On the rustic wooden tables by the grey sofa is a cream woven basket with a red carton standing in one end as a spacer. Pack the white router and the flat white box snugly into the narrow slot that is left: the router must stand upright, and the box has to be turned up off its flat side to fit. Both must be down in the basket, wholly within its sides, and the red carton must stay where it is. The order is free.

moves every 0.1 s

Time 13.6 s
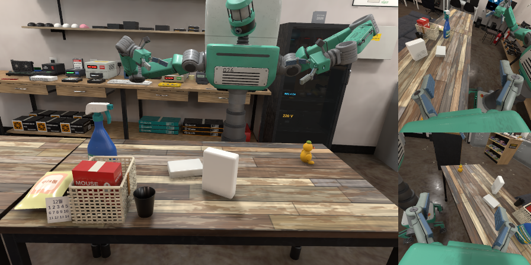C522 R454532548583539460456504411116e403554642 L597528505407538498481458588116e696482571

R501498501 L501499501
B501498500
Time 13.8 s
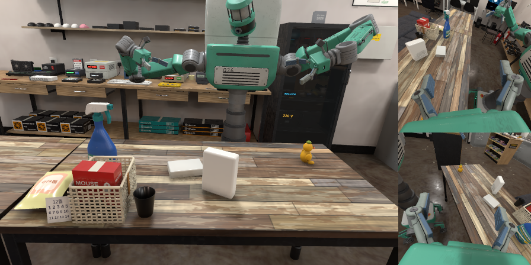C522 R454532548583539460456504411116e403554642 L597528505408538498481458588116e696482571

B504492499
B508484498
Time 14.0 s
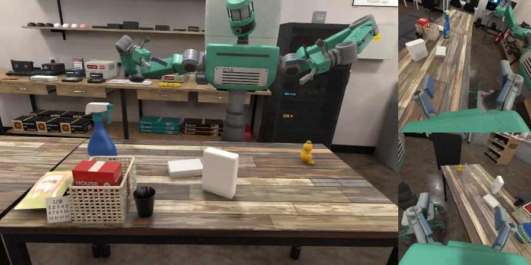C522 R453532547583539460455504411116e401554641 L596528504407538498481458589116e695482570

B512476497
B516468496
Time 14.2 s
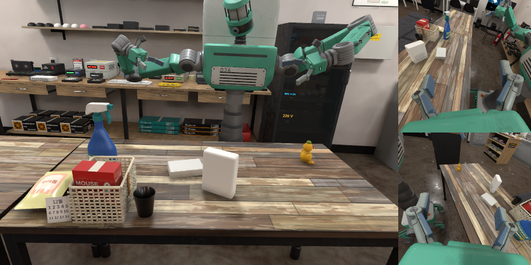C522 R447532545583540460455504411116e397554640 L590529501407537498481458589116e690482567

B520461496
B523455495
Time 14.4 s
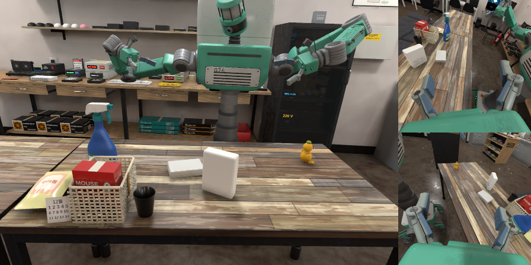C522 R437532542583539459454504411116e389554637 L579528497407538499482458589116e681481562

B525451494
B527447494
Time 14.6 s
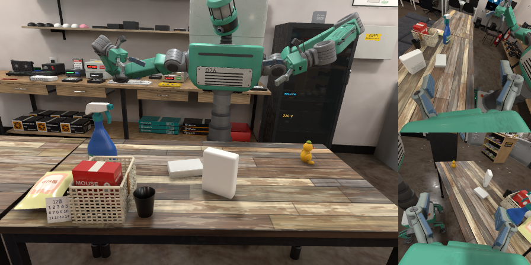C522 R424532538582539459453504412116e378554634 L566528492407538500483458589116e670481556

B529443493
B531439493
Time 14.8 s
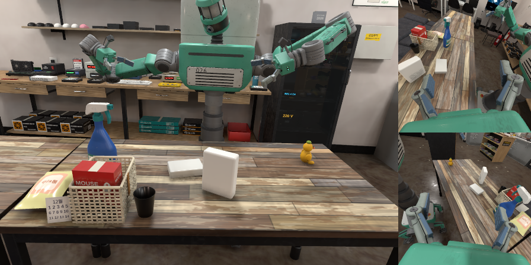C522 R411532534582539458453504412116e366554630 L553528486407538501484458589116e657482550

B532437492
B532436492
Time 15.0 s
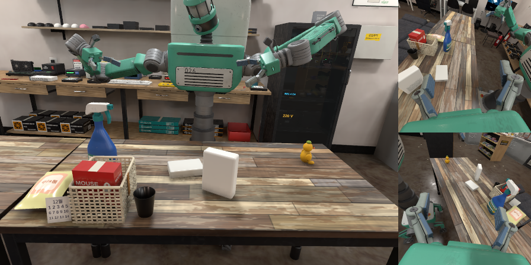C522 R396532529581539457452504413116e352554626 L537529480407538502485458589116e642482543

B532437492
B532437493
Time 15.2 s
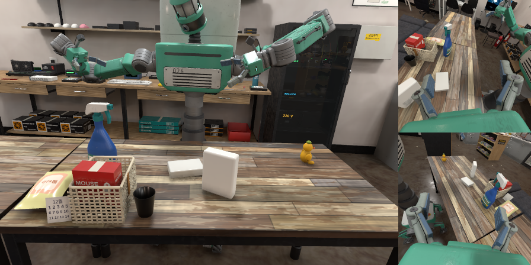C522 R381532525581539456451504413116e338554623 L521528474408538503486458589116e628482536

B531440493
B529444493
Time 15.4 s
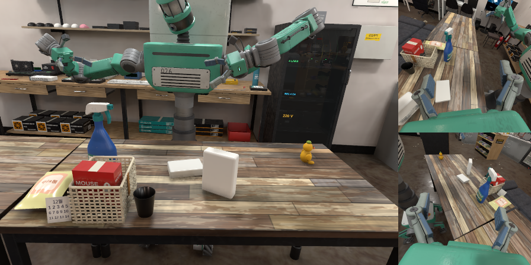C522 R366533521580539455450504414116e325554619 L506528469408538504486458590116e614482529

B527447494
B524452495
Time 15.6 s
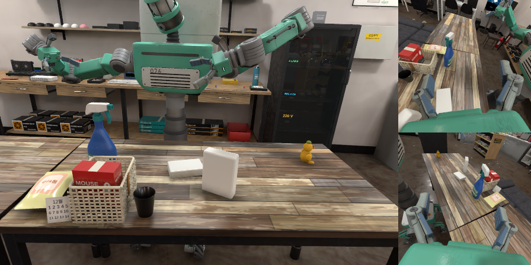C522 R354533517580539454449504414116e313554616 L493528464408538505487458590116e601482524

B521458495
B518465495
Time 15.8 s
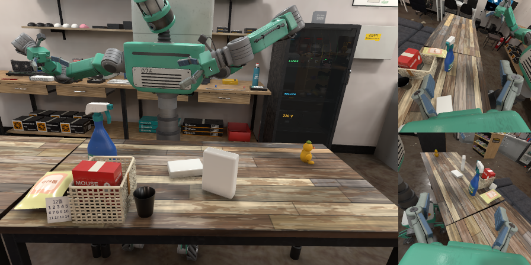C522 R344533515580539454448504414116e303554613 L483528461408538506488458590116e591482519

B514472496
B510479498
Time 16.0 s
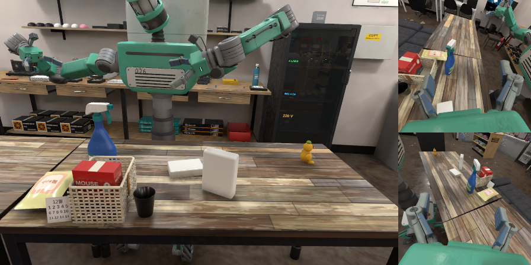C522 R338533514580539453448504415116e297554612 L477528459408538506488458590116e584482516

B507487499
hold
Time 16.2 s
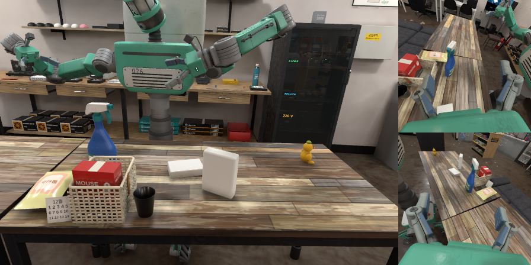C522 R336532513579539453448504415116e293554611 L474528458408538506488458590116e581482515

hold
hold
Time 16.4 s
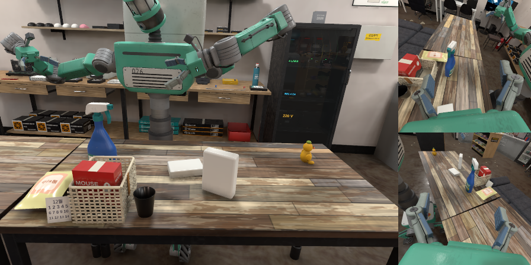C522 R336532513579539453448504415116e293554611 L475528458408538506488458590116e581482515

hold
hold
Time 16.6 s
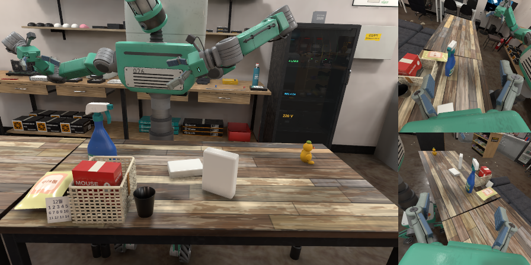C522 R337532513579539453448504415116e293554611 L476528458408538506488458590116e581482515

hold
hold
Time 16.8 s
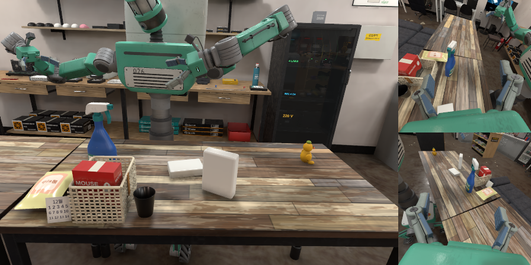C522 R336532513579539453448504415116e293554611 L475528458408538506488458590116e580482514

hold
hold
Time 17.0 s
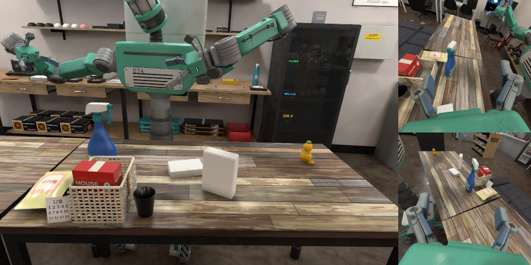C522 R336532513579539453448504415116e293554611 L475528458408538506488458590116e580482514

hold
L507502497498502498468
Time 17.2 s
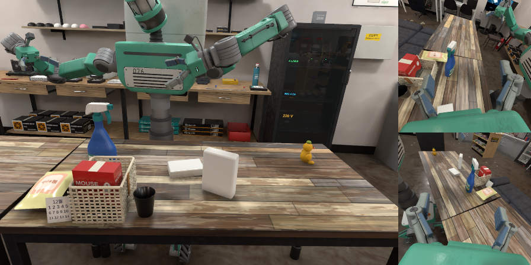C522 R336532513579539453448504415116e293554611 L475528458408538506489458590116e580482514

L513506493497504496500
L518510488495507494500
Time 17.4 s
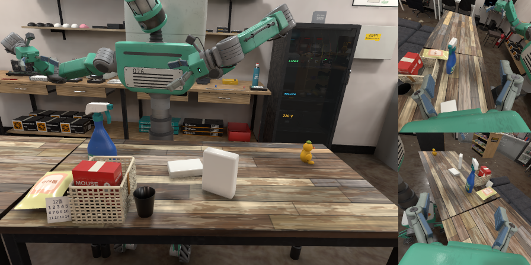C522 R336532513579539453448504415116e293554611 L478530456410542509490461591111e579481514

L522513485493509492500
L526516482492510491500
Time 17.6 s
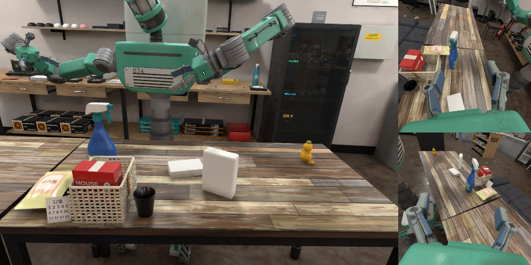C522 R336532513579539453448504415116e293554611 L483534452413548512495466594084e577481512

L529517481492510490500
L531518480491511489500
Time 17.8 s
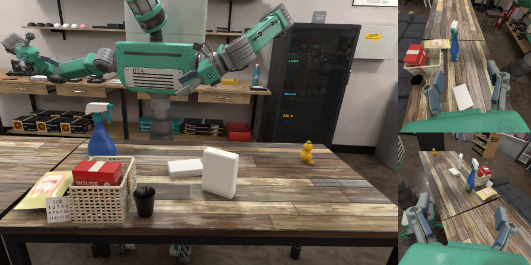C522 R336532513579539453448504415116e293554611 L489538448418555516500472596084e575481510

L530518480491512489500
L530519479491511489500
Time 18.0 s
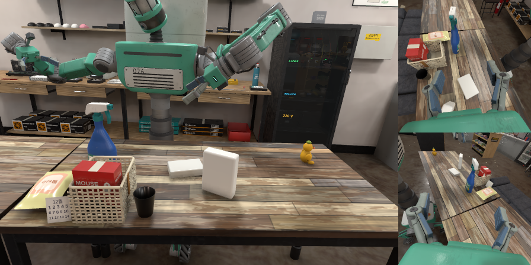C522 R336532513579539453448504415116e293554611 L496542443424563519506478597084e573481507

L529518479491511489500
L530517480491511489500e488506485
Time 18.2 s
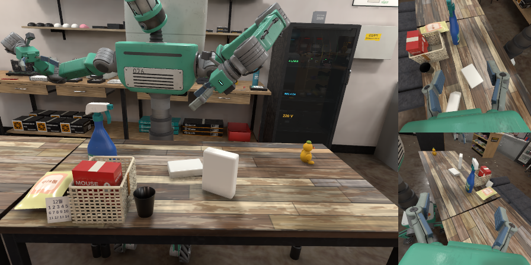C522 R336532513579539453448504415116e293554611 L502546439432570521513484598084e570482504

L530517480491511489500e488508485
L530518479491511489500e487508485
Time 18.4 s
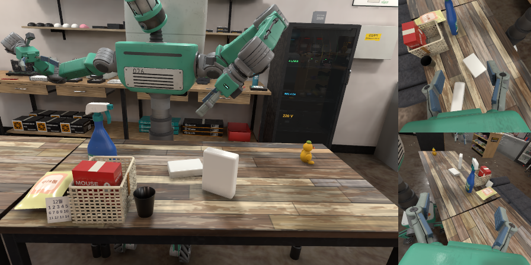C522 R336532513579539453448504415116e293554611 L508550434439576521520489597084e568484501

L530518480491511489500
L529518480491511489500
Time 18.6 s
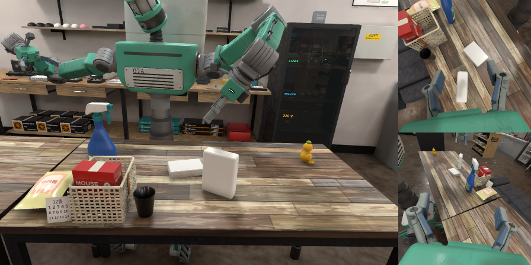C522 R336532513579539453448504415116e293554611 L515554430447582521527493596084e565485498

L530518480491511489500
L528519480491511489500
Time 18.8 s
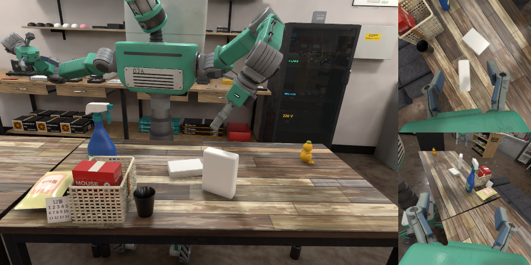C522 R336532513579539453448504415116e293554611 L521558426456587520535496594084e563487496

L525521483492510490500
L518522488493508492500
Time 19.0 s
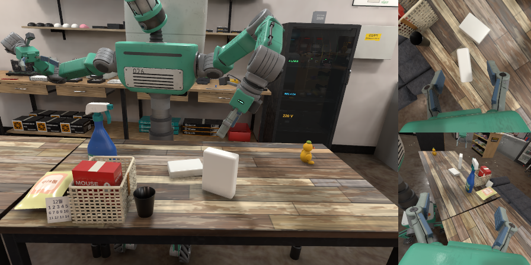C522 R336532513579539453448504415116e293554611 L526563422463591518541498591084e560489493

L512522492495506494500
L505521496497503496500
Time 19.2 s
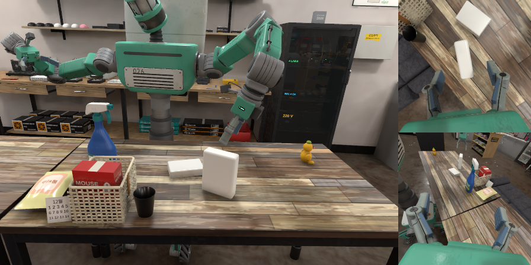C522 R336532513579539453448504415116e293554611 L528568420468593517545499589084e559490492

L500518500498501498500
L499510502
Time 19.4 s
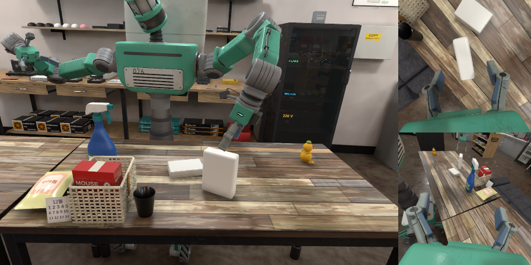C522 R336532513579539453448504415116e293554611 L527572420469594516545500589084e559491491

hold
hold
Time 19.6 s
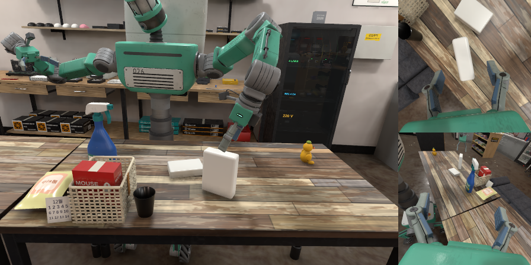C522 R336532513579539453448504415116e293554611 L527572421469594516545500589084e559491491

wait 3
L501498501
L502498502
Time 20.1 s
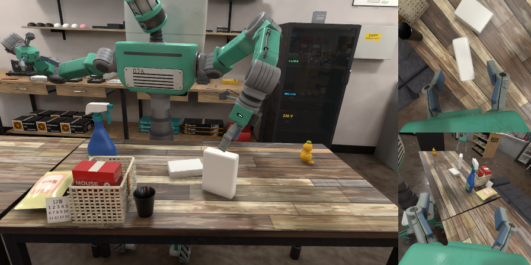C522 R336532513579539453448504415116e293554611 L527572421469594516545500589084e559491491

hold
L501498501
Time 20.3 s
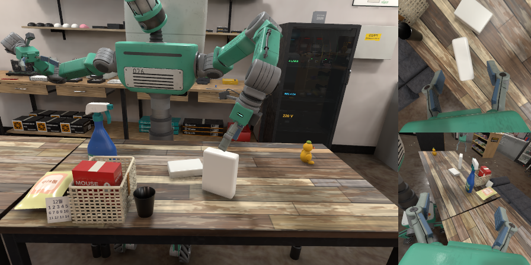C522 R336532513579539453448504415116e293554611 L527572421469594516545500589084e559491491

hold
hold
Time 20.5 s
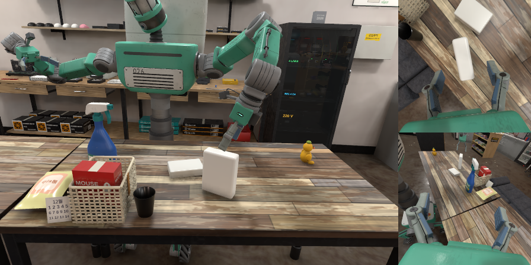C522 R336532513579539453448504415116e293554611 L527571421469594516545500589084e559491491

L499506502
L497512503e500508496
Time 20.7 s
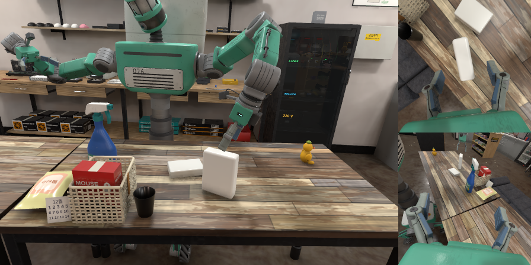C522 R336532513579539453448504415116e293554611 L527572421469594516545500589084e559491491

L495517504e500510495
L494519504
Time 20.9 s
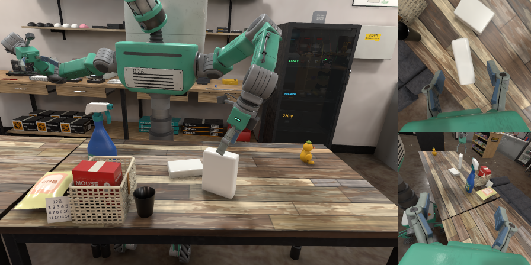C522 R336532513579539453448504415116e293554611 L525576421469594516545500589084e559493490

L495519505
L495518504
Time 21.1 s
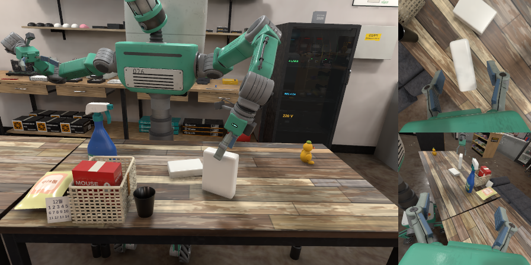C522 R336532513579539453448504415116e293554611 L524581422469594516545500589084e559494489

L496514503
L497510503
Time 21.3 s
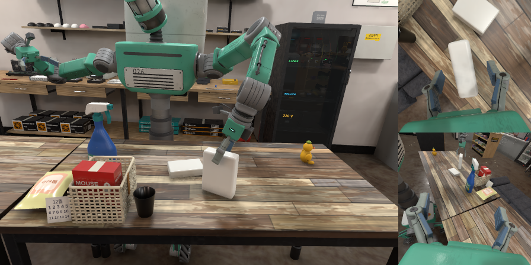C522 R336532513579539453448504415116e293554611 L523584423469594516545500589084e558496488

L499505502
hold
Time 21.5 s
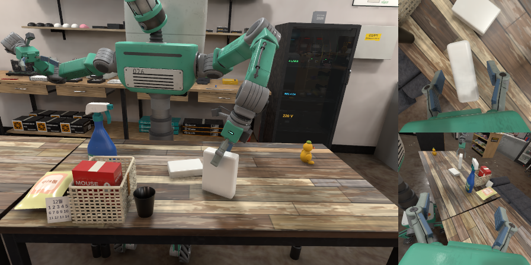C522 R336532513579539453448504415116e293554611 L522586423469594516545500589084e558496488

hold
L501498501500500500460
L501498501500500500460
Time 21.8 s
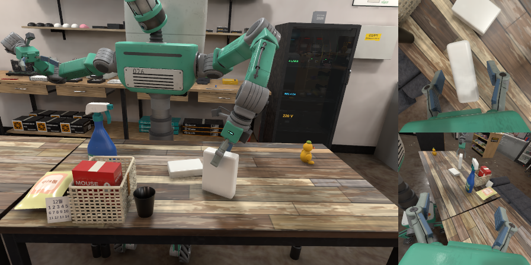C522 R336532513579539453448504415116e293554611 L522586423469594516545500589084e558496488

L501499501500500500460
hold
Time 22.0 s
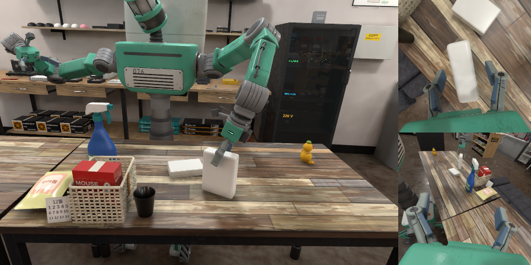C522 R336532513579539453448504415116e293554611 L522586423469594516545500589069e558496488

L501499501500500500460
hold
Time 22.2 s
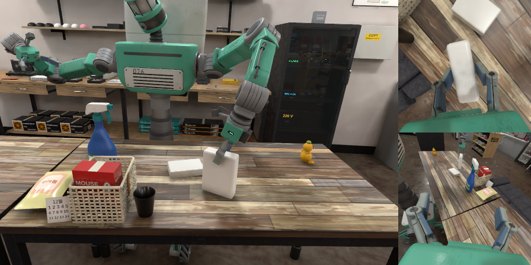C522 R336532513579539453448504415116e293554611 L522586423469594516545500589044e558496488

hold
hold
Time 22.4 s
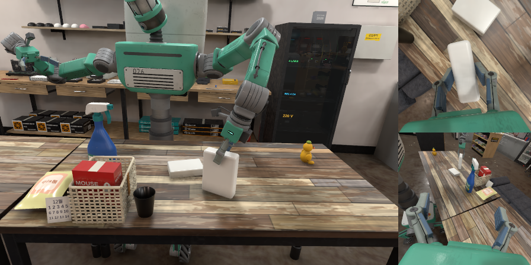C522 R336532513579539453448504415116e293554611 L522586423469594516545500589040e558496488

hold
hold
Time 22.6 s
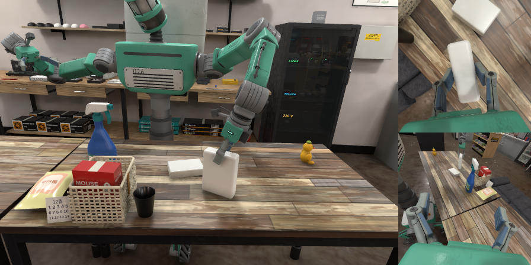C522 R336532513579539453448504415116e293554611 L522586423469594516545499589040e558496488

L501489501
L501477501
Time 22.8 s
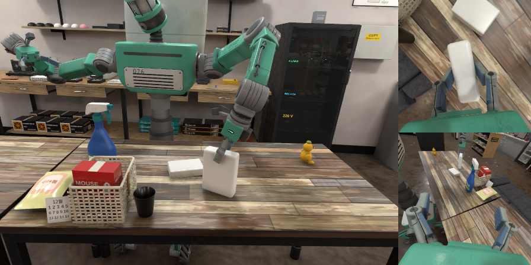C522 R336532513579539453448504415116e293554611 L522583423469594516545499589040e558495488

L497466500499498500500
L492461501500497500500
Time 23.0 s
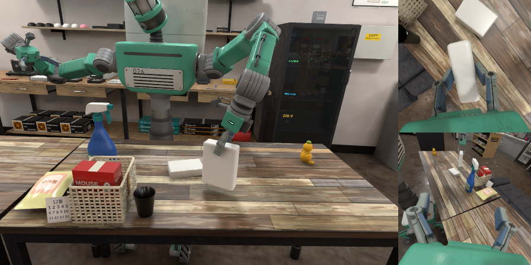C522 R336532513579539453448504415116e293554611 L521576423469594515543500590040e558492490

L483460500500496501500e493484505
L474463499500494501500e489485503
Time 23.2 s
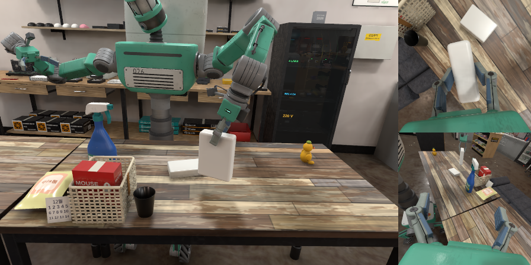C522 R336532513579539453448504415116e293554611 L517568422468594514540500592040e557488491

L464469499500493500500e481486500
L456474499500493500500
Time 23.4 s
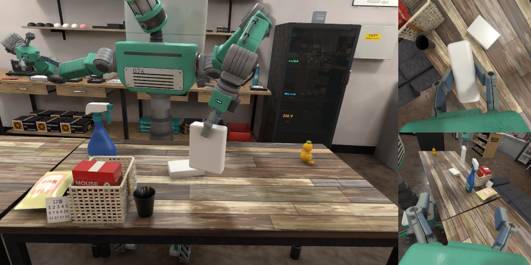C522 R336532513579539453448504415116e293554611 L509562422467594513535500594040e553484492

L450478499500493500500
L449479498500492500500
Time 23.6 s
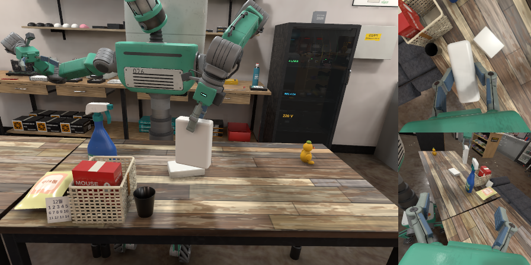C522 R336532513579539453448504415116e293554611 L498558421467594511530499595040e547481491

L449479498500492500500
L449479498499493501500
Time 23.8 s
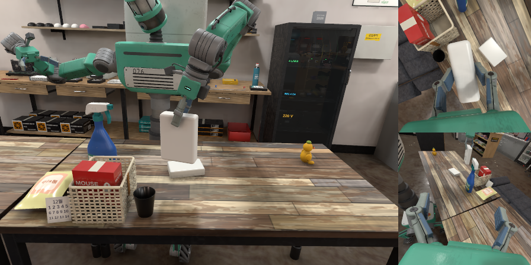C522 R336532513579539453448504415116e293554611 L486554420467594509524499597040e539479491

L449479499499493501500e467495497
L450479499500492501500e466498497
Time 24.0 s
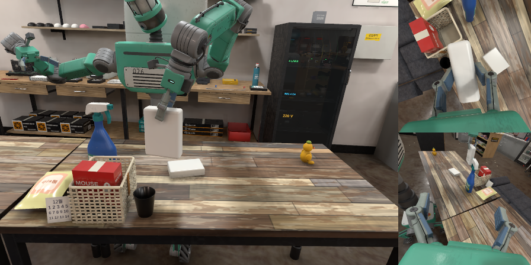C522 R336532513579539453448504415116e293554611 L475550420466594507519500598040e532477490

L450479499500492500500e463500497
L450479498499493500500
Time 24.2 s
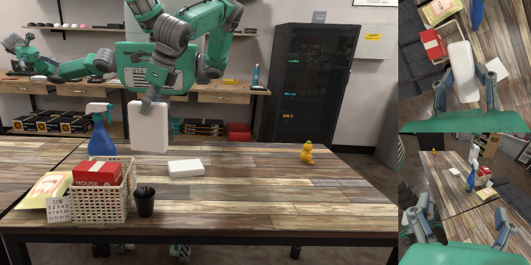C522 R336532513579539453448504415116e293554611 L464546419466594505514499599040e525477490

L449479498499493501500
L451481499500493501500
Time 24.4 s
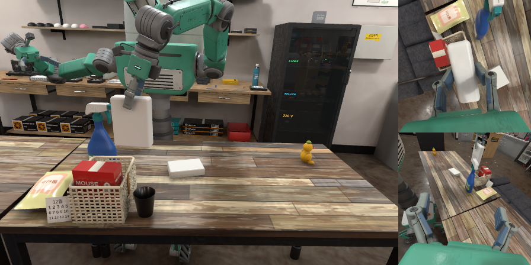C522 R336532513579539453448504415116e293554611 L453542418465594503508500600040e516477490

L457489500500492500500
L464499499499492500500
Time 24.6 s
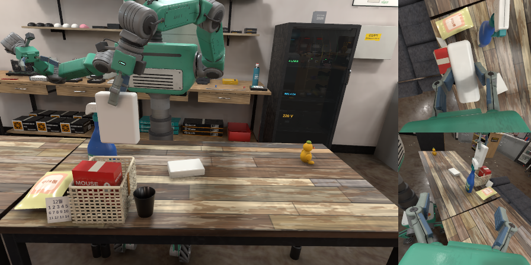C522 R336532513579539453448504415116e293554611 L444541418466594501503499600040e508478490

L474510499499493501500
L484517500500495501500
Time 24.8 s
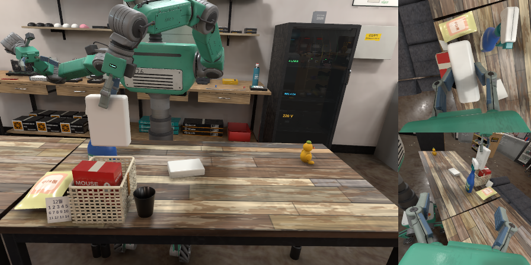C522 R336532513579539453448504415116e293554611 L438544417465594499498500600040e503480489

L494521501500496501500
L499520501500497500500
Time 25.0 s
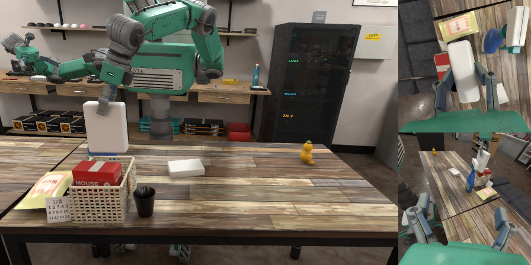C522 R336532513579539453448504415116e293554611 L437549417465594498495500600040e502482489

L502511501
L502503501
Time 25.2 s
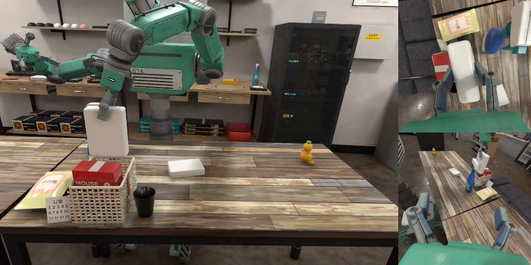C522 R336532513579539453448504415116e293554611 L437551417465594498494500600040e501483488

hold
hold
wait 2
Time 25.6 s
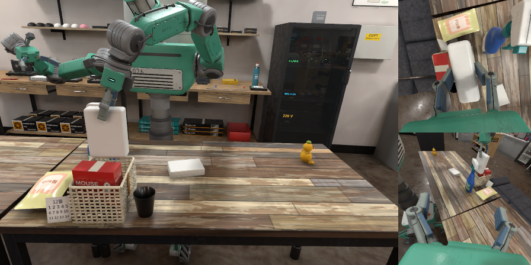C522 R336532513579539453448504415116e293554611 L437551417465594498495500600040e501483488

L502503502
L502509502
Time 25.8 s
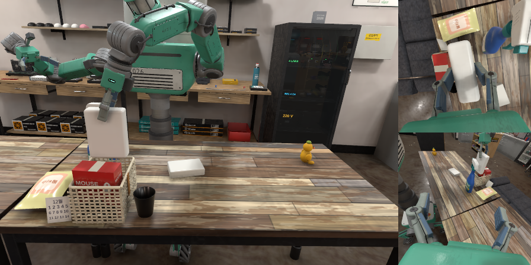C522 R336532513579539453448504415116e293554611 L437553417465594498495500600040e502483488

L502517501
L501524501
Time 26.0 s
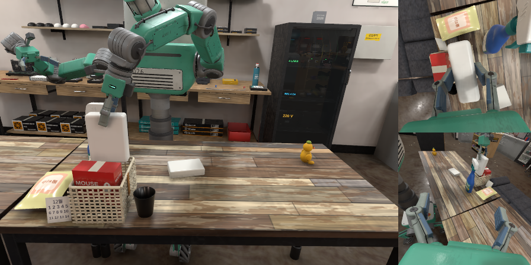C522 R336532513579539453448504415116e293554611 L437557417465594498495500600040e502484487

L501530502e499516490
L501533502
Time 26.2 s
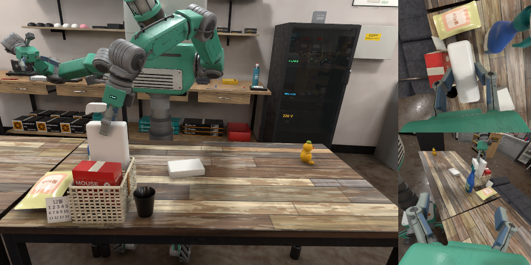C522 R336532513579539453448504415116e293554611 L437564417466594499495500600040e502487486

L502533501
L502532501
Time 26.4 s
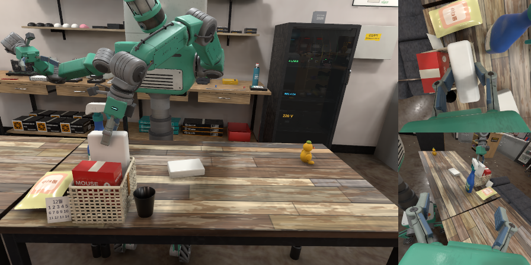C522 R336532513579539453448504415116e293554611 L437572417465594498495500600040e502490484

L501527502
L501523502
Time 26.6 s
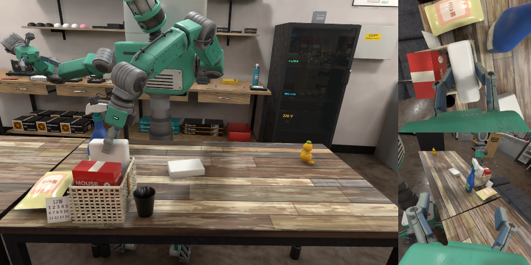C522 R336532513579539453448504415116e293554611 L437578417465594498495500600040e501493483

L501518501
L502514501
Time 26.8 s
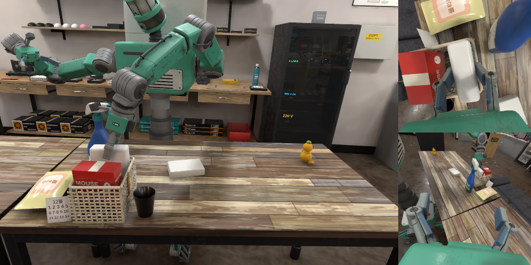C522 R336532513579539453448504415116e293554611 L437582417465594498495500600040e501495482

L502509501
L501506501500500500511
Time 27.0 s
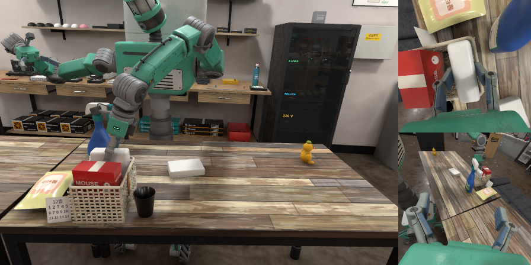C522 R336532513579539453448504415116e293554611 L437585417465594498495500600040e501497481

L501501501
hold
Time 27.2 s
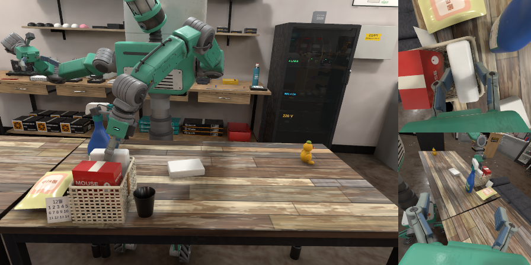C522 R336532513579539453448504415116e293554611 L437585417465594499495500600051e500497481

hold
hold
hold
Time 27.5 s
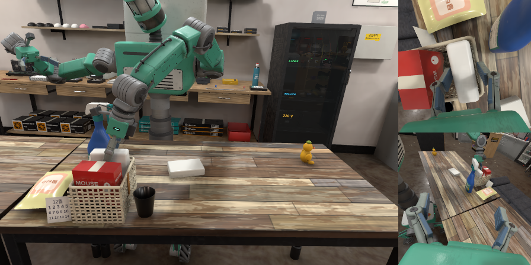C522 R336532513579539453448504415116e293554611 L437585417465594499495500600051e500497481

L501489501
L502479502500500501500
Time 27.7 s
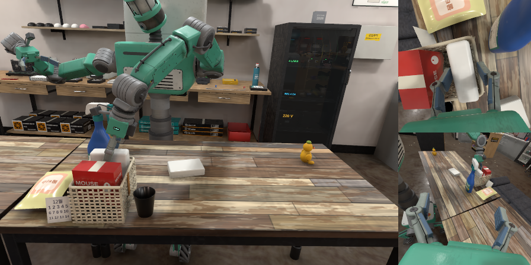C522 R336532513579539453448504415116e293554611 L437584417466594499495499600051e500496481

L507473505500499502500
L514474508500499504540
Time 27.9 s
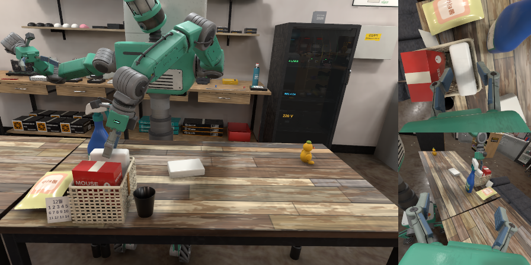C522 R336532513579539453448504415116e293554611 L438579418465593498494499600051e502492482

L523480511499499506540
L531488516499498508540e543481504
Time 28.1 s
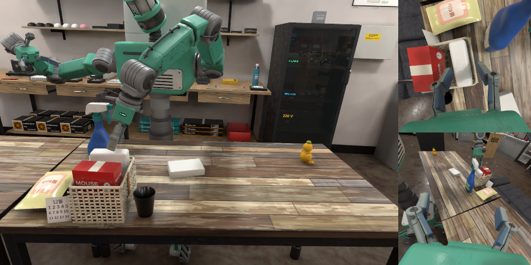C522 R336532513579539453448504415116e293554611 L442574420461592497493500600051e509487484

L540498521499497510540
L546505524499497512540
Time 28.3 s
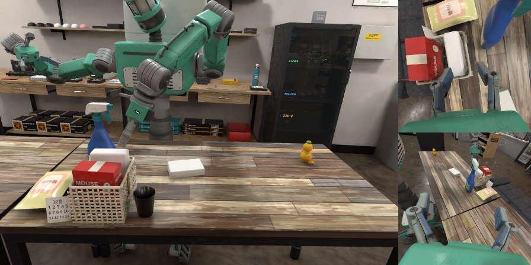C522 R336532513579539453448504415116e293554611 L450574424454589495491501600051e521483485

L548510525498497513540
L548511526498497513540
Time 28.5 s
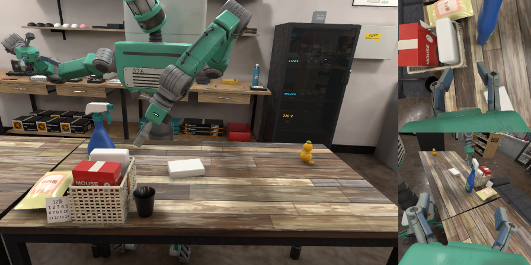C522 R336532513579539453448504415116e293554611 L460576429446584492488501599051e536483487

L547510526498497513540
L547510526499498513540
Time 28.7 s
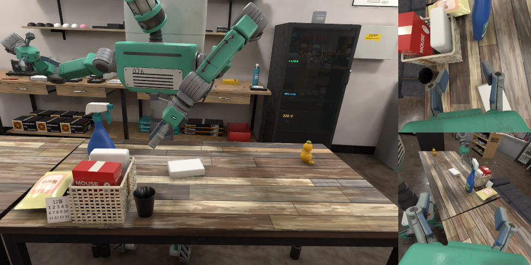C522 R336532513579539453448504415116e293554611 L470578435439578489486502599081e551486490

L547511526499498513535
L547511525499497513500
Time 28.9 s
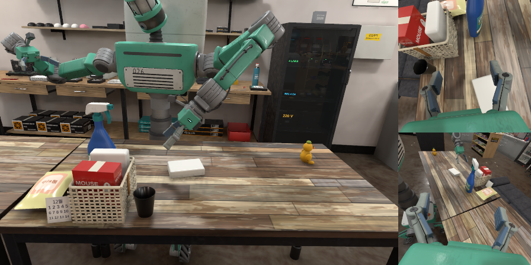C522 R336532513579539453448504415116e293554611 L479581441432572488484502599098e567492495

L548511525498497513500e568543534
L548511526498497513500e564547541
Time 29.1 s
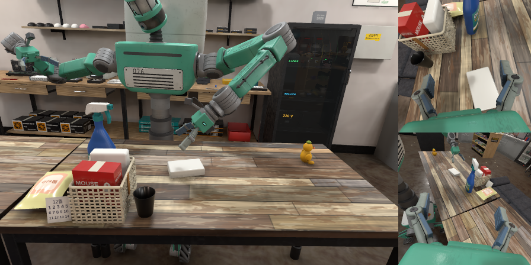C522 R336532513579539453448504415116e293554611 L489583446425565485481502598116e581501503

L548511526498497513500e558549548
L547511525499497513500
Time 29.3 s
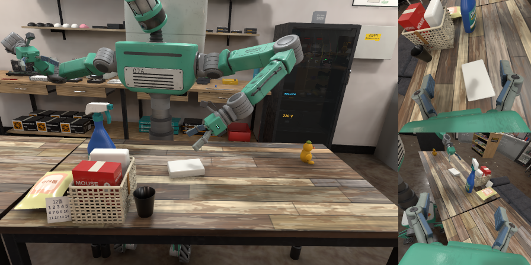C522 R336532513579539453448504415116e293554611 L499586452420557481479502598116e594511513

L542515522499497512500
L535520519498497512500
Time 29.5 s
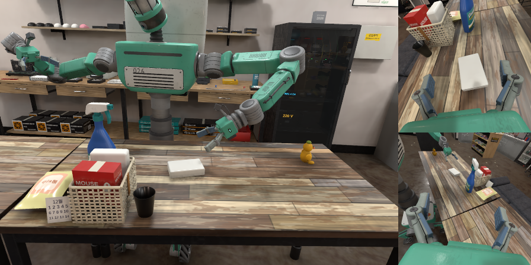C522 R336532513579539453448504415116e293554611 L508589457415549479477501597116e602521524

L524523513498498510500
L514525509499498508500
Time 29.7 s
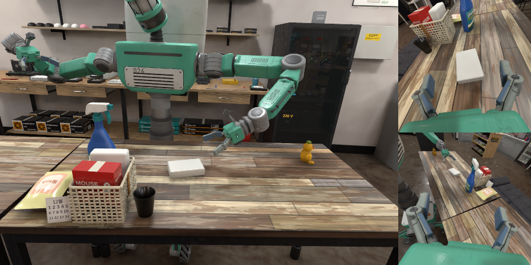C522 R337532513579539453448504415116e293554611 L514594460412542477475501597116e605528531

L503524504500499505500
L497521501
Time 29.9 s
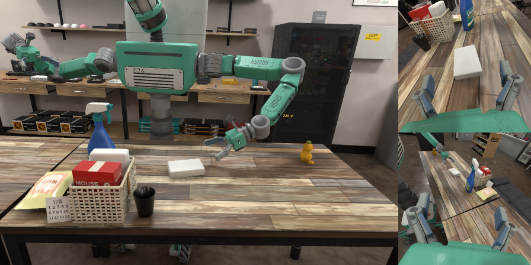C522 R337532513579539453448504415116e293554611 L515600461411538476474500596116e605531530

L496511500500500501500
hold
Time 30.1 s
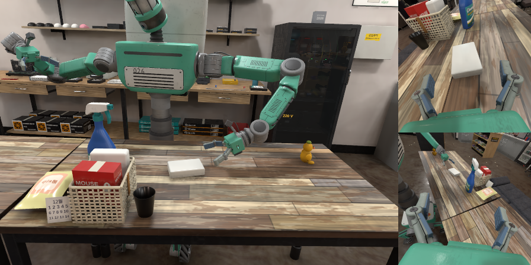C522 R336532513579539453448504415116e293554611 L514603461411537476474500596116e604532527

hold
hold
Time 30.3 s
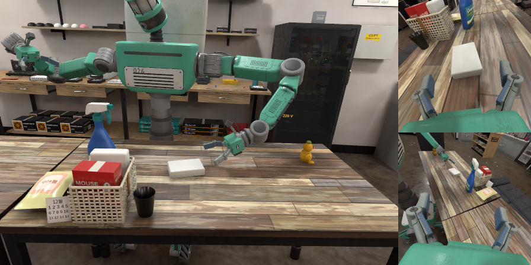C522 R336532513579539453448504415116e293554611 L514603461410537476474500596116e604532527

hold
L498505500
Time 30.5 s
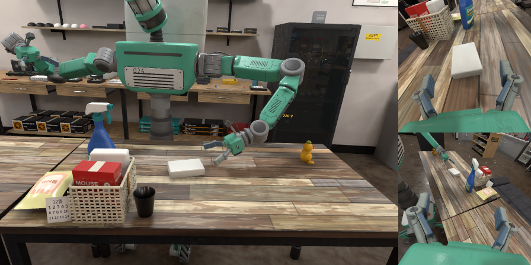C522 R336532513579539453448504415116e293554611 L514603461410537476473500596116e604532527

L495511499
L492516498
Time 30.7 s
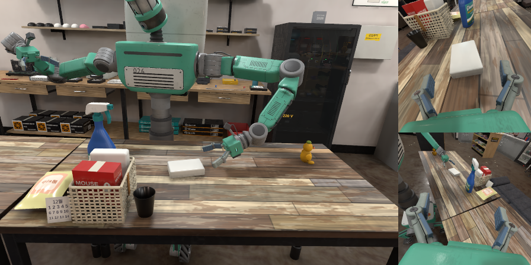C522 R336532513579539453448504415116e293554611 L513606460410537476474499596116e603532525

L490517498
L490516498
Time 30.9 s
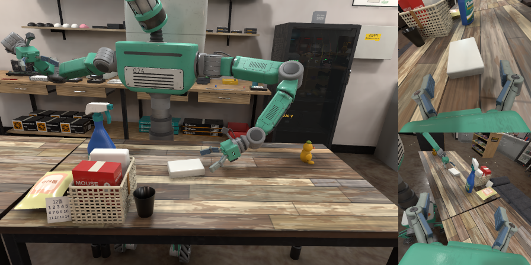C522 R336532513579539453448504415116e293554611 L510610460410537476474499596116e601534522

L490513498
L492510499
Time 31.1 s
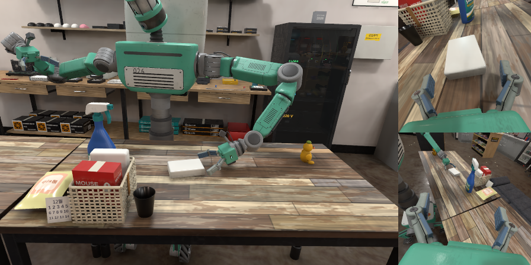C522 R336532513579539453448504415116e293554611 L508613459410537476474499596116e600536519

L494507500
L497503500
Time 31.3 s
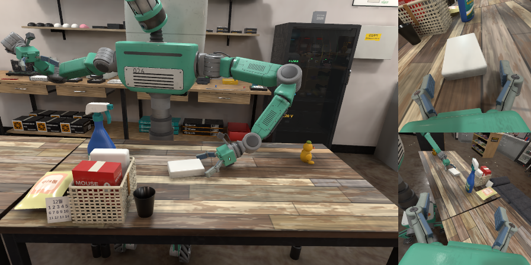C522 R336532513579539453448504415116e293554611 L507615459410537476474500596116e599537517

hold
hold
L500498501499500500460
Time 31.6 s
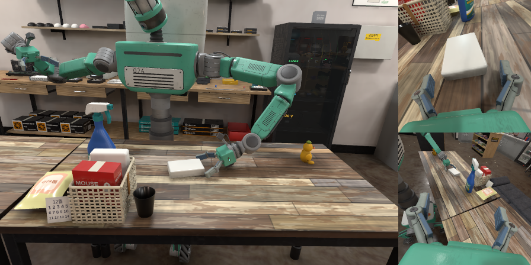C522 R336532513579539453448504415116e293554611 L507615459411537476474500596116e598537517

L500498501499500500460
L500499500500500500460
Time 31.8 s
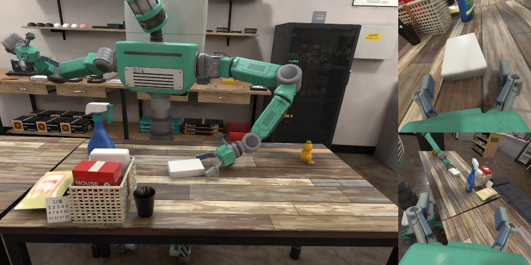C522 R336532513579539453448504415116e293554611 L507615459411537475474500596115e599537517

L501499500
L501499501500500500475
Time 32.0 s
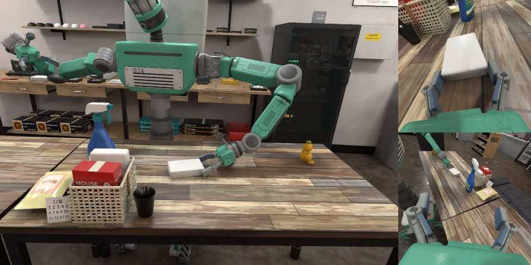C522 R336532513579539453448504415116e293554611 L507615458411537475474500596084e598537517

hold
hold
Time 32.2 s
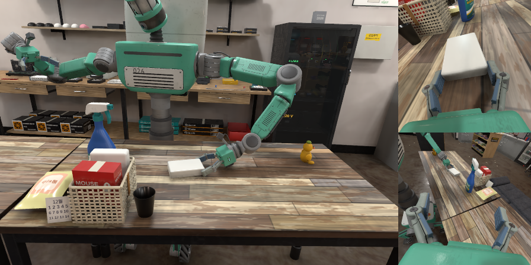C522 R336532513579539453448504415116e293554611 L507615459411537475474500596084e599537517

hold
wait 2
L499495500501500497500
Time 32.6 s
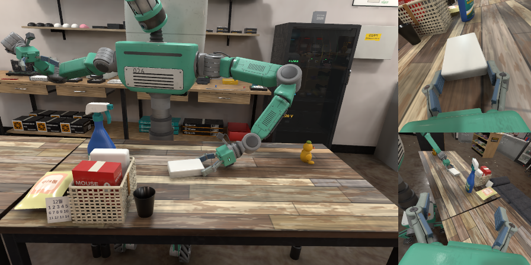C522 R336532513579539453448504415116e293554611 L507615459411537475473500596083e599537517

L498490500502500493500
L497485500503501489500
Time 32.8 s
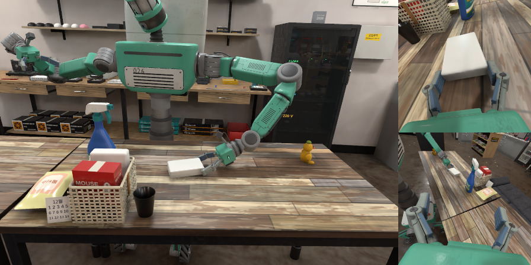C522 R336532513579539453448504415116e293554611 L506614458413542476473500596083e599534517

L495482500503501486500
L494480499504500483500
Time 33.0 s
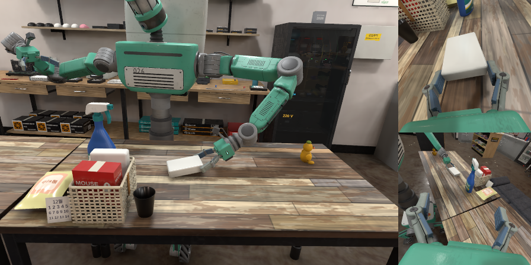C522 R337532513579539453448504415116e293554611 L505610458417551478474500597083e597527514

L493479499505500482500
L493478498505500481500
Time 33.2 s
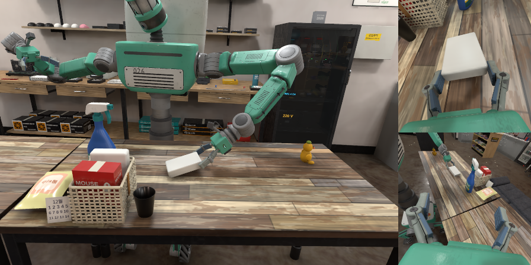C522 R337532513579539453448504415116e293554611 L504606458425562480474500597083e592514509

L492479498505500481500
L490480498505500481500
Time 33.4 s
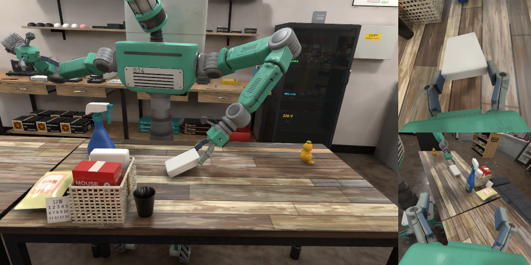C522 R336532513579539453448504415116e293554611 L502602457434573482473500596083e582499503

L489481498504501481500
L488483498504501481500
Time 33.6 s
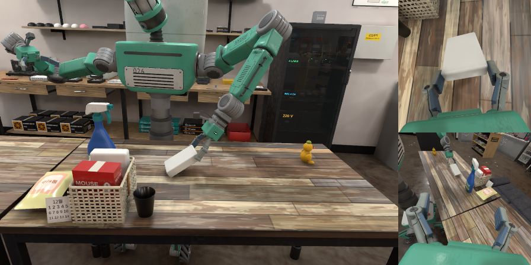C522 R336532513579539453448504415116e293554611 L500598457445582485474500596083e567485499

L487484498505500481500
L486485497505500481500
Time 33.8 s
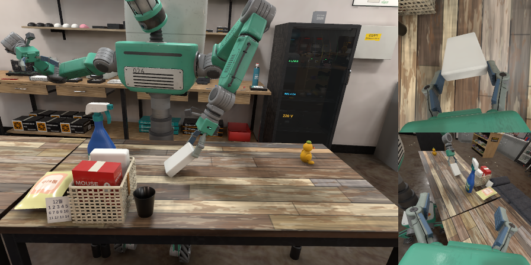C522 R336532513579539453448504415116e293554611 L497595456457590488474500596083e549474497

L486485497504500482500
L487482498503502483500
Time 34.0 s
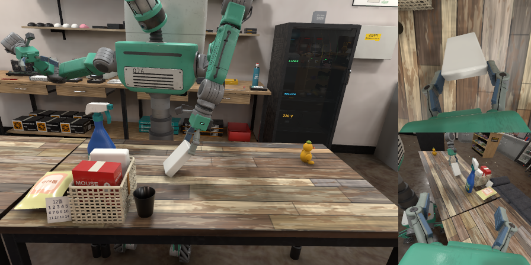C522 R336532513579539453448504415116e293554611 L494592455470595492474500596083e530467498

L489478498502505485500
L492472498500509488500e452485522
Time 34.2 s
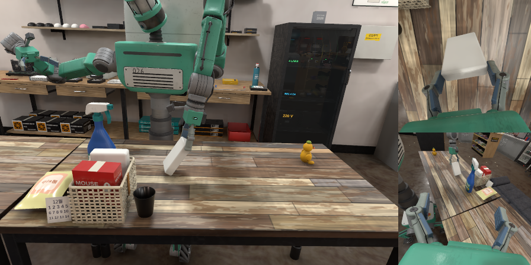C522 R336532513579539453448504415116e293554611 L491588454481598495477501597083e515463502

L495466498499512490500e469485525
L495462496497515493500
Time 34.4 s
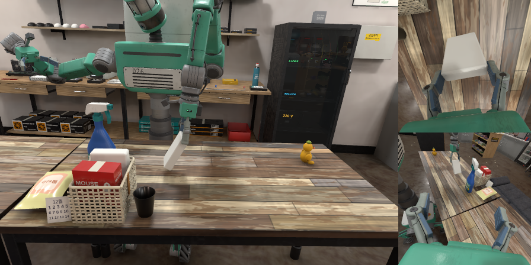C522 R336532513579539453448504415116e293554611 L490581454488599495486503599083e508460507

L492461494496517495500
L487463488496518495500
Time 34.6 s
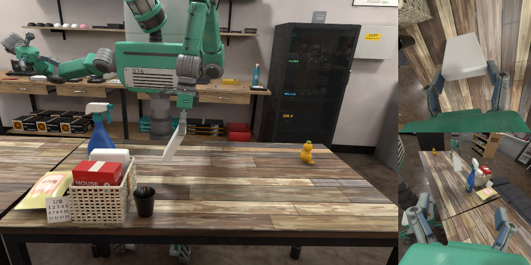C522 R336532513579539453448504415116e293554611 L488573452492599494498506600083e506456512

L482467484496518495500
L477470480496519495500
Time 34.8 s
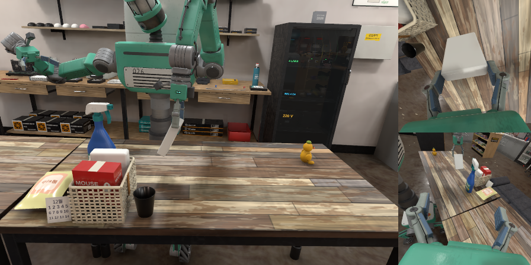C522 R336532513579539453448504415116e293554611 L484566449495600492512509599083e503455515

L475471477496519496500
L473472476496518496500
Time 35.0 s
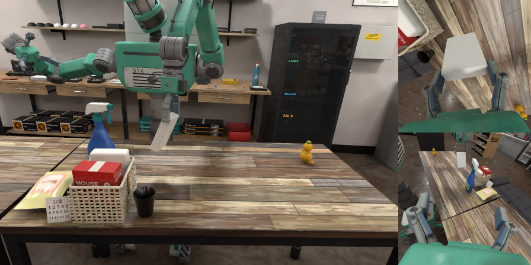C522 R336532513579539453448504415116e293554611 L479560444497599490526510596083e500456515

L473473476496518496500
L473473476496519496500
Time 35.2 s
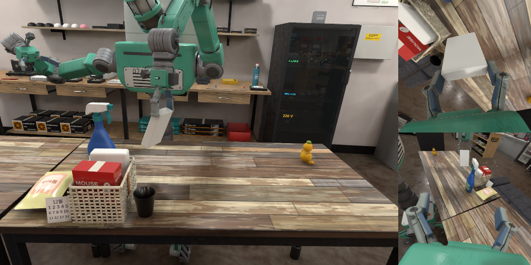C522 R336532513579539453448504415116e293554611 L473554438499599488539512591083e497457515

L473473476496518496500
L473472476495518495500
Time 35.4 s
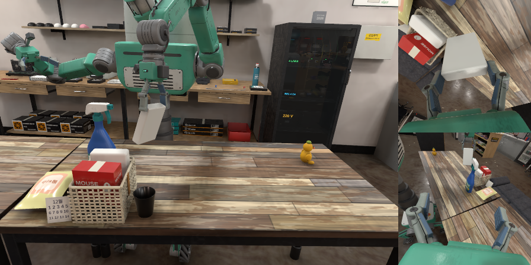C522 R336532513579539453448504415116e293554611 L467549433501599485552512585083e495459513

L473472476495518495500
L473472477496519496500
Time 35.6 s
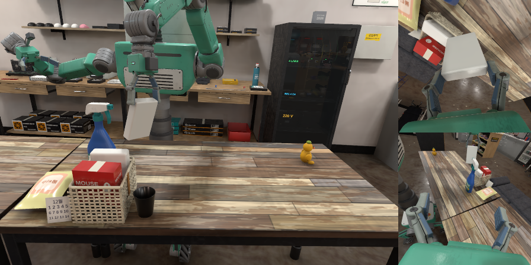C522 R336532513579539453448504415116e293554611 L461543427503598482563512576083e492461511

L473472476496519496500
L474472476495518496500
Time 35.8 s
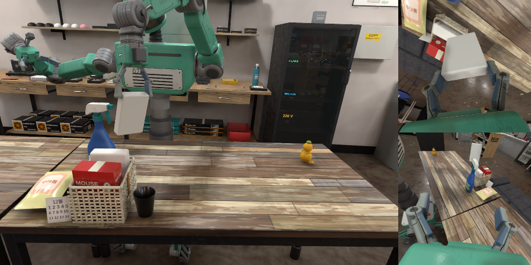C522 R336532513579539453448504415116e293554611 L455537422503598479574512566083e490465508

L473473477495518496500
L474474477496518496500
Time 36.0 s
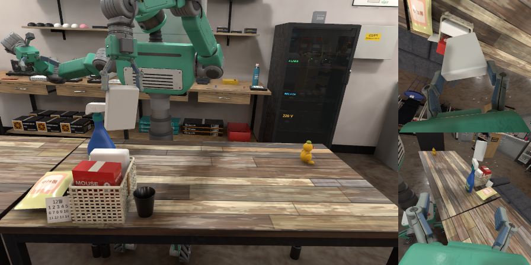C522 R336532513579539453448504415116e293554611 L449532417504597475582511556083e488469505

L475477477496518495500
L478487481495518496500
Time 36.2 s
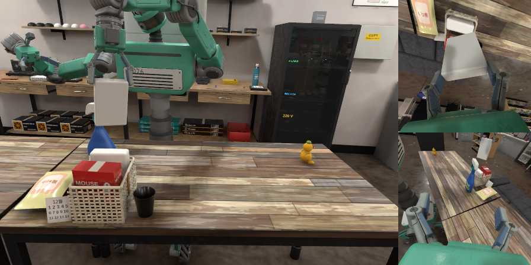C522 R336532513579539453448504415116e293554611 L444527411504596473590509544083e484475500

L483498485495518496500
L489511491495519496500
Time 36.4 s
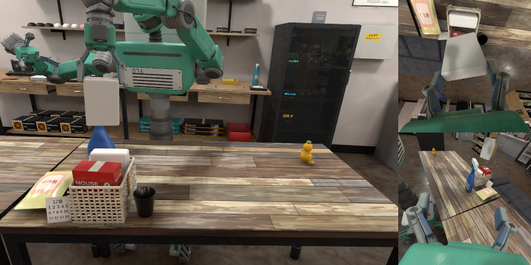C522 R336532513579539453448504415116e293554611 L439527408503595469595507531083e482480498

L494524495496518496500
L499532498496516496500
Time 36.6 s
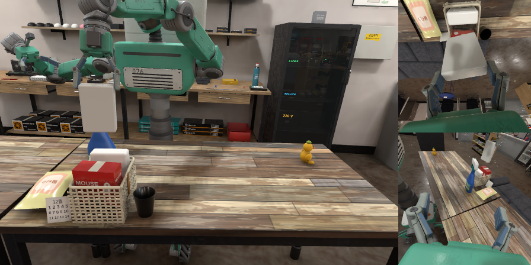C522 R336532513579539453448504415116e293554611 L438532406502594466598504518083e482481497

L501533500497514496500
L502529502498510498500
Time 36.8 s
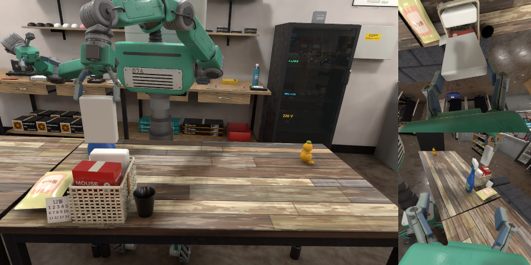C522 R336532513579539453448504415116e293554611 L437540406501593464600501507083e482480498

L502521502499507499500
L502510502499504499500e501504496
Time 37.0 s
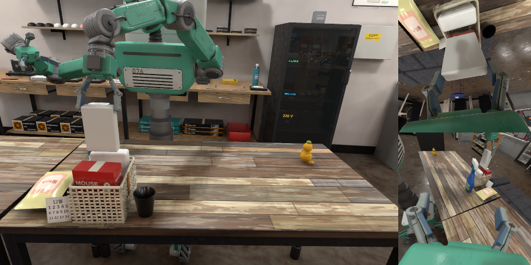C522 R336532513579539453448504415116e293554611 L437545406500593463600501501083e483480497

L501502502
hold
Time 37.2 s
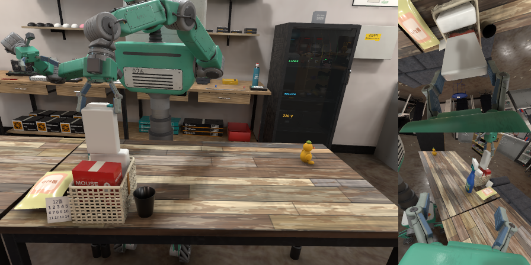C522 R336532513579539453448504415116e293554611 L437546406500593463600500500083e483480497

hold
L502503501
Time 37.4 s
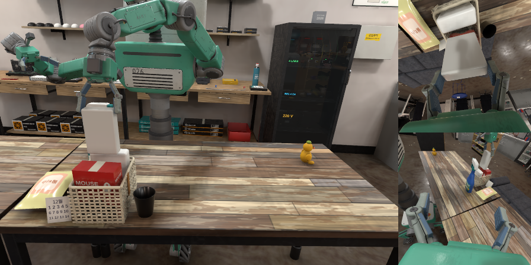C522 R336532513579539453448504415116e293554611 L437546406500593463600500500083e483480497

L502510501499500501500
L502518501
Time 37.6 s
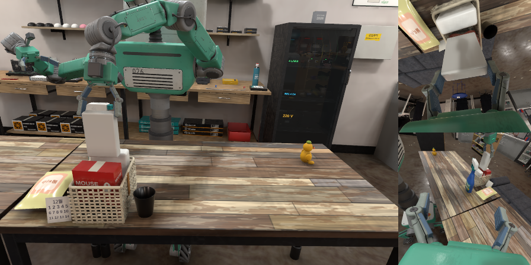C522 R336532513579539453448504415116e293554611 L438549406500592462600500500083e483480497

L502523500
L502530500
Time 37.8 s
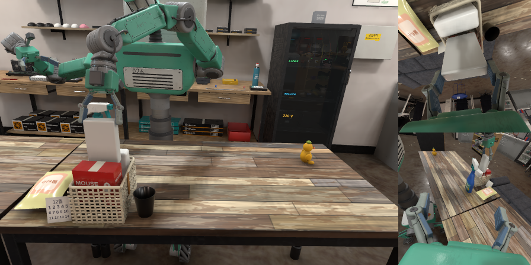C522 R336532513579539453448504415116e293554611 L438555405499592462600501500083e483482496

L501533500e499517489
L501535500e500518488
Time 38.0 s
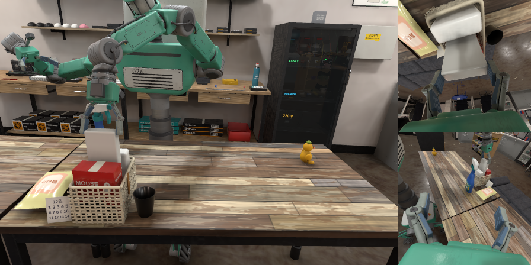C522 R336532513579539453448504415116e293554611 L437563405500592462600500500083e483484494

L502535500e497519490
L501535501e494520492
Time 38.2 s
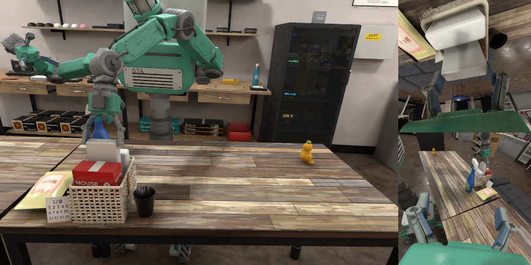C522 R336532513579539453448504415116e293554611 L438571405499592462600501500083e483488492

L501533501
L501527501
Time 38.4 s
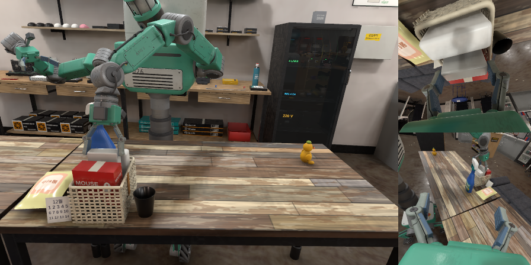C522 R336532513579539453448504415116e293554611 L438578405500592462600500500083e482491490

L501522501e497516494
L501518501e501515493
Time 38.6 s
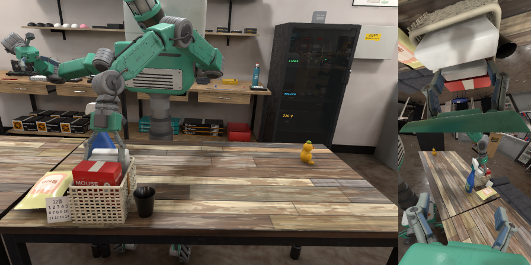C522 R336532513579539453448504415116e293554611 L437583405500592462600500500083e481494489

L502513501e501512494
L502509501e499510496
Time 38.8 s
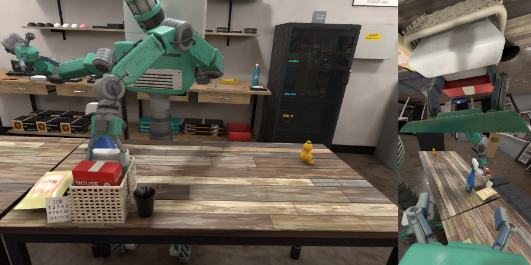C522 R336532513579539453448504415116e293554611 L438586405499592462600501500083e482496488

L501505501499500500513e498508498
L501502501e498506499
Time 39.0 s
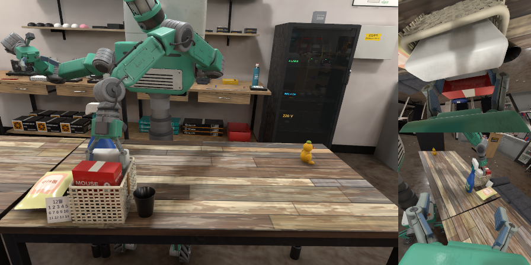C522 R336532513579539453448504415116e293554611 L438587405500592461600500500083e482497488

L501500502e498504499
Le498504499
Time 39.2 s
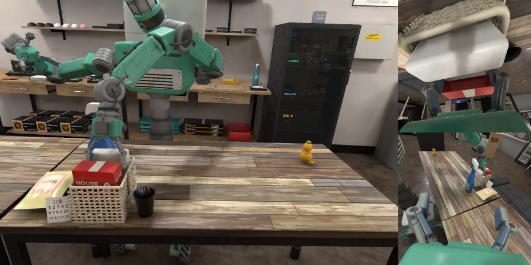C522 R336532513579539453448504415116e293554611 L438587405500592461600500500091e482497488

hold
hold
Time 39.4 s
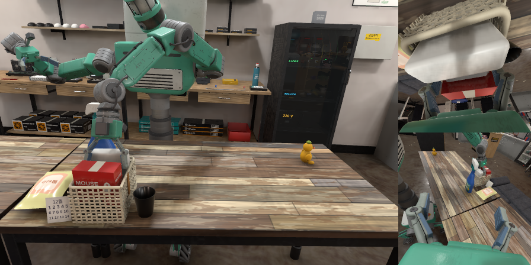C522 R336532513579539453448504415116e293554611 L438588405500592461600500500097e482497488

hold
hold
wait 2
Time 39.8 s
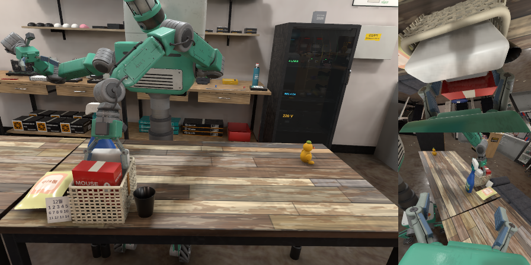C522 R336532513579539453448504415116e293554611 L438587405500592461600500500097e482497488

L502489501
L502480501
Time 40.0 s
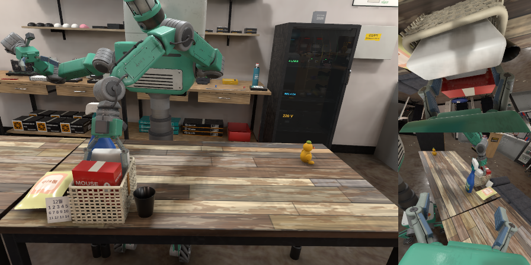C522 R336532513579539453448504415116e293554611 L438585405500592461600500500097e482497488

L503470501500500501500
L506466501501500502519
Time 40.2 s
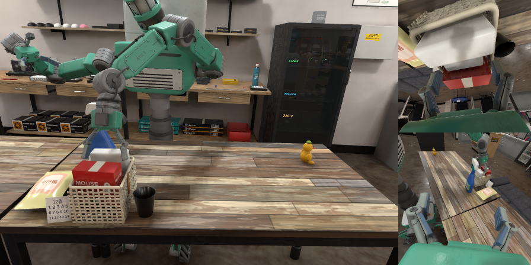C522 R336532513579539453448504415116e293554611 L438579405499592461600501500097e483493489

L513463499501500505500
L521464498501500507500
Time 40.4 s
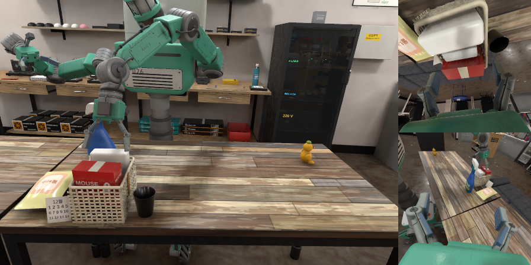C522 R336532513579539453448504415116e293554611 L441571404495592462600505500107e487488490

L529467497501500510500
L535472496502500512500
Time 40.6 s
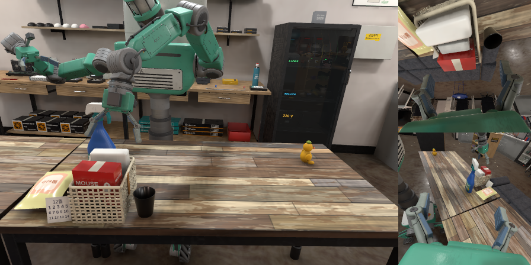C522 R336532513579539453448504415116e293554611 L447565404488592462599513500116e495483490

L536476496502500512500
L534480496502500511500
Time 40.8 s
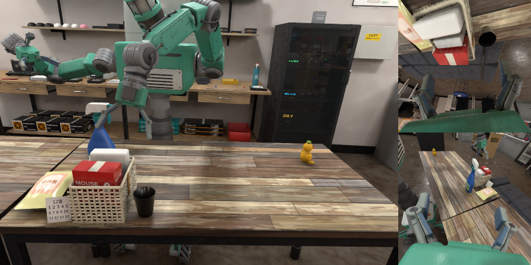C522 R336532513579539453448504415116e293554611 L455560403480591463598522500116e506479490

L527483498502500510500
L521487498501500507500
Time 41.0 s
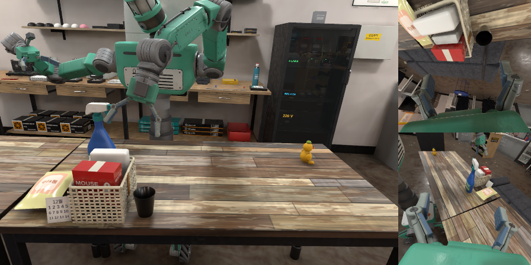C522 R336532513579539453448504415116e293554611 L460557402474590464596528501116e515477489

L511493500500500504500
L504497500
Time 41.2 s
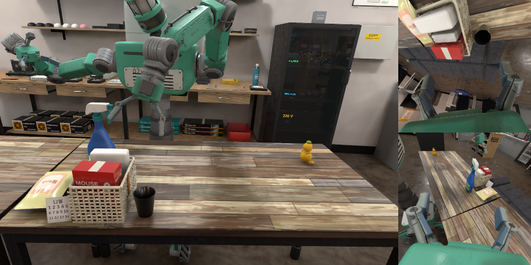C522 R336532513579539453448504415116e293554611 L462556402472589464595530500116e519477489

hold
hold
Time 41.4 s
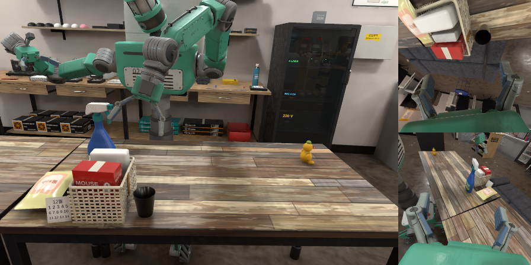C522 R336532513579539453448504415116e293554611 L462556402472589464595530500116e519477489

hold
hold
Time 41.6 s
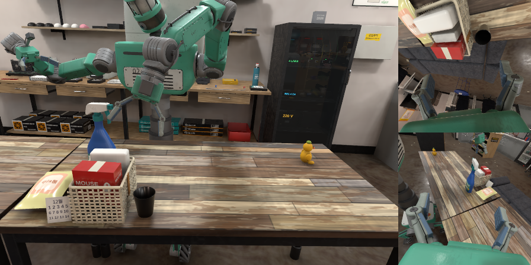C522 R336532513579539453448504415116e293554611 L462556402472589464595530501116e519477489

hold
hold
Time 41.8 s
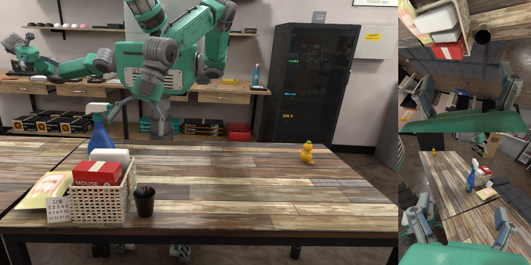C522 R336532513579539453448504415116e293554611 L462556402472589464595530501116e519477489

hold
hold
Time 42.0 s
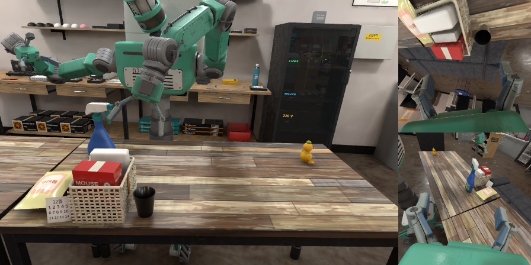C522 R336532513579539453448504415116e293554611 L462556402472589464595530501116e519477489

hold
hold
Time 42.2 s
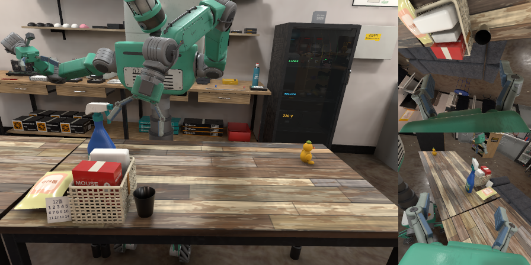C522 R336532513579539453448504415116e293554611 L462556402472589464595530501116e519477489

done
